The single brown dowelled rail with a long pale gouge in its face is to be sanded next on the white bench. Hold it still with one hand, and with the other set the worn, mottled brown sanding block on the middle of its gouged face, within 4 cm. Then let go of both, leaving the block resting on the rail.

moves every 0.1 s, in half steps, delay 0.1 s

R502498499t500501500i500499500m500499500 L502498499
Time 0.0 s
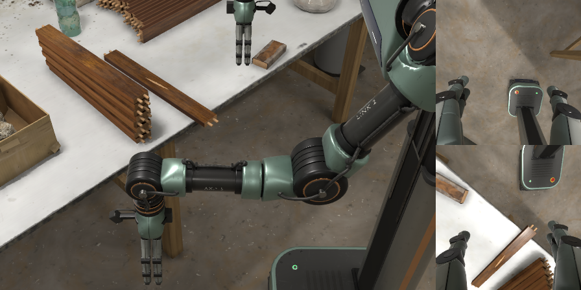C545 R519716570500600500500500400126t500425646i512574647m488574647e594665596 L470743419500600500500500600126t500575645i512426647m488426647e550680419

R496502498499504498500t500509500i500491500m500491500
R485508494495510496500t500512500i500488500m500488500
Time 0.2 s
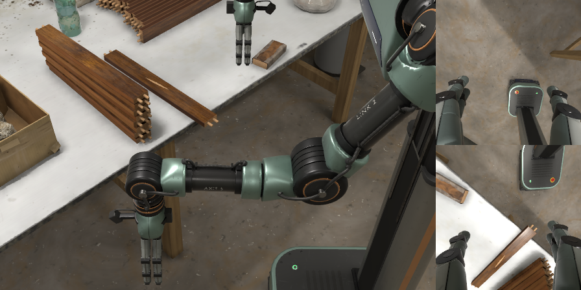C545 R518716570501600499499499400126t500427646i512571647m488571647e593666595 L470743419500600500500500600126t500575645i512426647m488426647e549680419

R476516488492516493500t500511500i500489500m500489500
R466520486491522492500t500508499i500490499m500490499
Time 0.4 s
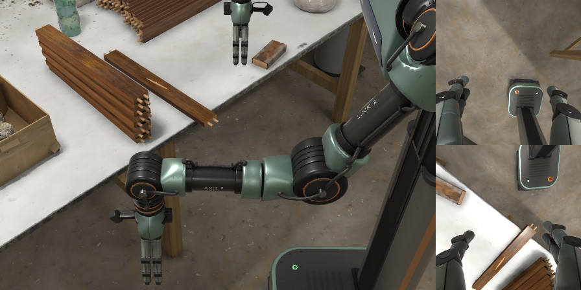C545 R516718569503600496493496400109t500436646i512562647m488562647e590670590 L470743419500600500500500600126t500575645i512426647m488426647e549680419

R461524485491526489500t500507500i500489500m500489500
R455528484490528487500t500506500i500489500m500489500
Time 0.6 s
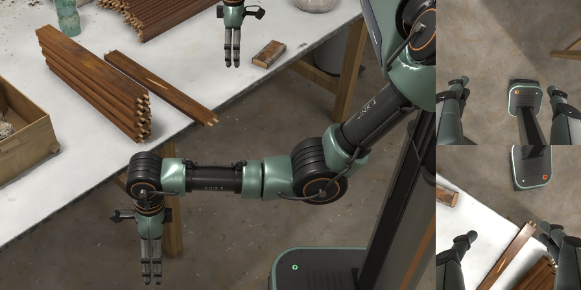C545 R511721567507599492483493402099t500440646i512557647m488557647e585675584 L470743419500600500500500600126t500575645i512426647m488426647e549680419

R451532482489530486500t500506500i500495500m500495500
R451532482491530485500t500507500i500496500m500496500
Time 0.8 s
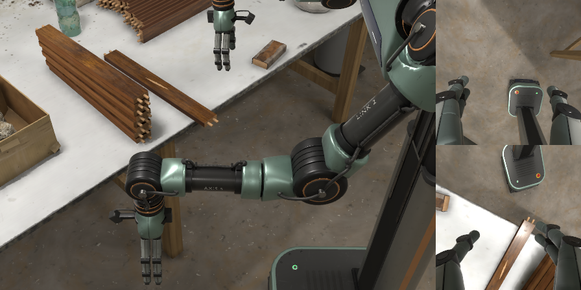C545 R506725566511599487472490404090t500444646i512551647m488551647e578678578 L470743419500600500500500600126t500575645i512426647m488426647e549680419

R450532481491530485500t500508500i500496500m500496500
R450532481491532482500t500499500i500497500m500497500
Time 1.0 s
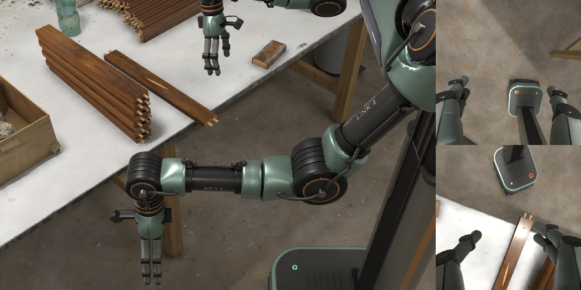C545 R500728563516597482461489409085t500448646i512550647m488550647e571680573 L470743419500600500500500600126t500575645i512426647m488426647e550680419

R451532482491530482500t500509501i500488500m500488500
R451530482494530482500t500502500i500499500m500499500
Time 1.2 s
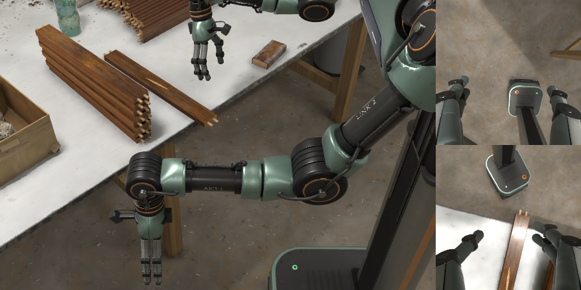C545 R496731562520595477452489413083t500448646i512548647m488548647e566680570 L470743419500600500500500600126t500575645i512426647m488426647e550680419

R455528484495528484500t500502500i500499500m500499500
R459526483496524485500t500500499i500504500m500504500
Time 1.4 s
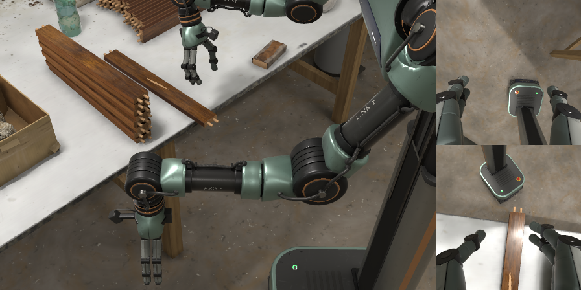C545 R491735560524593472442491419074t500452646i512544647m488544647e558678566 L470743419500600500500500600126t500575645i512426647m488426647e550680419

R467520487496518488500
R475514491497514490500
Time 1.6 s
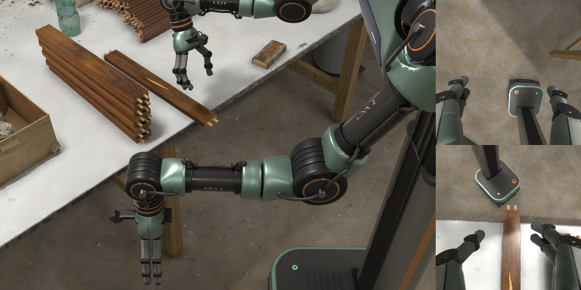C545 R486737558527591469435493424077t500452646i512546647m488546647e551676563 L470743419500600500500500600126t500575645i512426647m488426647e550680419

R487508493499510493500
R496502495
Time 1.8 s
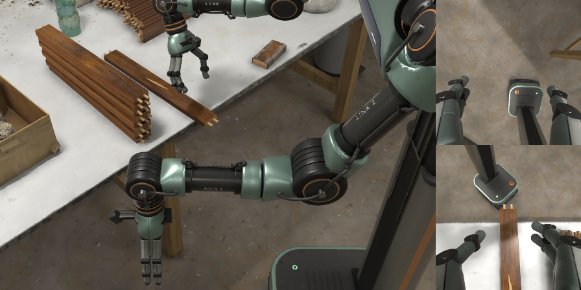C545 R484739557529590466431495428077t500452646i512547647m488547647e544672561 L470743419500600500500500600126t500575645i512426647m488426647e550680419

hold
hold
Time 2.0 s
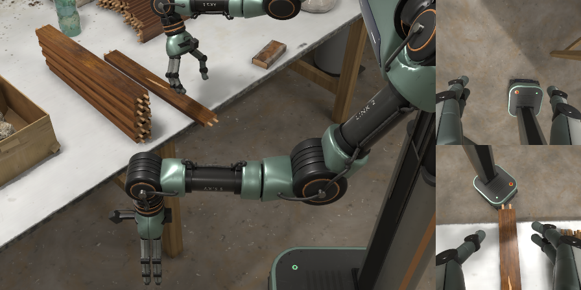C545 R484739557529590466431495428077t500452645i512547647m488547647e544672561 L470743419500600500500500600126t500575645i512426647m488426647e550680419

hold
hold
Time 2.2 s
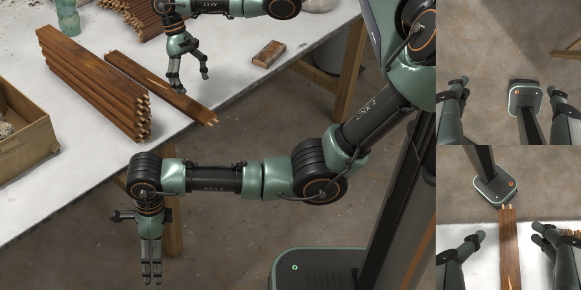C545 R484739557529590466431495428077t500452645i512547647m488547647e544672561 L470743419500600500500500600126t500575645i512426647m488426647e550680419

hold
R503496500
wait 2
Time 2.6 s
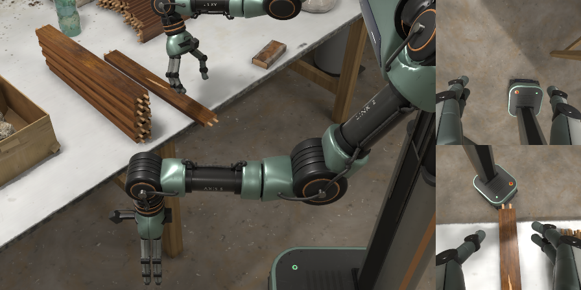C545 R484739557529590466431495428077t500452645i512547647m488547647e544672561 L470743419500600500500500600126t500575645i512426647m488426647e550680419

hold
R503502498 L503504500
R503518498e497516500 L503518500e497516500
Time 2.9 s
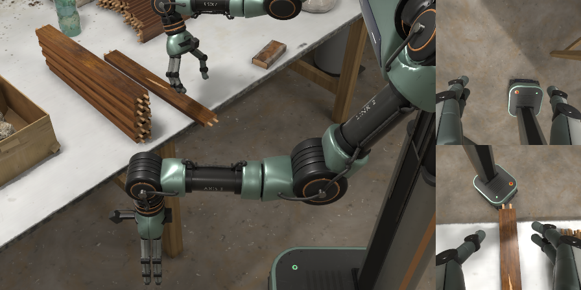C545 R484739557529590466431495428077t500452645i512547647m488547647e544672561 L470743419500600500500500600126t500575645i512426647m488426647e550680419

R502534499e497534500 L502534499e497534500
R502540499e497544500 L502542499e497544500
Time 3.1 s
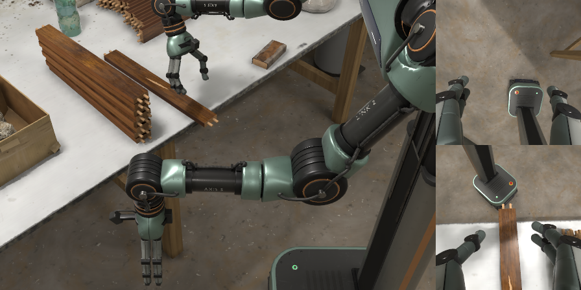C545 R484741557528590466431495428077t500452645i512547647m488547647e544673561 L470745419500600500500500600126t500575645i512426647m488426647e550681419

R502534499e497542500 L502536499e497542500
R503524500e497528500 L502524499e497528500
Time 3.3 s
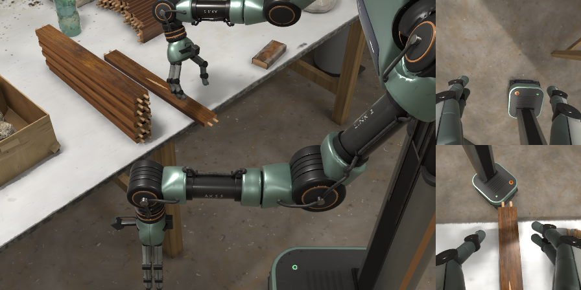C545 R484747557529590466431495428077t500452645i512547647m488547647e544681561 L470751419500600500500500600126t500575645i512426647m488426647e550688419

hold
hold
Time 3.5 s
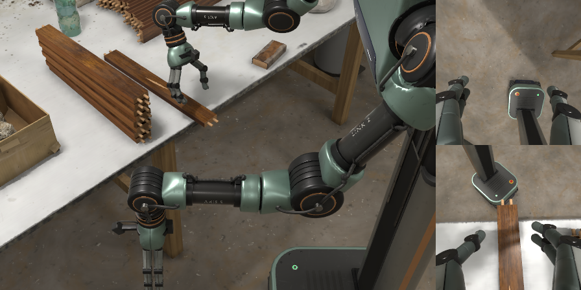C545 R484749557529590466431495428077t500452645i512547647m488547647e544682562 L470753419500600500500500600126t500575645i512426647m488426647e550690419

hold
hold
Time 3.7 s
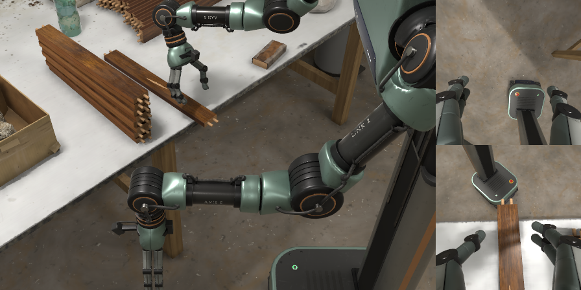C545 R484749557529590466431495428077t500452645i512547647m488547647e544682562 L470753419500600500500500600126t500575645i512426647m488426647e550690419

hold
R500514497
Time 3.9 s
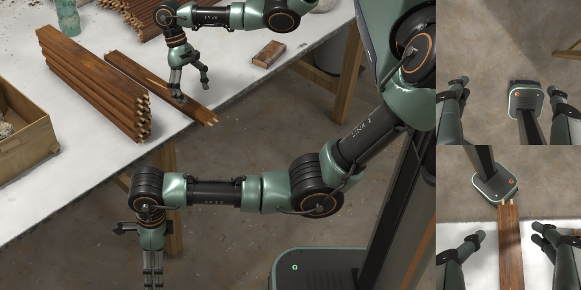C545 R484749557529590466431495428077t500452645i512547647m488547647e544682561 L470753419500600500500500600126t500575645i512426647m488426647e550690419

R500530497t500504500i500496500m500496500 L503498500t500496500i500504500m500504500
R500542497498500501500t500505500 L506498508504506502500t500488500i500512500m500512500
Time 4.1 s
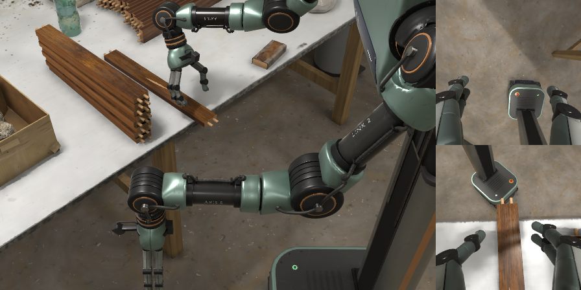C545 R484752557529590466431495428076t500453645i512546647m488546647e543682561 L470753419500600500500500600126t500574646i512427647m488427647e550690419

R499544498t500505500i500496500m500496500 L511498517511512504500t500488500i500512500m500512500
R502538499t500502500 L514496527516516505500t500490500i500511500m500511500
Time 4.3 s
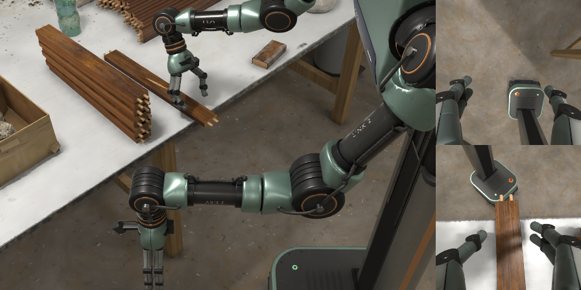C545 R483758557529589466431494428070t500456645i512543647m488543647e541680560 L471753421499600503504497600112t500565646i512436647m488436647e551691419

R502526499t500510499i500492499m500492499 L514496532518518507500t500493500i500511500m500511500
R502514499t500507500i500493500m500493500 L518496537521522507500t500494500i500511500m500511500
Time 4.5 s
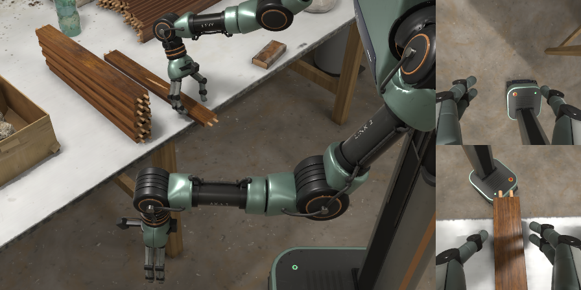C545 R483761557528589465431494428066t500458645i512542647m488542647e539679559 L472753425497599510511491599103t500561646i512441647m488441647e554692419

Rt500512500i500488500m500488500 L519496541523524510500t500494500i500511500m500511500
Rt500502500i500498500m500498500 L520496543524524512500t500494500i500504500m500504500
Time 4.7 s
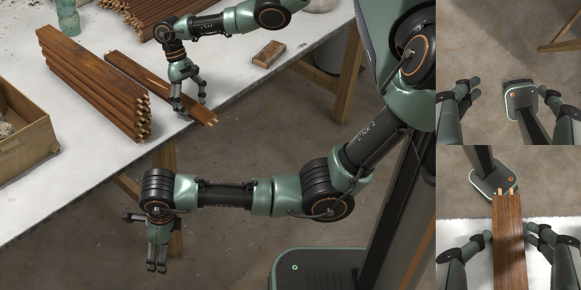C545 R483762557528590466431494428054t500465645i512536647m488536647e538678559 L474753429495598519521483596092t500557646i512448647m488448647e557693419

Rt500513497i500490498m500490498 L520498543523524513500t500493500i500504500m500504500
Rt500522493i500484496m500484496 L519498541523526513500t500493500i500503500m500503500
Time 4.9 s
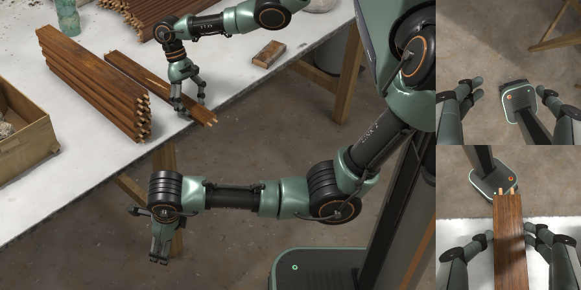C545 R483762557528590466431494428049t500467645i512533646m488534646e538678559 L476752434492596527530476592086t500554646i512450647m488450647e560695418

Rt500528490i500479494m500478494 L517496542524524514500t500497500i500506500m500506500
Rt500524492i500484496m500477494 L519496544522524516500t500501500i500502500m500502500
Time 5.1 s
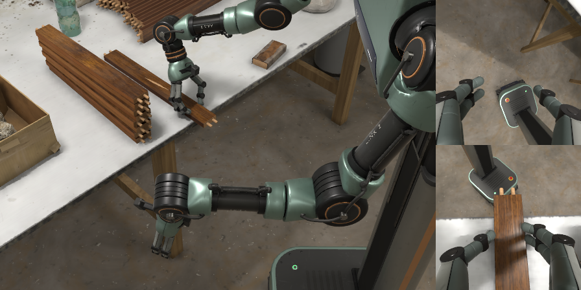C545 R483762557528590466431494428044t500470644i512529645m488534646e538678559 L477752439490593536540470587080t500550646i512453647m488453647e563696418

Rt500527491i500480495m500474494 L520498543521524517500t500499500
L520498543522522518500t500489499i500508499m500508499
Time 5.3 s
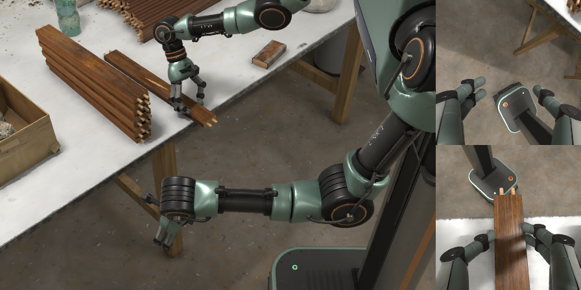C545 R483762557528590466431494428043t500471644i512529645m488533646e538678559 L479752444488589544550467580080t500551646i512454647m488454647e566696419

R505498496 L520498543523522520500t500497500i500499500m500499500
R506498485500504500500m500474493 L519496544523522520500
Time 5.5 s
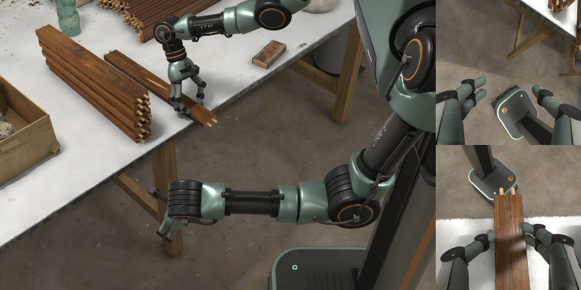C545 R483762557528590466431494428043t500471644i512529646m488533647e539679559 L481752449486584553559464572070t500545646i512458646m488458646e569697419

R508498468500508500500 L517496542520520520500
R510498454502512499500 L517498542520520523500
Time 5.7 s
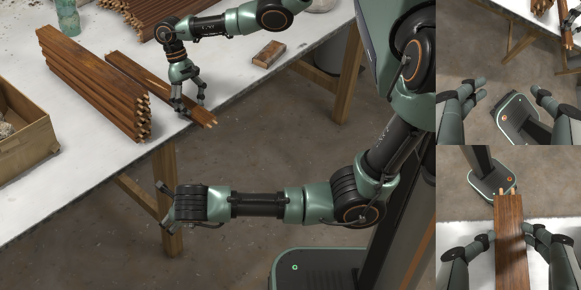C545 R484762554527590465428494430043t500471644i512529646m488533647e541681558 L483751454484578560567464565076t500547646i512454647m488454647e572698419

R514498443502516499500 L519498541521520524500
R516498429500518500500 L520498543521518524500
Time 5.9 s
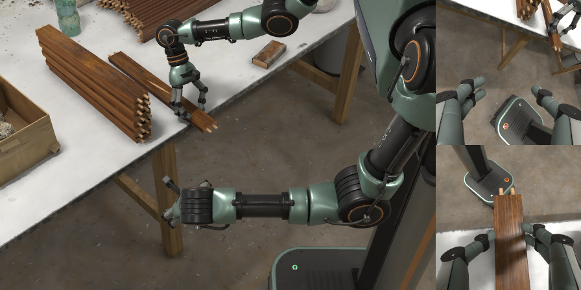C545 R485762548525590464425495435043t500471644i512529646m488533647e545684556 L485751459482572567575466557077t500548646i512453647m488453647e574698420

R516498422500520500500 L520498543520516525500
R514498416500524500500 L520498543520516525500
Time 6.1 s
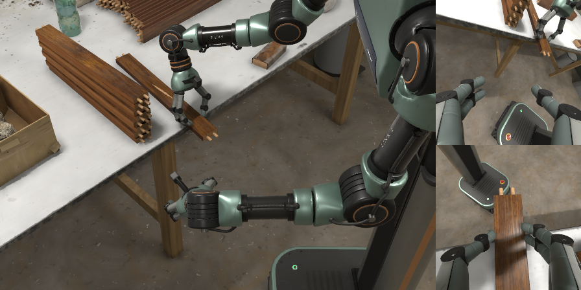C545 R486762542523590462421494439043t500471644i512529646m488533647e547686555 L486751463481567572580468551077t500548646i512453647m488453647e575699420

R512498415500526500500 L519498544520516525500
R512498415500524500500 L519498544520514525500
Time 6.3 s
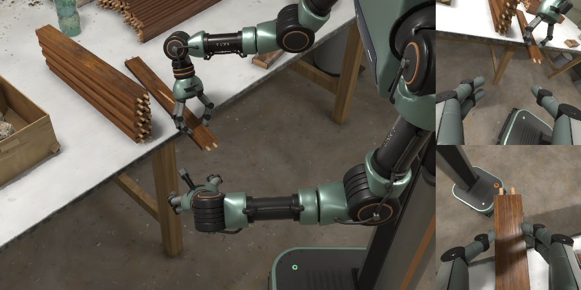C545 R487762530518590460414494449043t500471644i512529646m488533647e554691548 L488751469479558579587474542077t500548646i512453647m488453647e578699422

R514498413500524500500 L519500544519514528500
R514498416500524500500 L519498544519514528500
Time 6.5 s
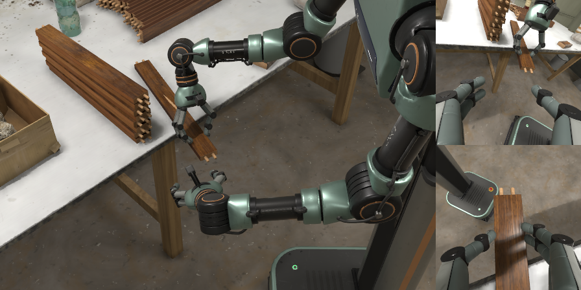C545 R488762521515590458410494456043t500471644i512529646m488533647e558694543 L490751474478550584591480536077t500548646i512453647m488453647e580699424

R512496420500524500500 L519498544519512528500
R507496431500522500500 L517498538515508526500
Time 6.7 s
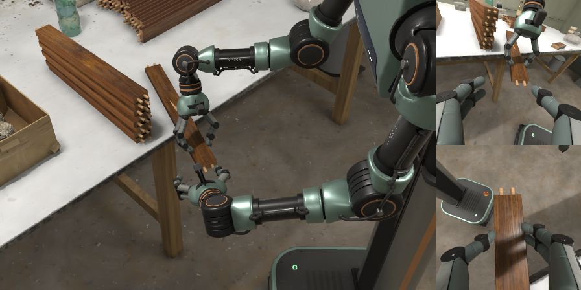C545 R489761512511590457407495465043t500471644i512529646m488533647e562695538 L492750479477541588594488530077t500548646i512453647m488453647e580699425

R508498441500518500500 L516498533514508525500
R507498457500514500500 L514498527512506519500
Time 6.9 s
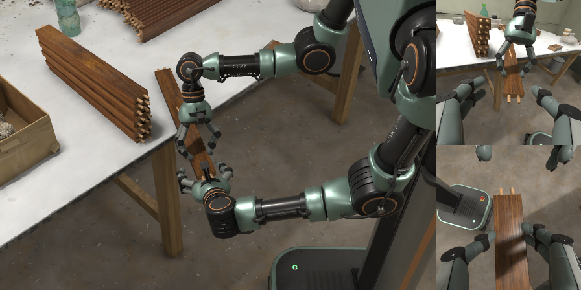C545 R490761506508590457404495471043t500471644i512529646m488533647e564696533 L493750483476535591596495527077t500548646i512453647m488453647e581699427

R506498468500512500500 L510498523508504514500
R504498482 L507498512506502508500
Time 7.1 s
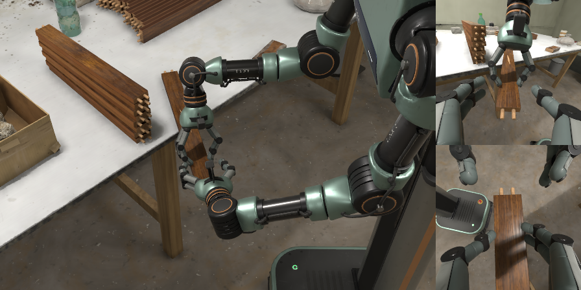C545 R490761502506590456403495476043t500471644i512529646m488533647e566696530 L494750486476530592597499526077t500548646i512453647m488453647e581699428

R502498493
L502498499500500500500
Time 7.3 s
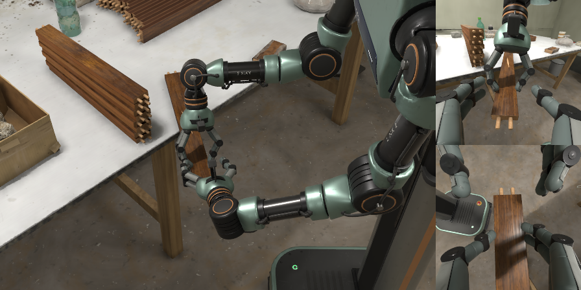C545 R490762501506590456403495476043t500471644i512529646m488533647e566696530 L495750486476529593597500525077t500548646i512453647m488453647e581699428

hold
L502502499
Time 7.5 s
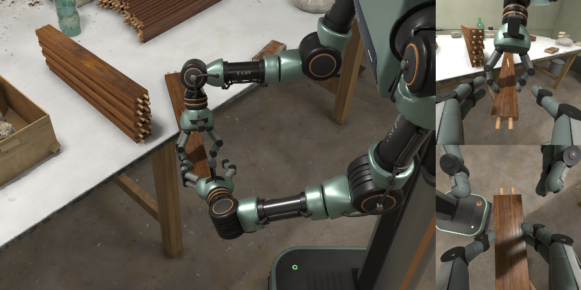C545 R490762501506590456403495476043t500471644i512529646m488533647e566696530 L494750486476529593597500525077t500548646i512453647m488453647e581699428

L502516499
L499532498t500497500i500504500m500504500
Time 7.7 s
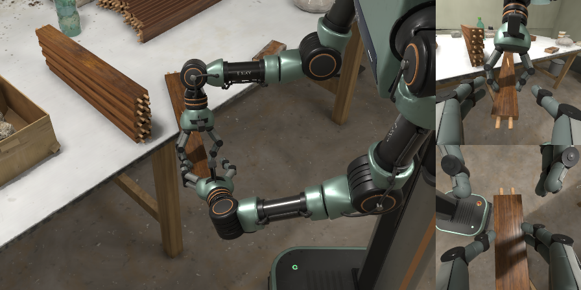C545 R490762501506590456403495476043t500471644i512529646m488533647e566696530 L494751486476529593597500525077t500548646i512453647m488453647e580699428

L498544497
Rt500525492i500480494 L498550497497502500500t500496500i500505500m500505500
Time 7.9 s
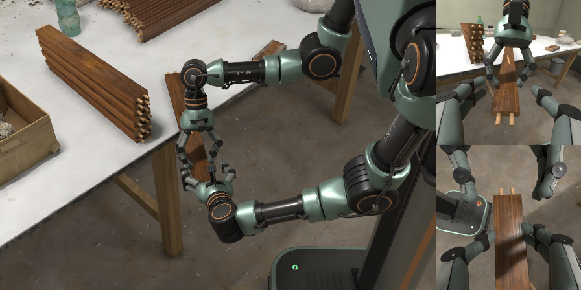C545 R490762501506590456403495476043t500471644i512529646m488533647e566696530 L494755486476529593597500525075t500547646i512455647m488455647e578699427

L502544499
L500530500500500500500t500498500
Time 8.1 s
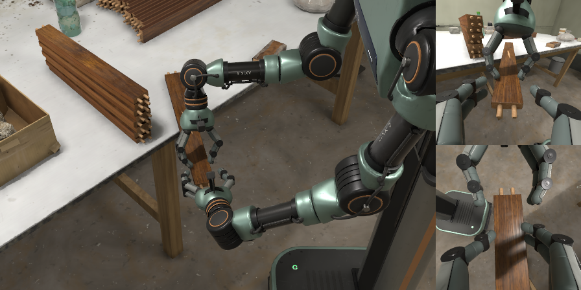C545 R490762501506590456403495476043t500471645i512528646m488533647e566696530 L494761486477530593597500524070t500544646i512458647m488458647e572698426

L503516500t500501500i500500499m500500499
Lt500495499i500505499m500505499
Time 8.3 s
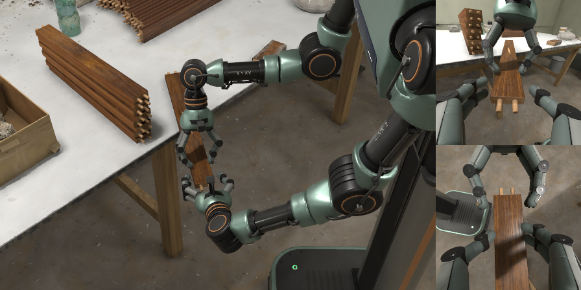C545 R490762501506590456403495476043t500470645i512528646m488533647e566696530 L494764486476529593597500525069t500544646i512458647m488458647e570697426

Lt500498500i500501500m500501500
Rm500476494 Lt500493499i500505500m500505500
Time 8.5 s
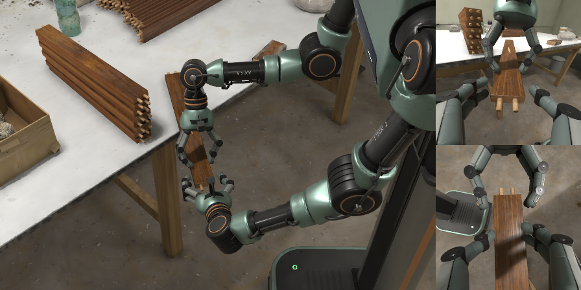C545 R490762501506590456403494476043t500470645i512528646m488533647e566696530 L494764486476529593597500525064t500542646i512461646m488461646e570697426

Lt500497500
Lt500489500i500511500m500511500
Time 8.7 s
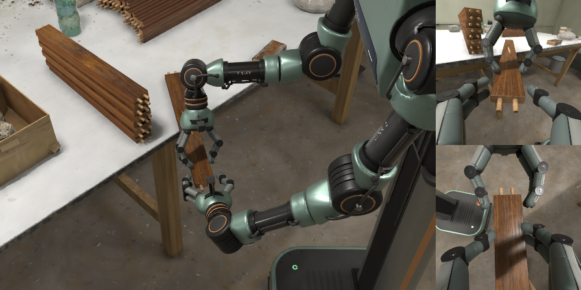C545 R490762501506590456403495476043t500470645i512528646m488533647e566696530 L494764486476529593597500525060t500539645i512462646m488462646e570697426

Lt500492499i500506500m500506500
Lt500481496i500514498m500514498
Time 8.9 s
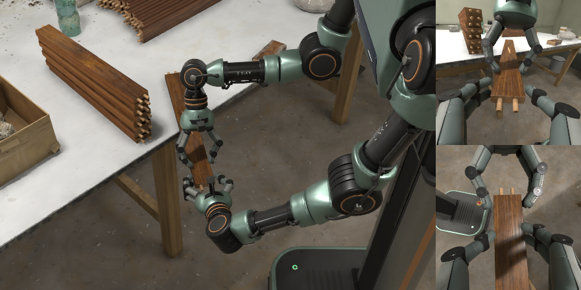C545 R490762501506590456403495476043t500470645i512528646m488533647e566696530 L494764486476529593597500525052t500535646i512466646m488466646e570697426

Lt500500499i500505500m500499500
Lt500492499i500505499m500507499
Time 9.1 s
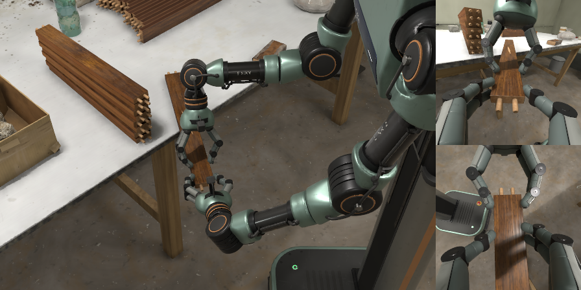C545 R490762501506590456403495476043t500471645i512529646m488533647e566696530 L494764486476529593597500525044t500531645i512474645m488466646e570697426

Lt500483496i500509498m500517497
Lt500471490i500517494m500525493
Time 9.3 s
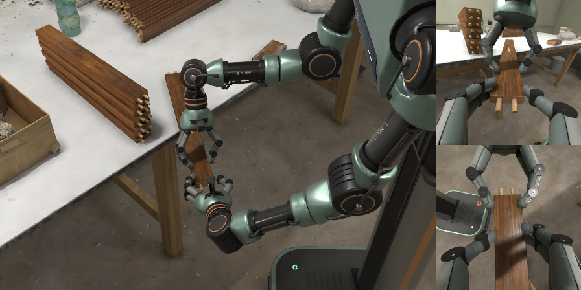C545 R490762501506590456403495476043t500471645i512529646m488533647e566696530 L494764486476529593597500525043t500531645i512475645m488467646e570697426

Li500516495
Rt500518495i500485496m500481496 Lt500474491i500511497m500527493
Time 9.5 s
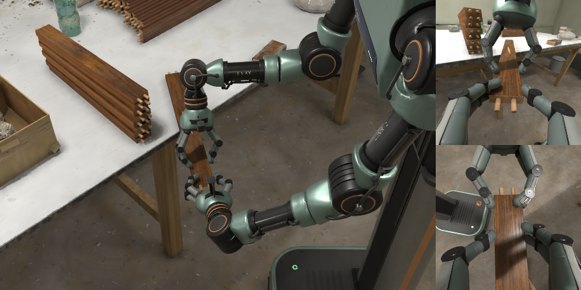C545 R490761501505590456403495477043t500471645i512529646m488534647e566696530 L494764486476529593597500525036t500528645i512484643m488466646e570697426

Rt500506499i500494499m500493499 Lt500479494i500502501m500524495
Rt500499500i500501500m500501500 Lt500484496i500496503m500522496
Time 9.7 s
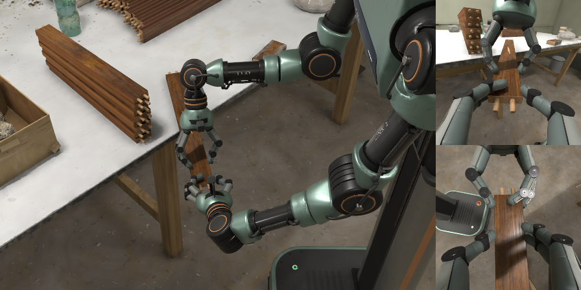C545 R490761501505590456403495477044t500471645i512529646m488534647e566696530 L494764486476529593597500525033t500527644i512490641m488464647e571697426

Rt500497500i500502500m500502500 Lt500488497i500493503m500519497
Rt500496500i500503500m500502500 Lt500492498i500492502m500516497
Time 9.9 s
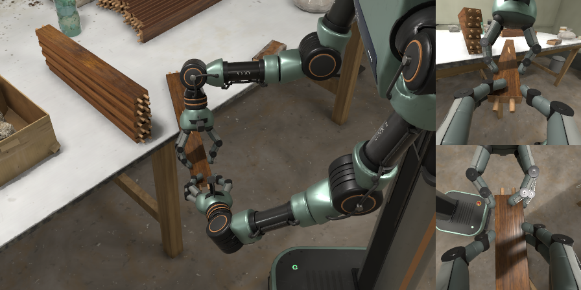C545 R490761501506590456403495477047t500470645i512530647m488537647e566696530 L494764486476529593597500525035t500527645i512487643m488464647e571697426

Rt500495500i500504500m500503500 Lt500495499i500492502m500514498
Rt500493500i500507500m500504499 Lt500496499i500493502m500513498
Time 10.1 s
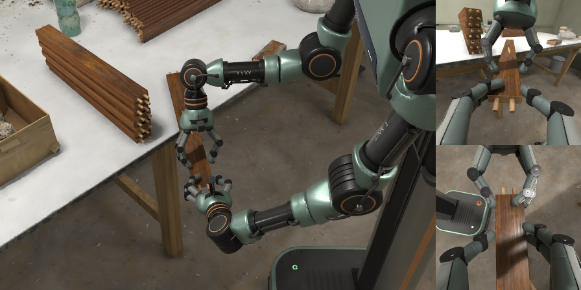C545 R490761501506590456403495476051t500467645i512532647m488538647e566696530 L494764486476529593597500525038t500528645i512482644m488464647e570697426

Rm500504499 Lm500514498
Rm500501500 Lt500492498i500499500m500517497
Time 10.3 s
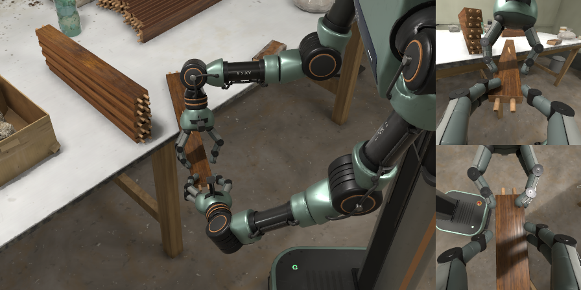C545 R490762501506590456403495476058t500463645i512536647m488540647e566696530 L494764486476529593597500525040t500529645i512479645m488465647e570697426

Rt500498501m500498500 Lt500489497i500502499m500518496
Lt500487497i500504499
hold
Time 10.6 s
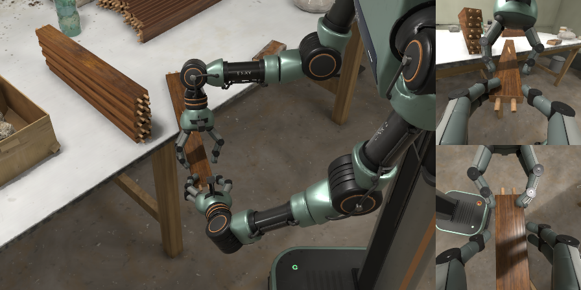C545 R490762501506590456403495476060t500461645i512538647m488539647e566696530 L494764486476529593597500525039t500529645i512480645m488466647e570697426

hold
Lt500488497m500516497
Lt500490497i500499500m500515497
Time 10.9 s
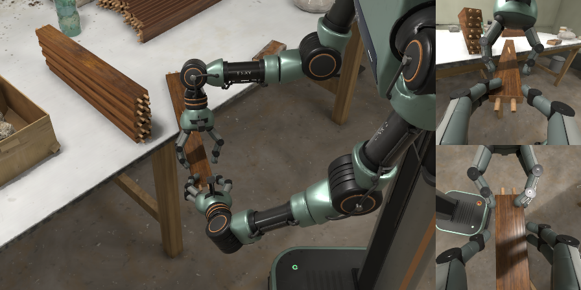C545 R490761501506590456403495476060t500461646i512538647m488539647e566696530 L494764486476529593597500525039t500529645i512480645m488465647e570697426

Lt500491498i500498500m500514497
L503498500i500497500
Lt500492498
Lt500490498i500499500m500516497
Lt500489497i500502500m500518496
R503494500t500496500i500504500m500503500 Lt500487497i500503500m500519496
R505480506498500501500t500488500i500512500m500511500
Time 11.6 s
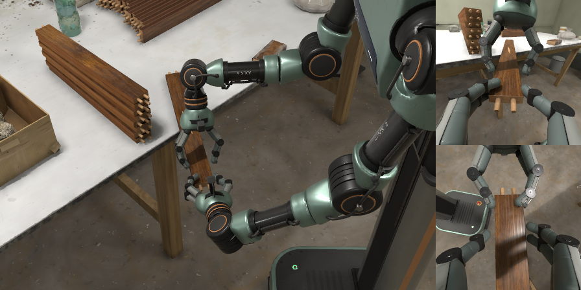C545 R490761501506590456403495476060t500461646i512538647m488539647e566696530 L494764486476529593597500525040t500529645i512480645m488466647e571697426

R509464518m500511500
R518460539498500504500 Lt500489497i500499500m500516497
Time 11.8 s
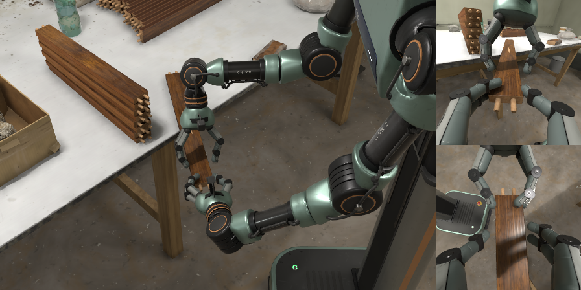C545 R491759502505590456403494476072t500455646i512544647m488544647e567697531 L494764486476529593597500525038t500529645i512482644m488466647e571697426

R526466560496500505500 Lt500490498m500515497
R534478580495502506500 Lt500492498i500497500m500514497
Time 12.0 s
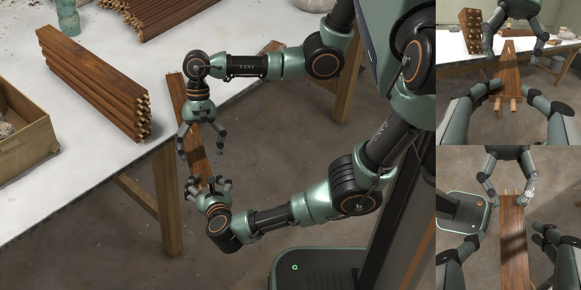C545 R493755507504589455403492476082t500450646i512549647m488549647e571698536 L494764486476529593597500525038t500529645i512482645m488465647e571697426

R538486595493504508500 Lm500513498
R540494598493504508500 Lm500514497
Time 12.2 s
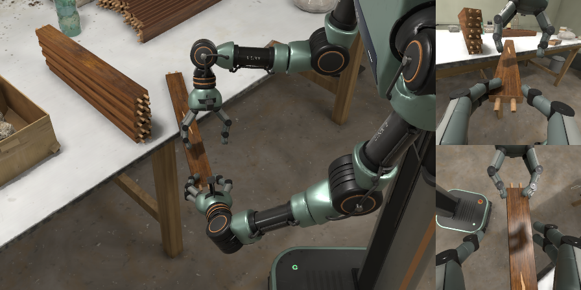C545 R496753516501589454403489478083t500449646i512549647m488549647e577698546 L494764486476529593597500525039t500529645i512480645m488465647e571697426

R541498599495506506500 Lt500490498i500500501m500516497
R542500597496508505500 Lt500488497i500502500m500518496
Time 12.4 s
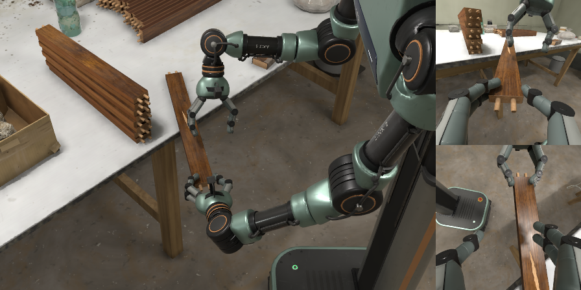C545 R500752527497588452403486480083t500449646i512549647m488549647e583697558 L494764486476529593597500525040t500529645i512479645m488465647e571697426

R543500598496510505500 Lt500487497
R543500595495510504500 Lt500488497
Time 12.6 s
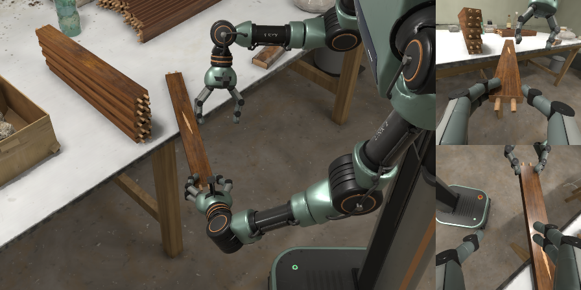C545 R504752535495587451403484482083t500449646i512549647m488549647e586695564 L494764486476529593597500525040t500529645i512480645m488466647e570697426

R543500595496512501500 Lt500489498m500516497
R543500595497516500500 Lt500490498i500499500m500515497
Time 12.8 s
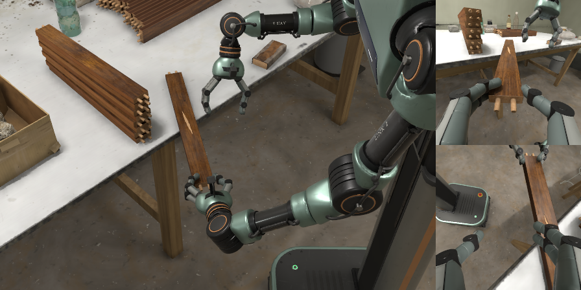C545 R508752546492586450402483486083t500449646i512549647m488549647e592690575 L494764486476529593597500525039t500529645i512481645m488466647e570697426

R543500595497518500500 Lt500491498m500514497
R543498595497518500500 Lt500492498i500498500
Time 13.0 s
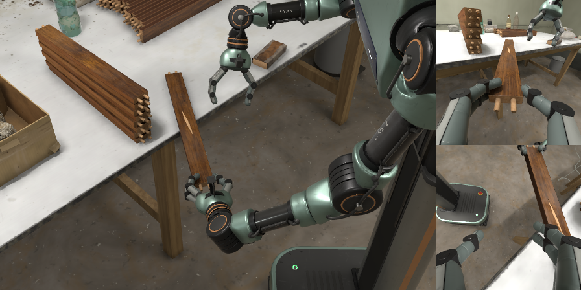C545 R513753556489586449402483492083t500449646i512549647m488549647e596684586 L494764486476529593597500525039t500529645i512481645m488466647e570697426

R544496593497518500500 Lm500513497
R545494594498520497500 Lm500515497
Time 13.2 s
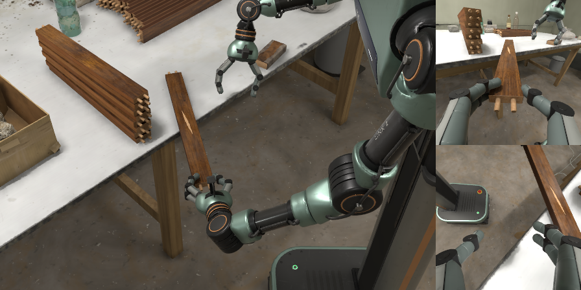C545 R518753569485585449401483501083t500449646i512549647m488549647e601671598 L494764486477530593597500525040t500529645i512480645m488465647e570697426

R546494596496522495500 Lt500491498m500516497
R547492593495524496500 Lt500489498i500502500m500517497
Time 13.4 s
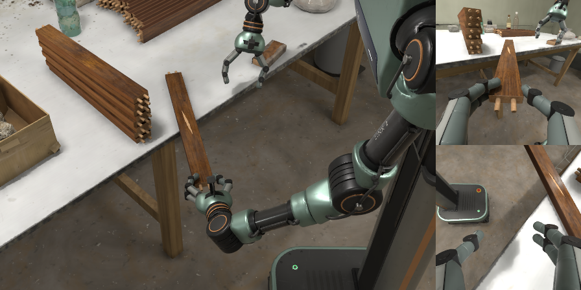C545 R523752580483585450402485508083t500449646i512549647m488549647e602661605 L494764486477529593597500524040t500530645i512479645m488466647e570697426

R545490591496524495500 Lt500488497
R545490591495526494500
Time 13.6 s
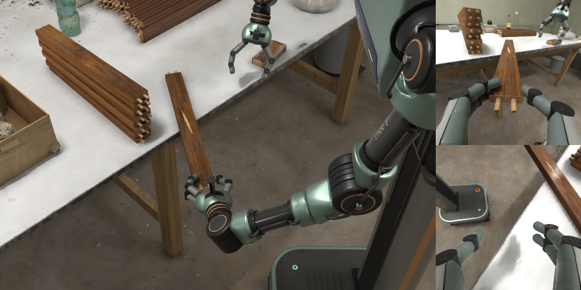C545 R528751591479584450403486518083t500449646i512549647m488549647e602652610 L494764486477529593597500524040t500529646i512480645m488466647e570697426

R545490591495526494500 Lt500489497m500515497
R547488590495528494500 Lt500491498i500499500m500514497
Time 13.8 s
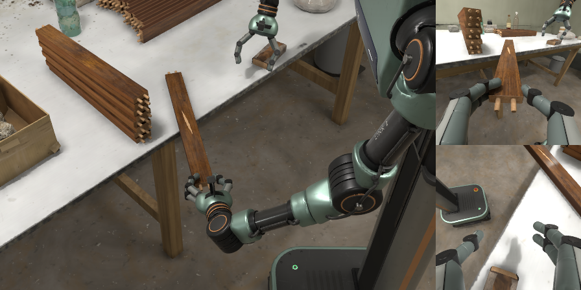C545 R532751601477584451404489527083t500449646i512549647m488549647e601646613 L494764486477529593597500524039t500529645i512481645m488465647e570697426

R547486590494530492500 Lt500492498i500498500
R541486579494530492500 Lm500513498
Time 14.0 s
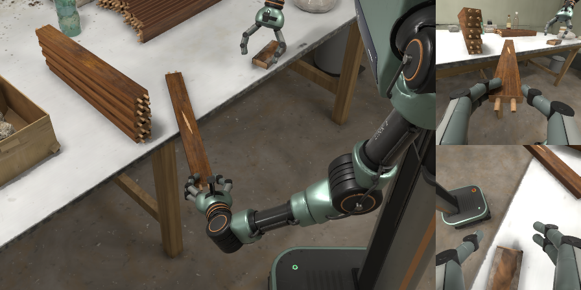C545 R537750611474584452408492537083t500449646i512549647m488549647e600641614 L494764486477529593597500525039t500529645i512481645m488465647e570697426

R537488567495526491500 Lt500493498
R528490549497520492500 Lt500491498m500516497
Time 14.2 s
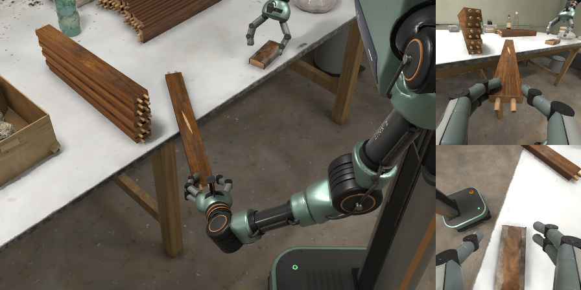C545 R541748620471583453412496547083t500449646i512549647m488549647e600640615 L494764486476529593597500525040t500529645i512479645m488465647e570697426

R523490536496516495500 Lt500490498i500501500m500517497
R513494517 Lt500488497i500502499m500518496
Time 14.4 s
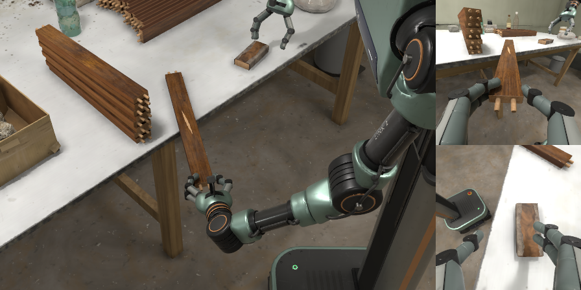C545 R544748625470583454416499554083t500449646i512549647m488549647e600639615 L494764486476530593597500525040t500529645i512479645m488466647e570697426

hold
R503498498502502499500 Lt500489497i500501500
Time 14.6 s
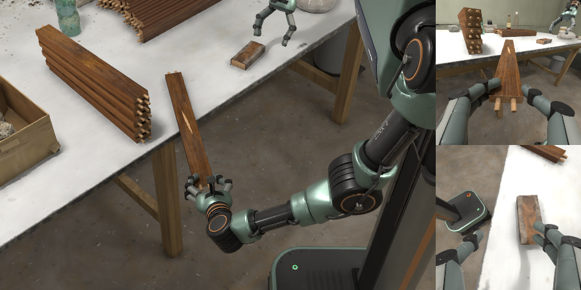C545 R545747627469583454417500555083t500449646i512549647m488549647e600640615 L494764486476530593597500525040t500529645i512480645m488466647e570697426

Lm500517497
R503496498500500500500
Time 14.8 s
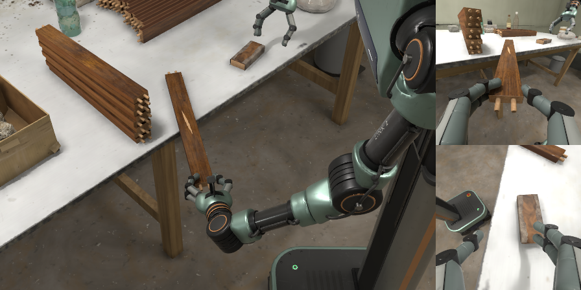C545 R545748627469584455417500556083t500449646i512549647m488549647e600639615 L494764486476530593597500525039t500529645i512481644m488466647e570697426

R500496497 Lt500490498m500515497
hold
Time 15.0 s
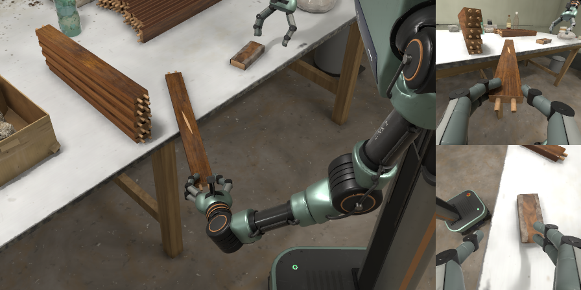C545 R545747627469584454417500556083t500449646i512549647m488549647e600639615 L494764486476530593597500525039t500529645i512481645m488466647e570697426

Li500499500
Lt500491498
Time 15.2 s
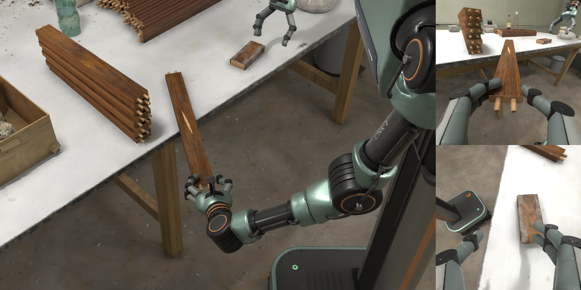C545 R545747626469584454417500556083t500449646i512549647m488549647e600639615 L494764486476530593597500525040t500529645i512480645m488466647e570697426

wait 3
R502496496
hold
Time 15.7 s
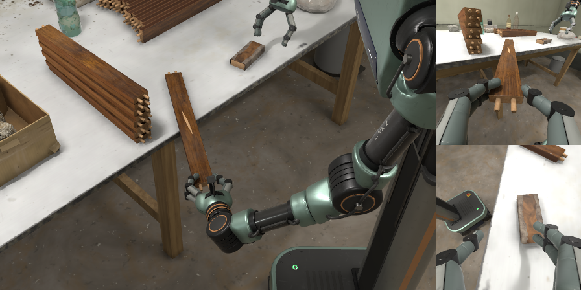C545 R545747626469584454417500556083t500449646i512549647m488549647e600639615 L494764486476530593597500525040t500529645i512480645m488466647e570697426

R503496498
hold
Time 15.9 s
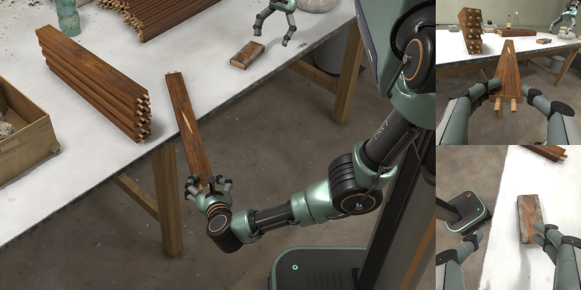C545 R545747626469584454417500556083t500449646i512549647m488549647e600639615 L494764486476530593597500525040t500529645i512480645m488466647e570697426

R493498498 Lt500484496i500505499m500521495
R478498497503500500500 Lt500476492i500511497m500527493
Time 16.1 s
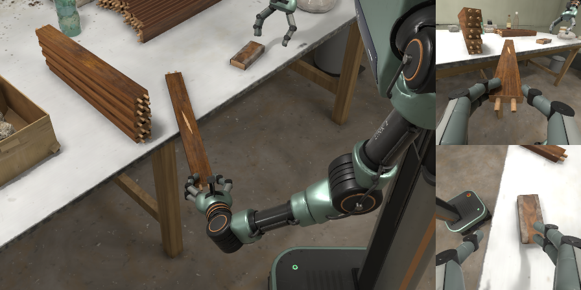C545 R545747626470584454417500556083t500449646i512549647m488549647e600639615 L494764486476530593597500525040t500529645i512480645m488466647e570697426

R461500495504500499500 Lm500528492
R448500492505500496500
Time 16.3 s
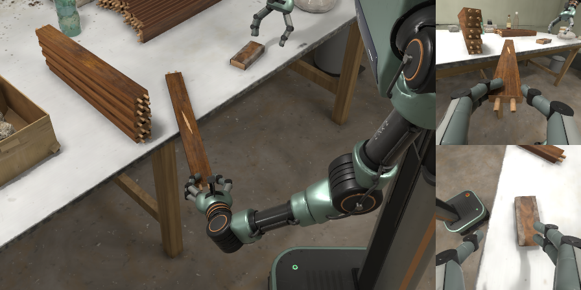C545 R541747626470584455417500556083t500449646i512549647m488549647e600640615 L494763486476530593597500525035t500528645i512486643m488465647e570697426

R441508492505500496500 Lt500481494i500501500m500525494
R442522494506498498500 Lt500484495i500497501m500523495
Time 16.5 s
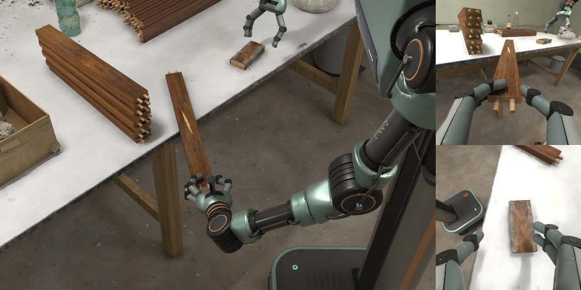C545 R534749626471585457417500556083t500449646i512549647m488549647e599648612 L494763486476530593597500525033t500527645i512490642m488465647e570697426

R454538495t500506500i500495500m500495500 L502498499t500486496i500495501m500521495
R476544496 Lt500488497i500495502m500520496
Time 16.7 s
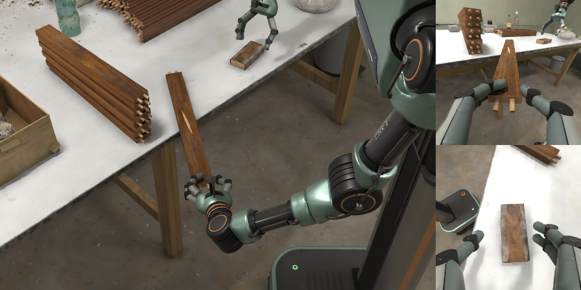C545 R528753625472586458417500555082t500450646i512549647m488549647e596658608 L494763486476530593597500525034t500527645i512488643m488464647e570697426

R495542496i500495500m500495500 Lt500489497i500496501
R500534497t500506500i500496500m500496500 Lt500488497i500498501m500523495
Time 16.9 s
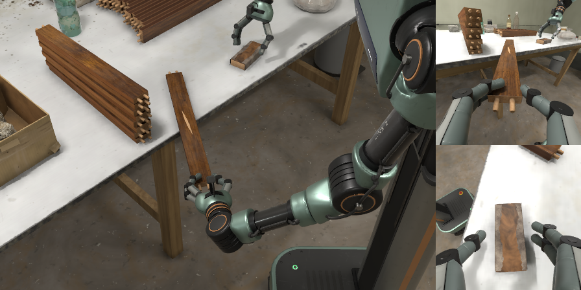C545 R527758625472586458417500555074t500454646i512545647m488545647e593663605 L494763486476530593597500525036t500528645i512485644m488464647e570697426

R502520499t500499500i500499500m500499500 Lt500487497
R503508498t500503500i500494500m500494500 Lt500486496i500501500m500524494
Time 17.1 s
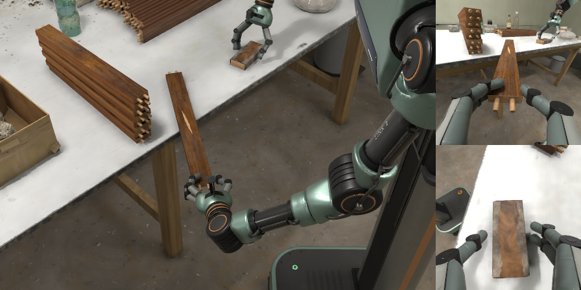C545 R527761625472586458417500555070t500457646i512544647m488544647e591666603 L494764486476530593597500525036t500528645i512484644m488465647e570697426

Rt500498500i500501500m500501500
Ri500501500m500501500
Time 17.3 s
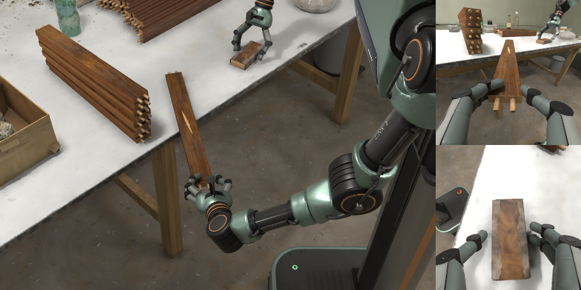C545 R527761625472586458417499555068t500457646i512542647m488542647e591666603 L494763486476530593597500525036t500528645i512485644m488465647e570697426

R502496499t500507500i500493500m500493500 Lm500523495
Rt500512500i500488500m500488500 Lt500487496m500521495
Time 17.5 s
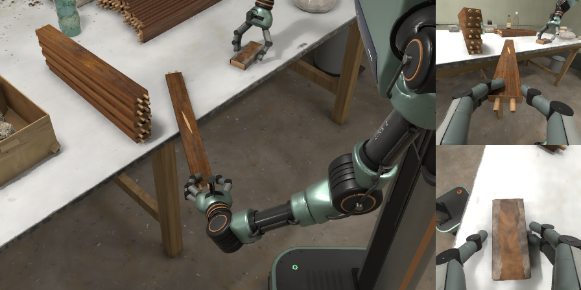C545 R527761625472586458417499555069t500456646i512543647m488543647e591666603 L494763486476530593597500525036t500528645i512485644m488465647e570697426

Ri500488500
Rt500503499i500498500m500498500 Lt500487497i500499500
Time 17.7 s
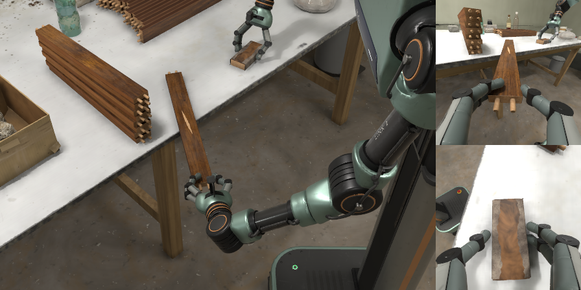C545 R527761625472586458417499555054t500464646i512535647m488535647e591666603 L494763486477530593597500525036t500528645i512485644m488465647e570697426

Rt500513497i500491498m500491498 Lm500522495
Rt500524493i500483496m500483496
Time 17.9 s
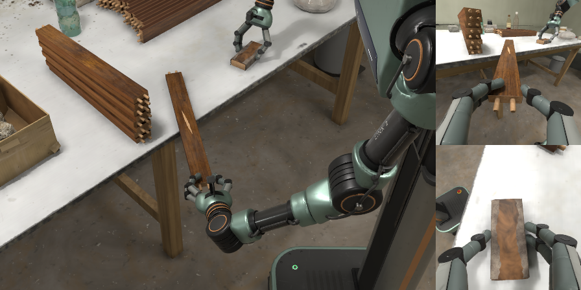C545 R527761625472586458417499555055t500463646i512535647m488535647e591666603 L494763486476530593597500525036t500528645i512485644m488465647e570697426

Rt500530490i500477494m500477494
hold
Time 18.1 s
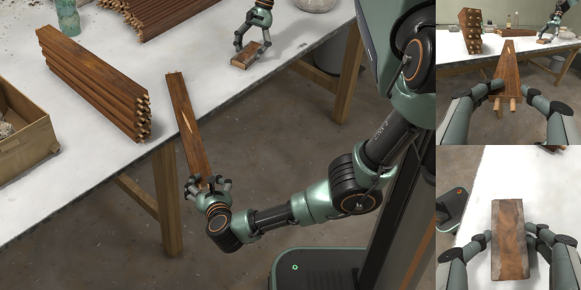C545 R527761625472586458417499555052t500465645i512534646m488534646e591666603 L494763486477530593597500525036t500528646i512484644m488465647e570697426

R500486497t500530491i500476494m500475494
R497466492502498499500t500529491i500475494
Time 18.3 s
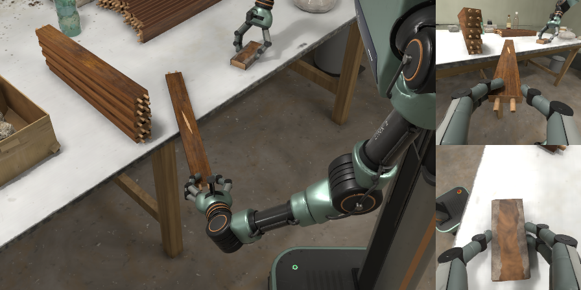C545 R527761625472586458417499555051t500466645i512534646m488535646e591666603 L494763486477530593597500524036t500528646i512484644m488465647e570697426

R488452479503492500500
R477450457501484502500
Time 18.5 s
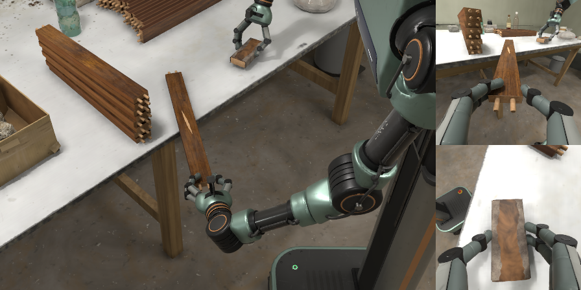C545 R525755623473587458415499553051t500466645i512534646m488534646e594661606 L494763486477530593597500524036t500528646i512484644m488465647e570697426

R467462437500476503500
R456474423502470503500
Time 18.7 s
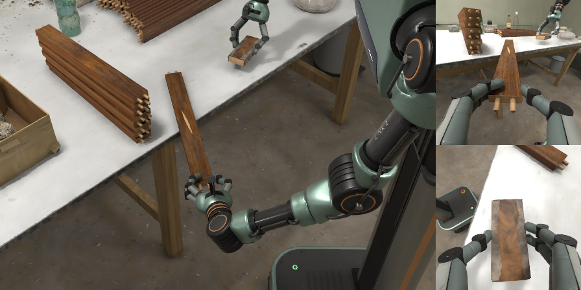C545 R522751616476587456411498545051t500466645i512534646m488534646e595659608 L494763486477530593597500525036t500528646i512484644m488465647e570697426

R454486417502470503500
R451492414501470504500
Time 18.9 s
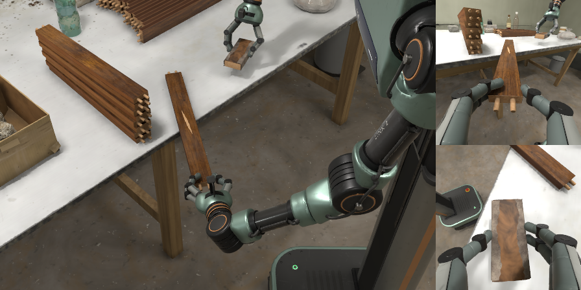C545 R517750608480587455406497535051t500466645i512534646m488534646e593662606 L494763486477530593597500525036t500528646i512484644m488465647e570697426

R451496414500472503500
R451498414501474502500
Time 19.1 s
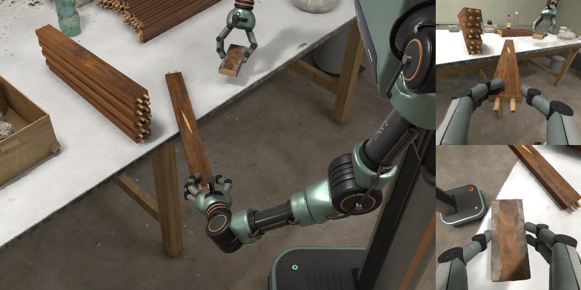C545 R511750598484587453403496524051t500466645i512534646m488534646e590668602 L494763486477530593597500524036t500528646i512484644m488465647e570697426

R452498415501474502500
R453496413501476502500
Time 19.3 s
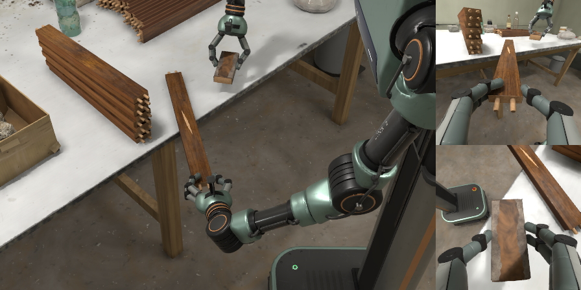C545 R506750589489587452401495514051t500466645i512534646m488534646e585674597 L494763486477530593597500525036t500528646i512484644m488465647e570697426

R454494414500476500500
R453492413500476500500
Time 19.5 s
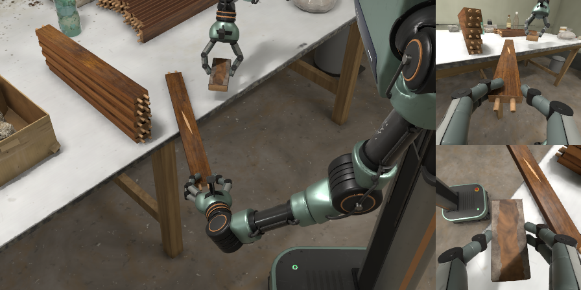C545 R501750580493587451400495505051t500466645i512534646m488534646e580680590 L494763486477530593597500525036t500528646i512484644m488465647e570697426

R453490413502478499500
R454490411502480499500
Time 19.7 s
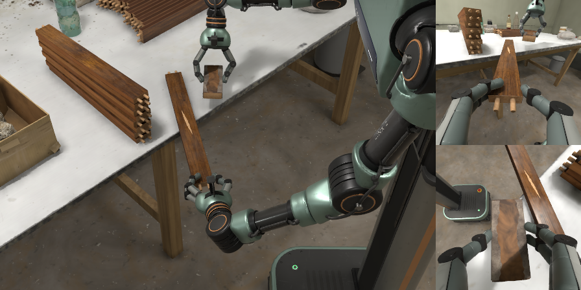C545 R497749573496587451400495499051t500466645i512534646m488534646e577682587 L494763486477530593597500525036t500528646i512484644m488465647e570697426

R454490411499480498500
R454490411498480497500
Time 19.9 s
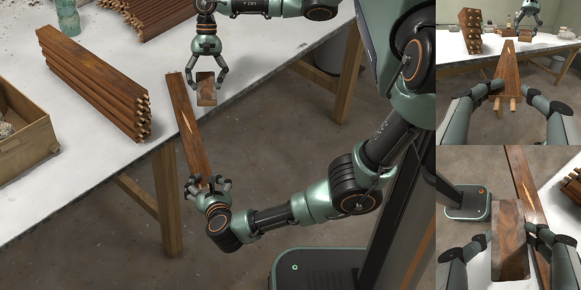C545 R491749561502587451401496489051t500466645i512534646m488534646e567687576 L494763486477530593597500525036t500528646i512484644m488465647e570697426

R458490419500482497500
R461490424500484497500
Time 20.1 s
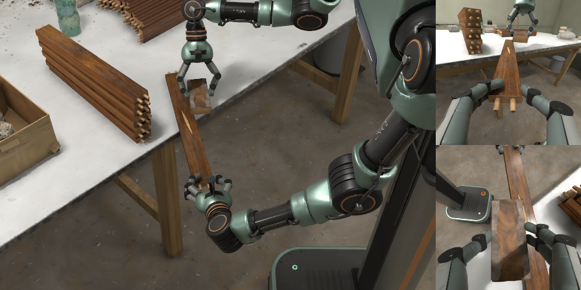C545 R486748552507587451402497482051t500466645i512534646m488534646e560688568 L494764486477530593597500525036t500528646i512484644m488465647e571697426

R470490438500488497500
R478490452500492497500
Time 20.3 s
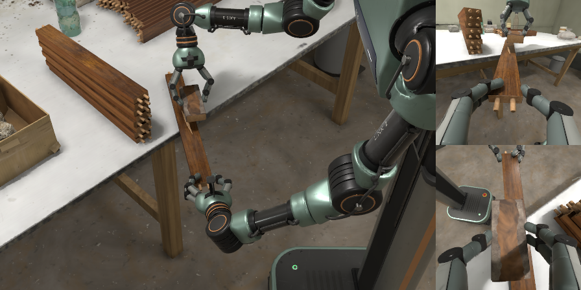C545 R482747545510587451403499478051t500466645i512534646m488534646e555688562 L494764486477529593597500524036t500528646i512484644m488465647e571697426

R487494470
R495496486500498500500
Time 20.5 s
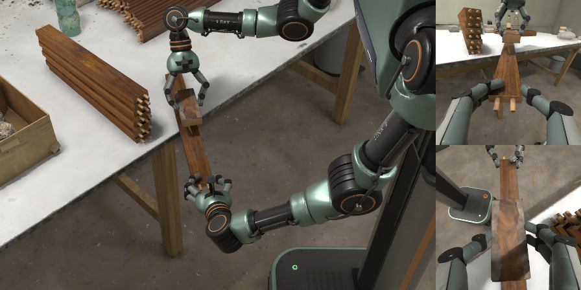C545 R480747541512587451403500476051t500466645i512534646m488534646e552688559 L494764486477529593597500524036t500528646i512484644m488465647e571697426

hold
hold
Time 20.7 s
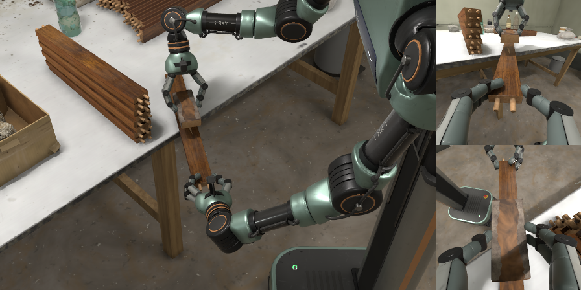C545 R480747541512587451403500475051t500466645i512534646m488534646e552688559 L494763486477529593597500524036t500528646i512484644m488465647e571697426

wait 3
L502498496
R503498500
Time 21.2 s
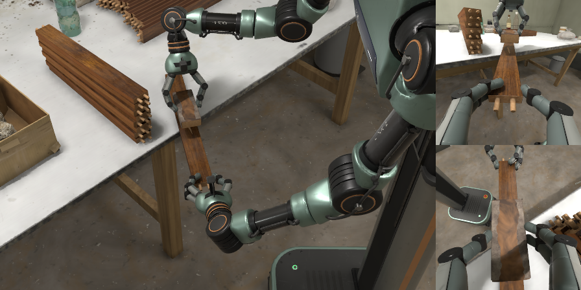C545 R480747541512587451403499475051t500466645i512534646m488534646e552688559 L494764486477529593597500525036t500528646i512484644m488465647e571697426

hold
hold
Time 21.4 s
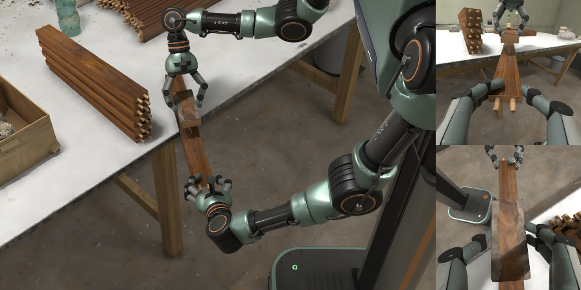C545 R480747541512587451403499475051t500466645i512534646m488534646e552688559 L494763486477529593597500524036t500528646i512484644m488465647e571697426

hold
R502512499
R502528499
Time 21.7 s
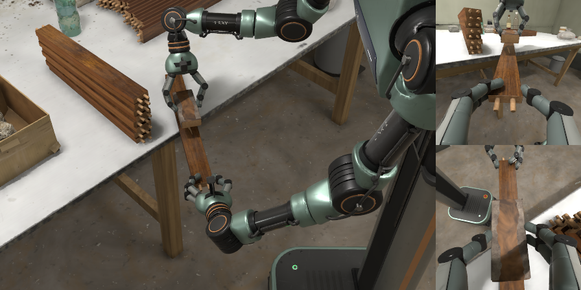C545 R480747541512587451403499475051t500466645i512534646m488534646e552688559 L494764486477529593597500524036t500528646i512484644m488465647e571697426

R502534499
R502530499
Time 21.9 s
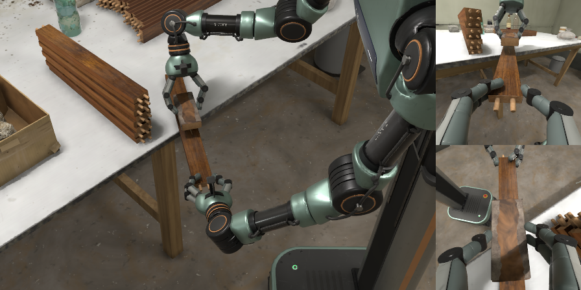C545 R480751541512587451403500475051t500466645i512534646m488534646e551687558 L494764486477529593597500525036t500528646i512484644m488465647e571697426

R500522497
R502516496t500522494i500481496m500481496
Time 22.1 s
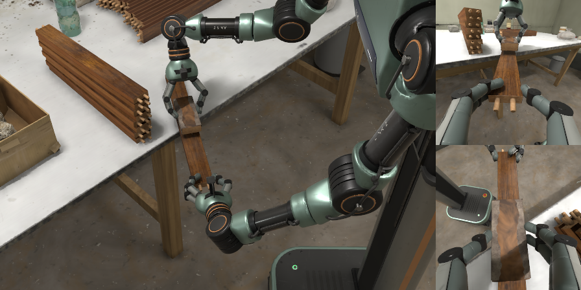C545 R480754541512586451403500475051t500466645i512534646m488534646e550687558 L494764486477529593597500524036t500528646i512484644m488465647e571697426

R502508499t500508499i500494499m500493499
Rt500499500i500501500m500501500
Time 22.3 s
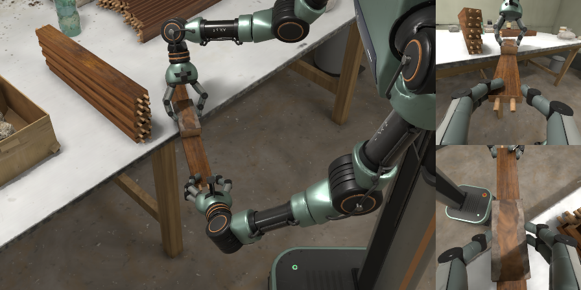C545 R480756541512586451403500475051t500466645i512534646m488534647e550687557 L494764486477529593597500524036t500528646i512484644m488465647e571697426

Rt500498500i500502500m500502500
Rt500497500i500503500m500503500
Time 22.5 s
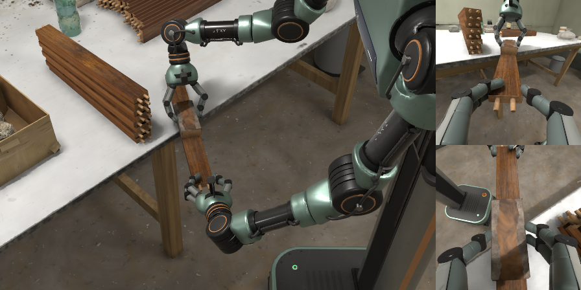C545 R480756541512586451403499475056t500463645i512536646m488536647e549687557 L494764486477529593597500524037t500528646i512484644m488465647e571697426

Rt500497500i500504500m500504500
Rt500494500i500505500m500505500
Rt500496500
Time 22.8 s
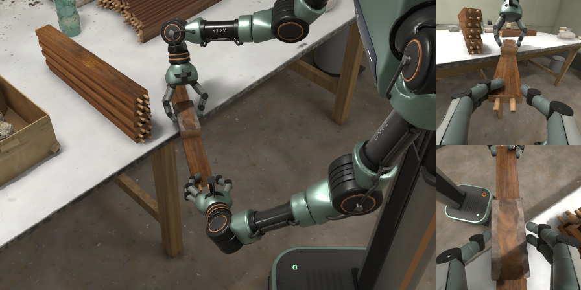C545 R480756541512587451403499475061t500461645i512539646m488539647e550687557 L494764486477529593597500524037t500528646i512484644m488465647e571697426

Ri500502500m500502500
hold
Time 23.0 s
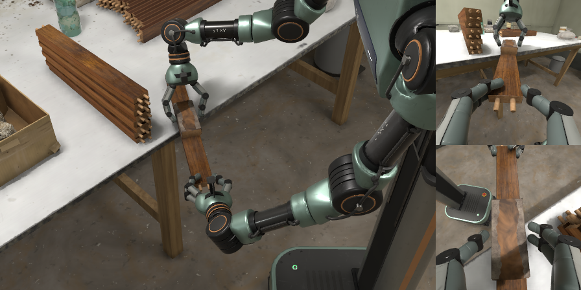C545 R480756541512587451403499475065t500458645i512541646m488541647e550687557 L494764486477529593597500524037t500528646i512484644m488465647e571697426

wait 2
R504478495t500493500i500506500m500506500
R504458489
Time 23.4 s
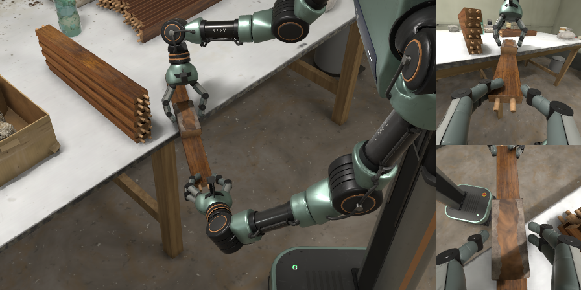C545 R480755541512587451403500475067t500457645i512541646m488542647e550687557 L494764486477529593597500524037t500528646i512484644m488465647e571697426

R508448474501500502500
R513452452502500503500t500498500
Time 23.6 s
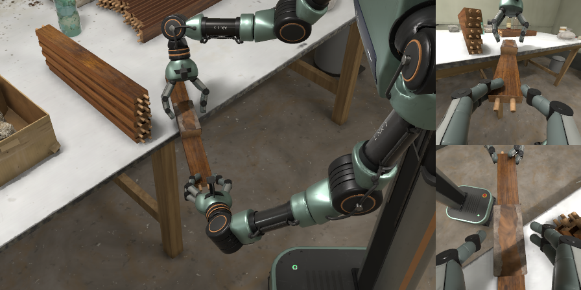C545 R480749539511587452403499475076t500452645i512546646m488546647e552688557 L494764486477529593597500524037t500528646i512484644m488465647e571697426

R518472425502500503500
R523494409502500503500
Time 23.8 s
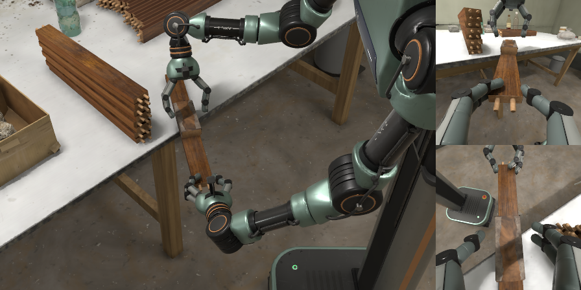C545 R481746534510588453403498475077t500452645i512546646m488546647e554690556 L494764486477529593597500524037t500528646i512484644m488465647e571697426

R526504399504500505500
R527504401504502505500
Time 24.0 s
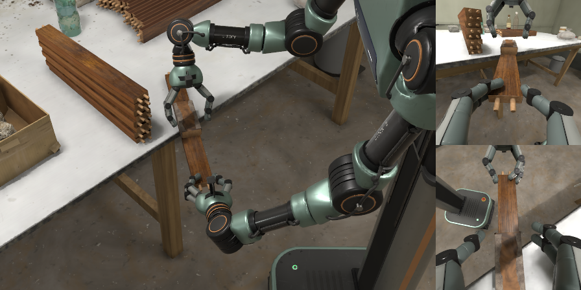C545 R484746523509588454403497475077t500452645i512546646m488547647e557692549 L494764486477529593597500524037t500528646i512484644m488465647e571697426

R526502412504502505500
R523502424
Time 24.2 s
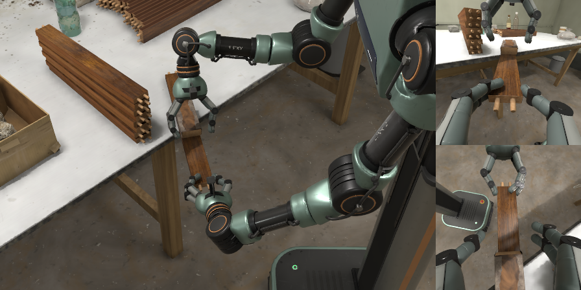C545 R487747511507589455403495476077t500452645i512546646m488547647e563696537 L494764485477529593597500524037t500528646i512484644m488465647e571697426

R519502440501500502500
R516502455501500502500
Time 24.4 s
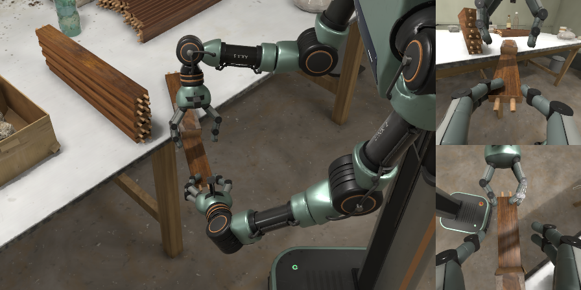C545 R489747505506589455403495476077t500452645i512546646m488547647e564696534 L494764485477529593597500524037t500528646i512484644m488465647e571697426

R509500475
hold
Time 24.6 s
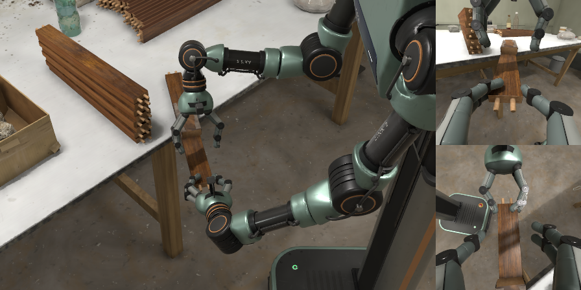C545 R490748501506590456403494476077t500452645i512546646m488547647e566696528 L494764485477529593597500524037t500528646i512484644m488465647e571697426

R503498500
hold
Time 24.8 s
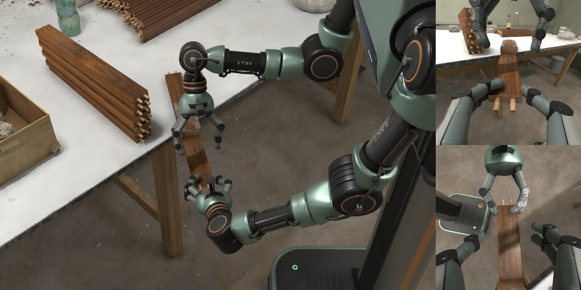C545 R490748501506590456403494476077t500452645i512546646m488547647e567696528 L494764485477529593597500524037t500528646i512484644m488465647e571697426

R503500500
R503516500
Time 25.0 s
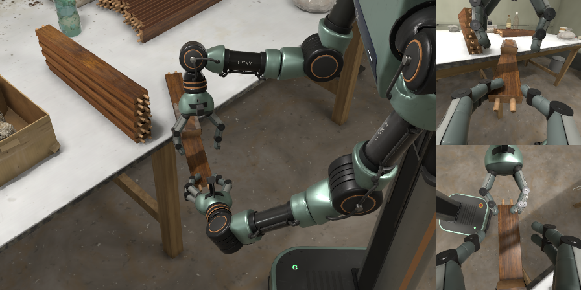C545 R490748501506590456403494476077t500452645i512546646m488547647e567696528 L494764485477529593597500524037t500528646i512484644m488465647e571697426

R503534500t500505500i500495500m500496500
R500546500500502500500t500506500m500495500
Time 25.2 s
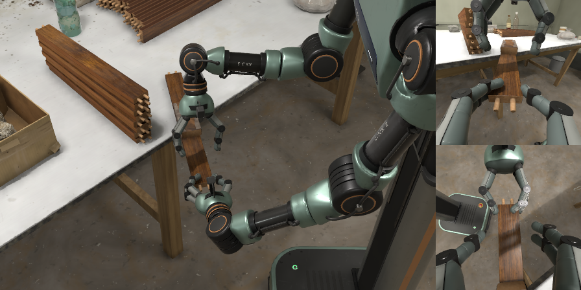C545 R490752501506590456403495476076t500453645i512546646m488546647e567696529 L494764485477529593597500524037t500528646i512484644m488465647e571697426

R500550500
R501542502t500504500i500497500m500497500
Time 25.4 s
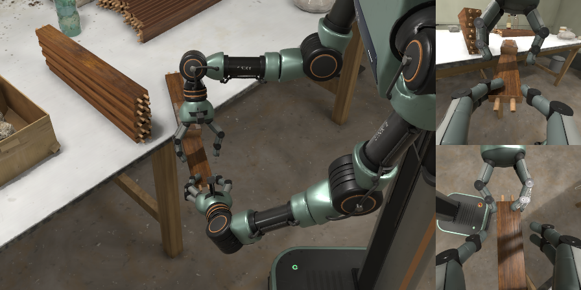C545 R490756501506590456403495477070t500456645i512543646m488543647e566696529 L494764485476529593597500525037t500528646i512484644m488465647e571697426

R503532500t500511499i500491499m500491499
R502516499501500502500t500500501i500499500m500499500
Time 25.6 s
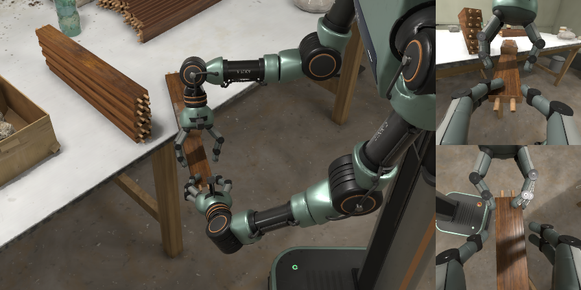C545 R490761501506589456403495477063t500460645i512540646m488541647e566696530 L494764485477529593597500524037t500528646i512484644m488465647e571697426

Rt500498500
hold
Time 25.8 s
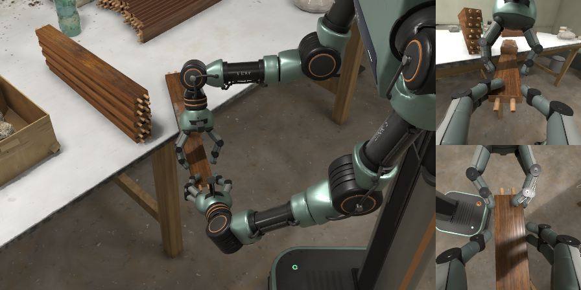C545 R490762501505590456403495477062t500460646i512539646m488539646e566696529 L494764485477529593597500524037t500528646i512484644m488465647e571697426

R503498500t500505500i500495500m500495500
Rt500512500i500488500m500488500
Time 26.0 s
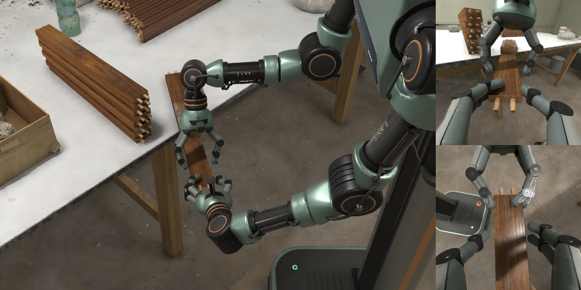C545 R490762501505590456403495477063t500459645i512540646m488540647e566696529 L494764485477529593597500524037t500528646i512484644m488465647e571697426

Rt500512500m500488500
Rt500503500i500498500m500498500
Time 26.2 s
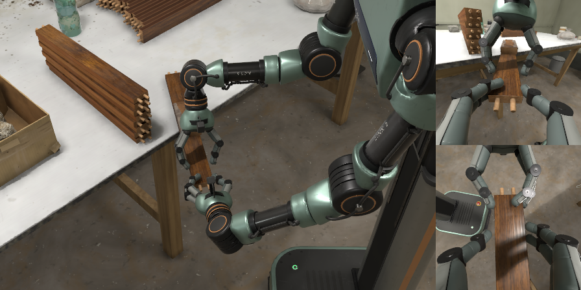C545 R490762501505590456403494477048t500468646i512531646m488534647e566696530 L494764485477529593597500524037t500529646i512484644m488465647e571697426

Rt500507498i500495499m500493498
Rt500518494i500488497m500484496
Rt500525491i500482495m500478494 Lt500491498m500516497
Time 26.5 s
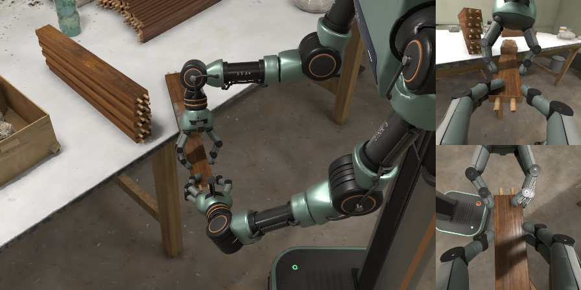C545 R490762501505590456403494477046t500469645i512530646m488535647e566696530 L494764485477529593597500524037t500529646i512484644m488465647e571697426

Lt500497499m500506499
Rt500527490i500479494m500473493 Lt500501500i500499500m500499500
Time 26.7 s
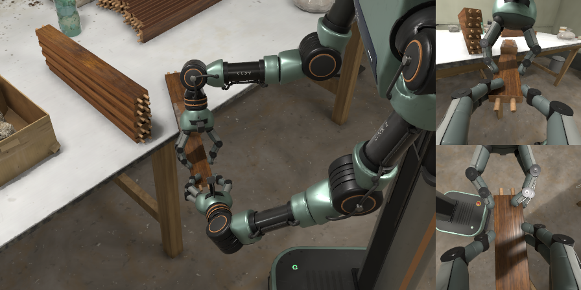C545 R490762501505590456403494477044t500471644i512529646m488534646e566696530 L494764485477529593597500525037t500529646i512484644m488465647e571697426

Lt500502500i500498500m500498500
Lt500503500i500496500m500496500
Lt500504500i500495500m500495500
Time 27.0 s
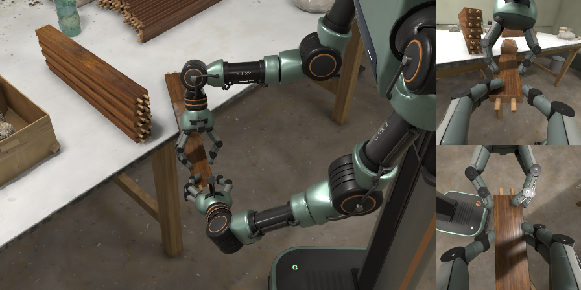C545 R490762501505590456403494477043t500471644i512529646m488534647e566696530 L494763485476529593597500525041t500532646i512483644m488463647e571697426

Lt500510500i500482502m500491500
Li500482503m500495500
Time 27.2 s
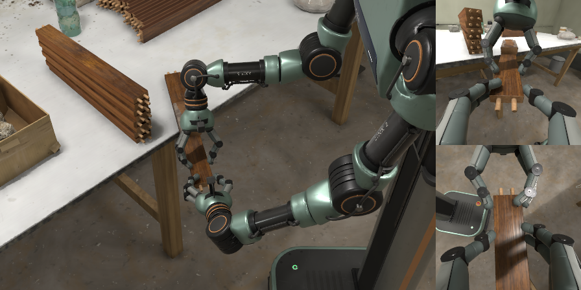C545 R490762501505590456403494477043t500471644i512529646m488533647e566696530 L494763485476529593597500525049t500535646i512478644m488460647e571697426

Lt500506499i500484502m500499499
Lm500504500
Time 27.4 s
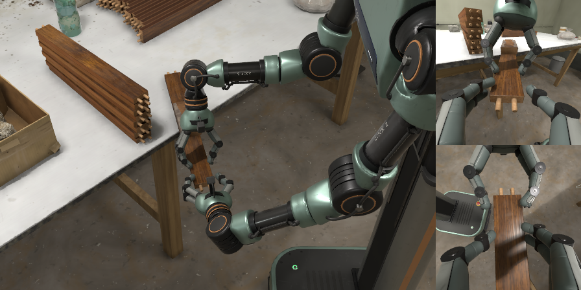C545 R490762501505590456403494477043t500471644i512529646m488534647e566696530 L494763485476529593597500525062t500541646i512465646m488457647e571697426

L503494500t500504500i500492500m500500499
L503478500t500507500i500490500m500495500
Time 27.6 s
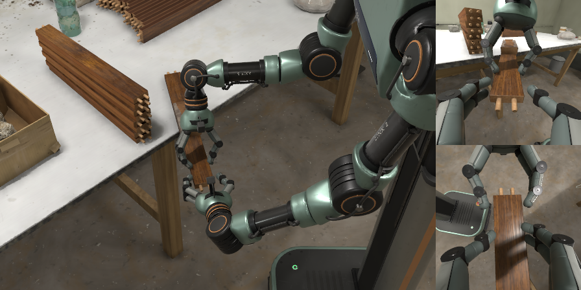C545 R490762501505590456403494477043t500471644i512529646m488533647e566696530 L494763485476529593597500525063t500541645i512463646m488459647e571697426

L502460499t500507500
L497444492i500494500
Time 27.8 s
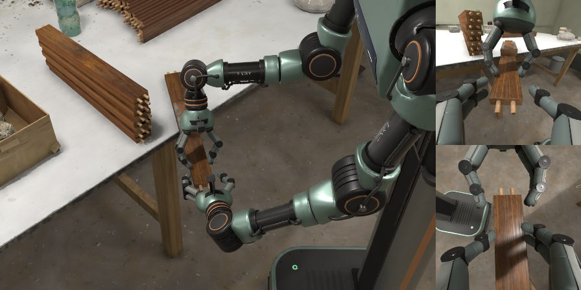C545 R490762501505590456403494477043t500471644i512529646m488533647e566696530 L494761485476530593597500525071t500545646i512457646m488456647e572698426

R501498502 L493432485
R500498513502496499500 L486422478
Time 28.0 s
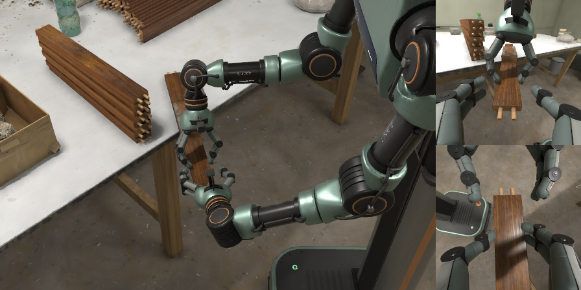C545 R490762501505590456403494477043t500471644i512529646m488533647e566696530 L493752484476530592597500525077t500548645i512454646m488454647e578699426

R499498528502492499500 L480418475m500499500
R496498544500488500500 L478424479500500500500
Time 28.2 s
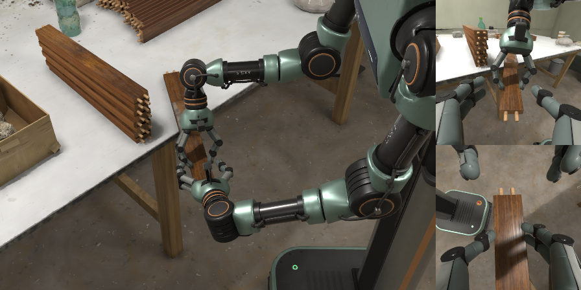C545 R490762504507590457404495474043t500471644i512529646m488533647e565696531 L491744481476530592597500525077t500548645i512453646m488454647e580699425

R496498554500484500500 L481432485
R496500564500480500500 L485446491
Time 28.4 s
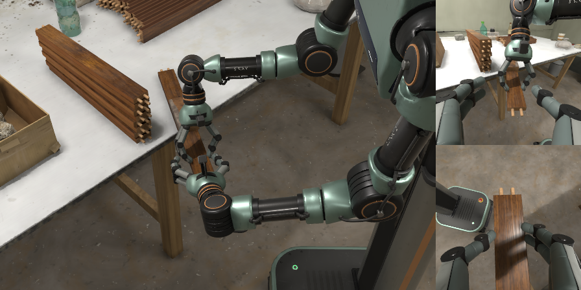C545 R490762509509590457405494468043t500471644i512529646m488533647e563695535 L489737479476530592597500525077t500548645i512453646m488453647e580699424

R493500573502478499500 L489456493
R494498578502476499500 L495476496
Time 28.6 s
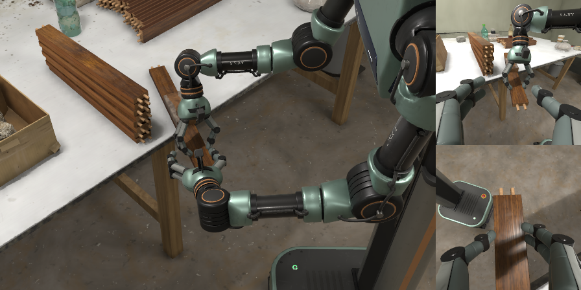C545 R489762517513590458408494460043t500471644i512529646m488533647e560694541 L487732478476530592597500525078t500548645i512453646m488453647e580699423

R494498580502476499500
R492498582502476499500
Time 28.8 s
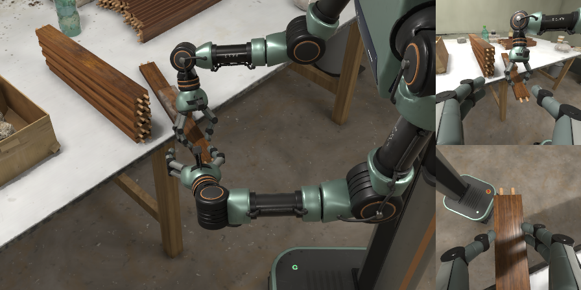C545 R488762526517590459412494452043t500471644i512529646m488533647e556693546 L487731478476530592597500525078t500548645i512453646m488453647e579699423

R491500583500478500500
R493500576500480500500
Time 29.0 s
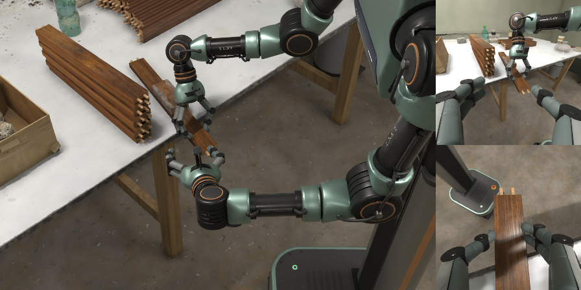C545 R487762535520589460417494445043t500471644i512529646m488533647e552690551 L487731478476530592597500525078t500548645i512453646m488453647e579699423

R494498570503480500500
R492498562503482500500
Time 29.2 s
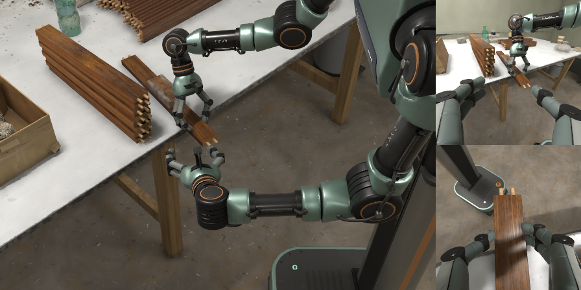C545 R486762543523590462421494439043t500471644i512529646m488533647e549687554 L487731478476530592597500525078t500548645i512453646m488453647e579699423

R494498550502486499500
R495498539502488499500
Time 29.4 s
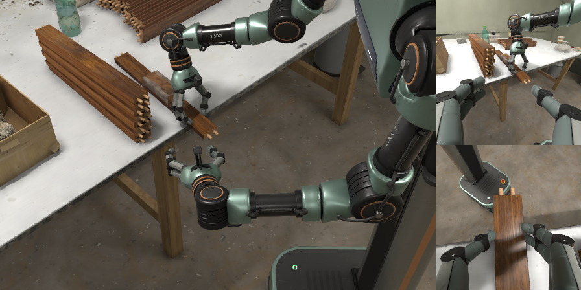C545 R485762548525589463425494434043t500471644i512529646m488533647e545684556 L487731478476530592597500525078t500548645i512453646m488453647e579699423

R496498528503492500500t500520494i500484496m500480495
R499498516503496500500t500507499i500494499m500493499
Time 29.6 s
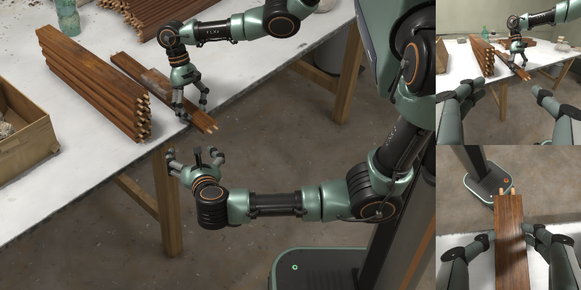C545 R484762552526590464427494432043t500471644i512529646m488533647e543683558 L487731478476530592597500525078t500548645i512453646m488453647e579699423

Rt500499500i500501500m500501500
Rt500498500i500502500m500502500
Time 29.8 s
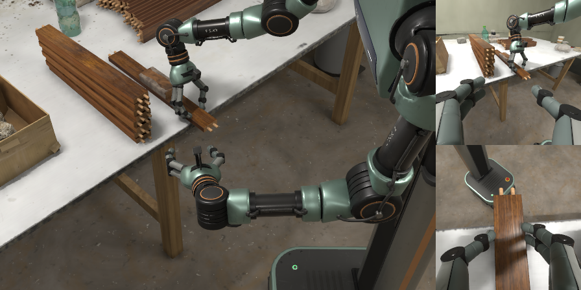C545 R484762553526590465427494431045t500470645i512529646m488534647e543682558 L487731478476530592597500525078t500548645i512453646m488453647e579699423

R503500500t500497500i500504500m500503500
Rt500496500i500505500m500504500 L500498500
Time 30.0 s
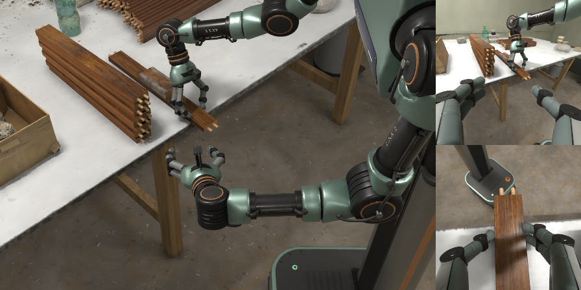C545 R484762553526590465427495431048t500468645i512530645m488536647e543682558 L487731478476530592597500525078t500548645i512453646m488453647e579699423

Rt500494500i500509501m500505500
Rt500494500i500510501
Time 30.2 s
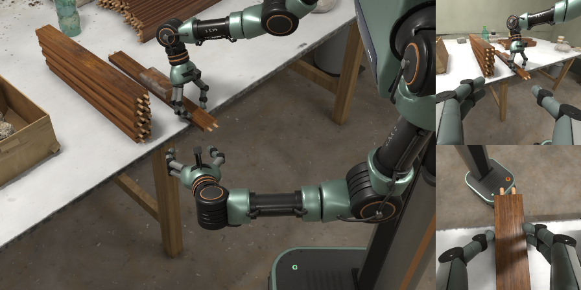C545 R485762553526590465427495431053t500465645i512533646m488539647e542682558 L487731478476530592597500525078t500548645i512453646m488453647e579699423

Ri500509501m500499500
R502496496t500498501i500502501m500498500
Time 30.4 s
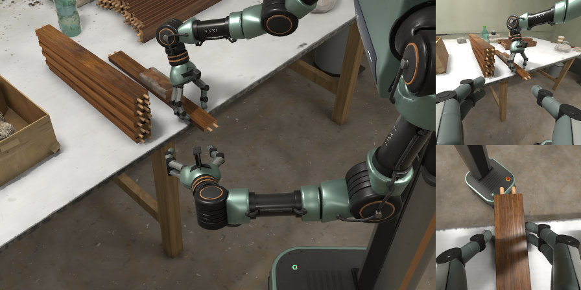C545 R484762553527590465427495431060t500462645i512539646m488540647e542682558 L487731478476530592597500525078t500548645i512453646m488453647e579699423

Rt500499501i500499500
hold
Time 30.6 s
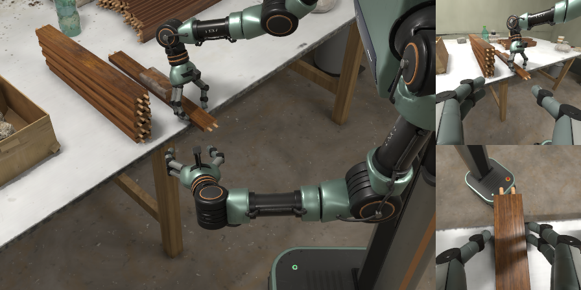C545 R484762553527590465427495431061t500461645i512540647m488539647e543682558 L487731478476530592597500525078t500548645i512453646m488453647e579699423

hold
R502480499t500495500i500503500m500504500
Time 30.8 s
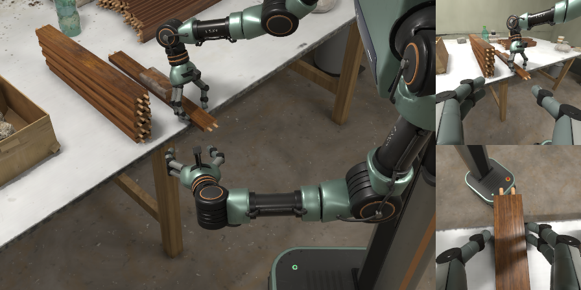C545 R484762553527590465427495431060t500461646i512539647m488538647e543682558 L487731478476530592597500525078t500548645i512453646m488453647e579699423

R502460499t500491500i500508500m500509500
R502442499502500506500
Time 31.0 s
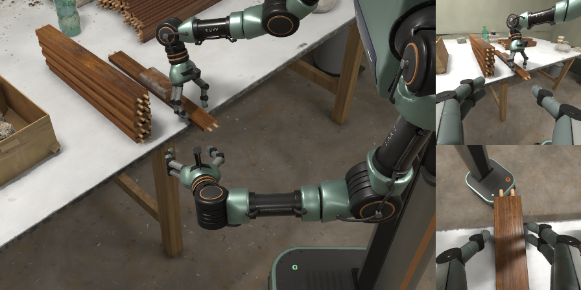C545 R484758553526590465427495431067t500458646i512541647m488541647e544683558 L487731478476530592597500525078t500548645i512453646m488453647e579699423

R503432498503500510500
R504422499508502517500
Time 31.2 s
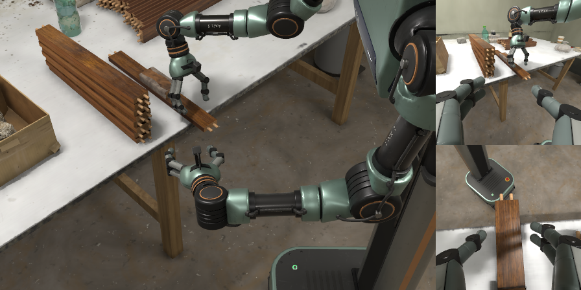C545 R484753552524591466428494431075t500453646i512545647m488546647e546685559 L487731478476530592597500525078t500548645i512453646m488453647e579699423

R506420498510504523500
R508422497511502524500
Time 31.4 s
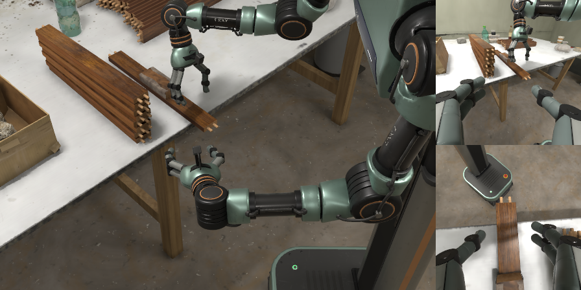C545 R484745552517594469427491432077t500453646i512546647m488547647e552687561 L487731478476530592597500525078t500548645i512453646m488453647e579699423

R506432498509502521500
R503442498506502518500 L502498499
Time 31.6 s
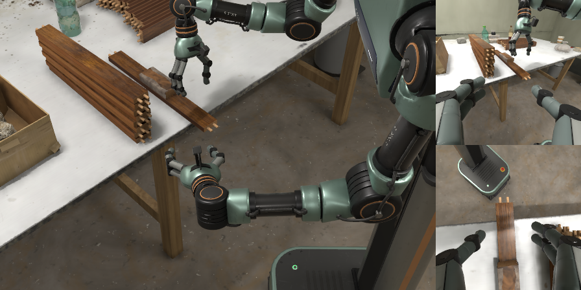C545 R485735552506596474428486432077t500452646i512546647m488547647e560690564 L487731478476530592597500525078t500548645i512453646m488453647e579699423

R502456499505502514500
R502474499
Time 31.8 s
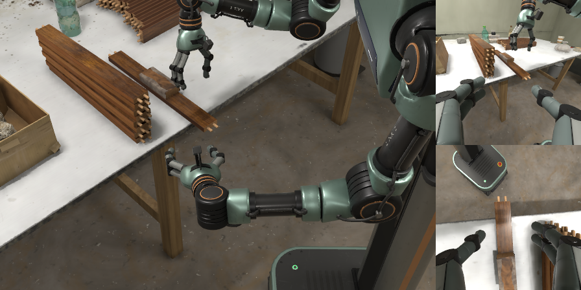C545 R485731552502597475428484432077t500452646i512546647m488547647e561690565 L487731478476530592597500525078t500548645i512453646m488453647e579699423

hold
hold
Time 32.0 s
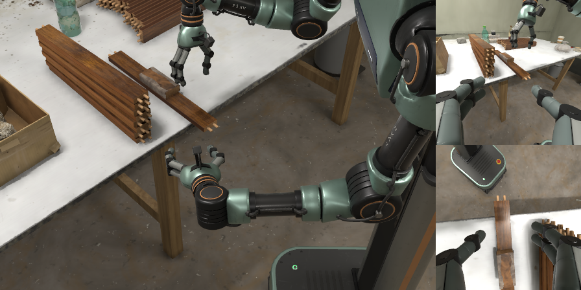C545 R485729552500597476428483432077t500452646i512546647m488547647e562690565 L487731478476530592597500525078t500548645i512453646m488453647e579699423

hold
hold
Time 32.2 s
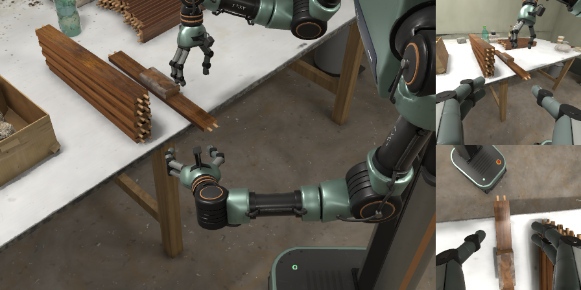C545 R485729552500597476428483432077t500452646i512546647m488547647e562690565 L487731478476530592597500525078t500548645i512453646m488453647e579699423

R503498500
hold
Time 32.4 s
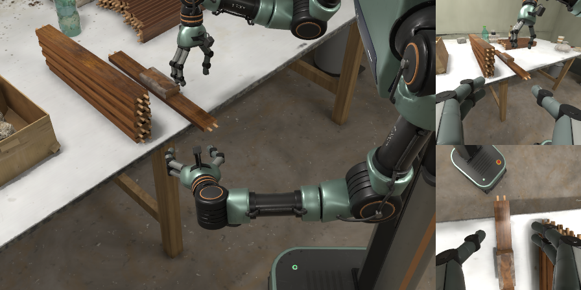C545 R485729552500597476428483432077t500452646i512546647m488547647e562690565 L487731478476530592597500525078t500548645i512453646m488453647e579699423

R503498500
hold
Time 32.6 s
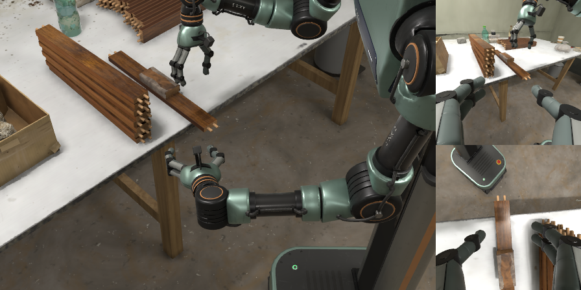C545 R485729552500597476428483432077t500452646i512546647m488547647e562690566 L487731478476530592597500525078t500548645i512453646m488453647e579699423

hold
hold
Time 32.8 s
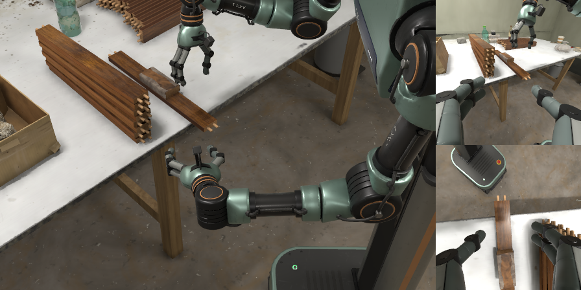C545 R485729553500597476428483432077t500452646i512546647m488547647e562690566 L487731478476530592597500525078t500548645i512453646m488453647e579699423

done
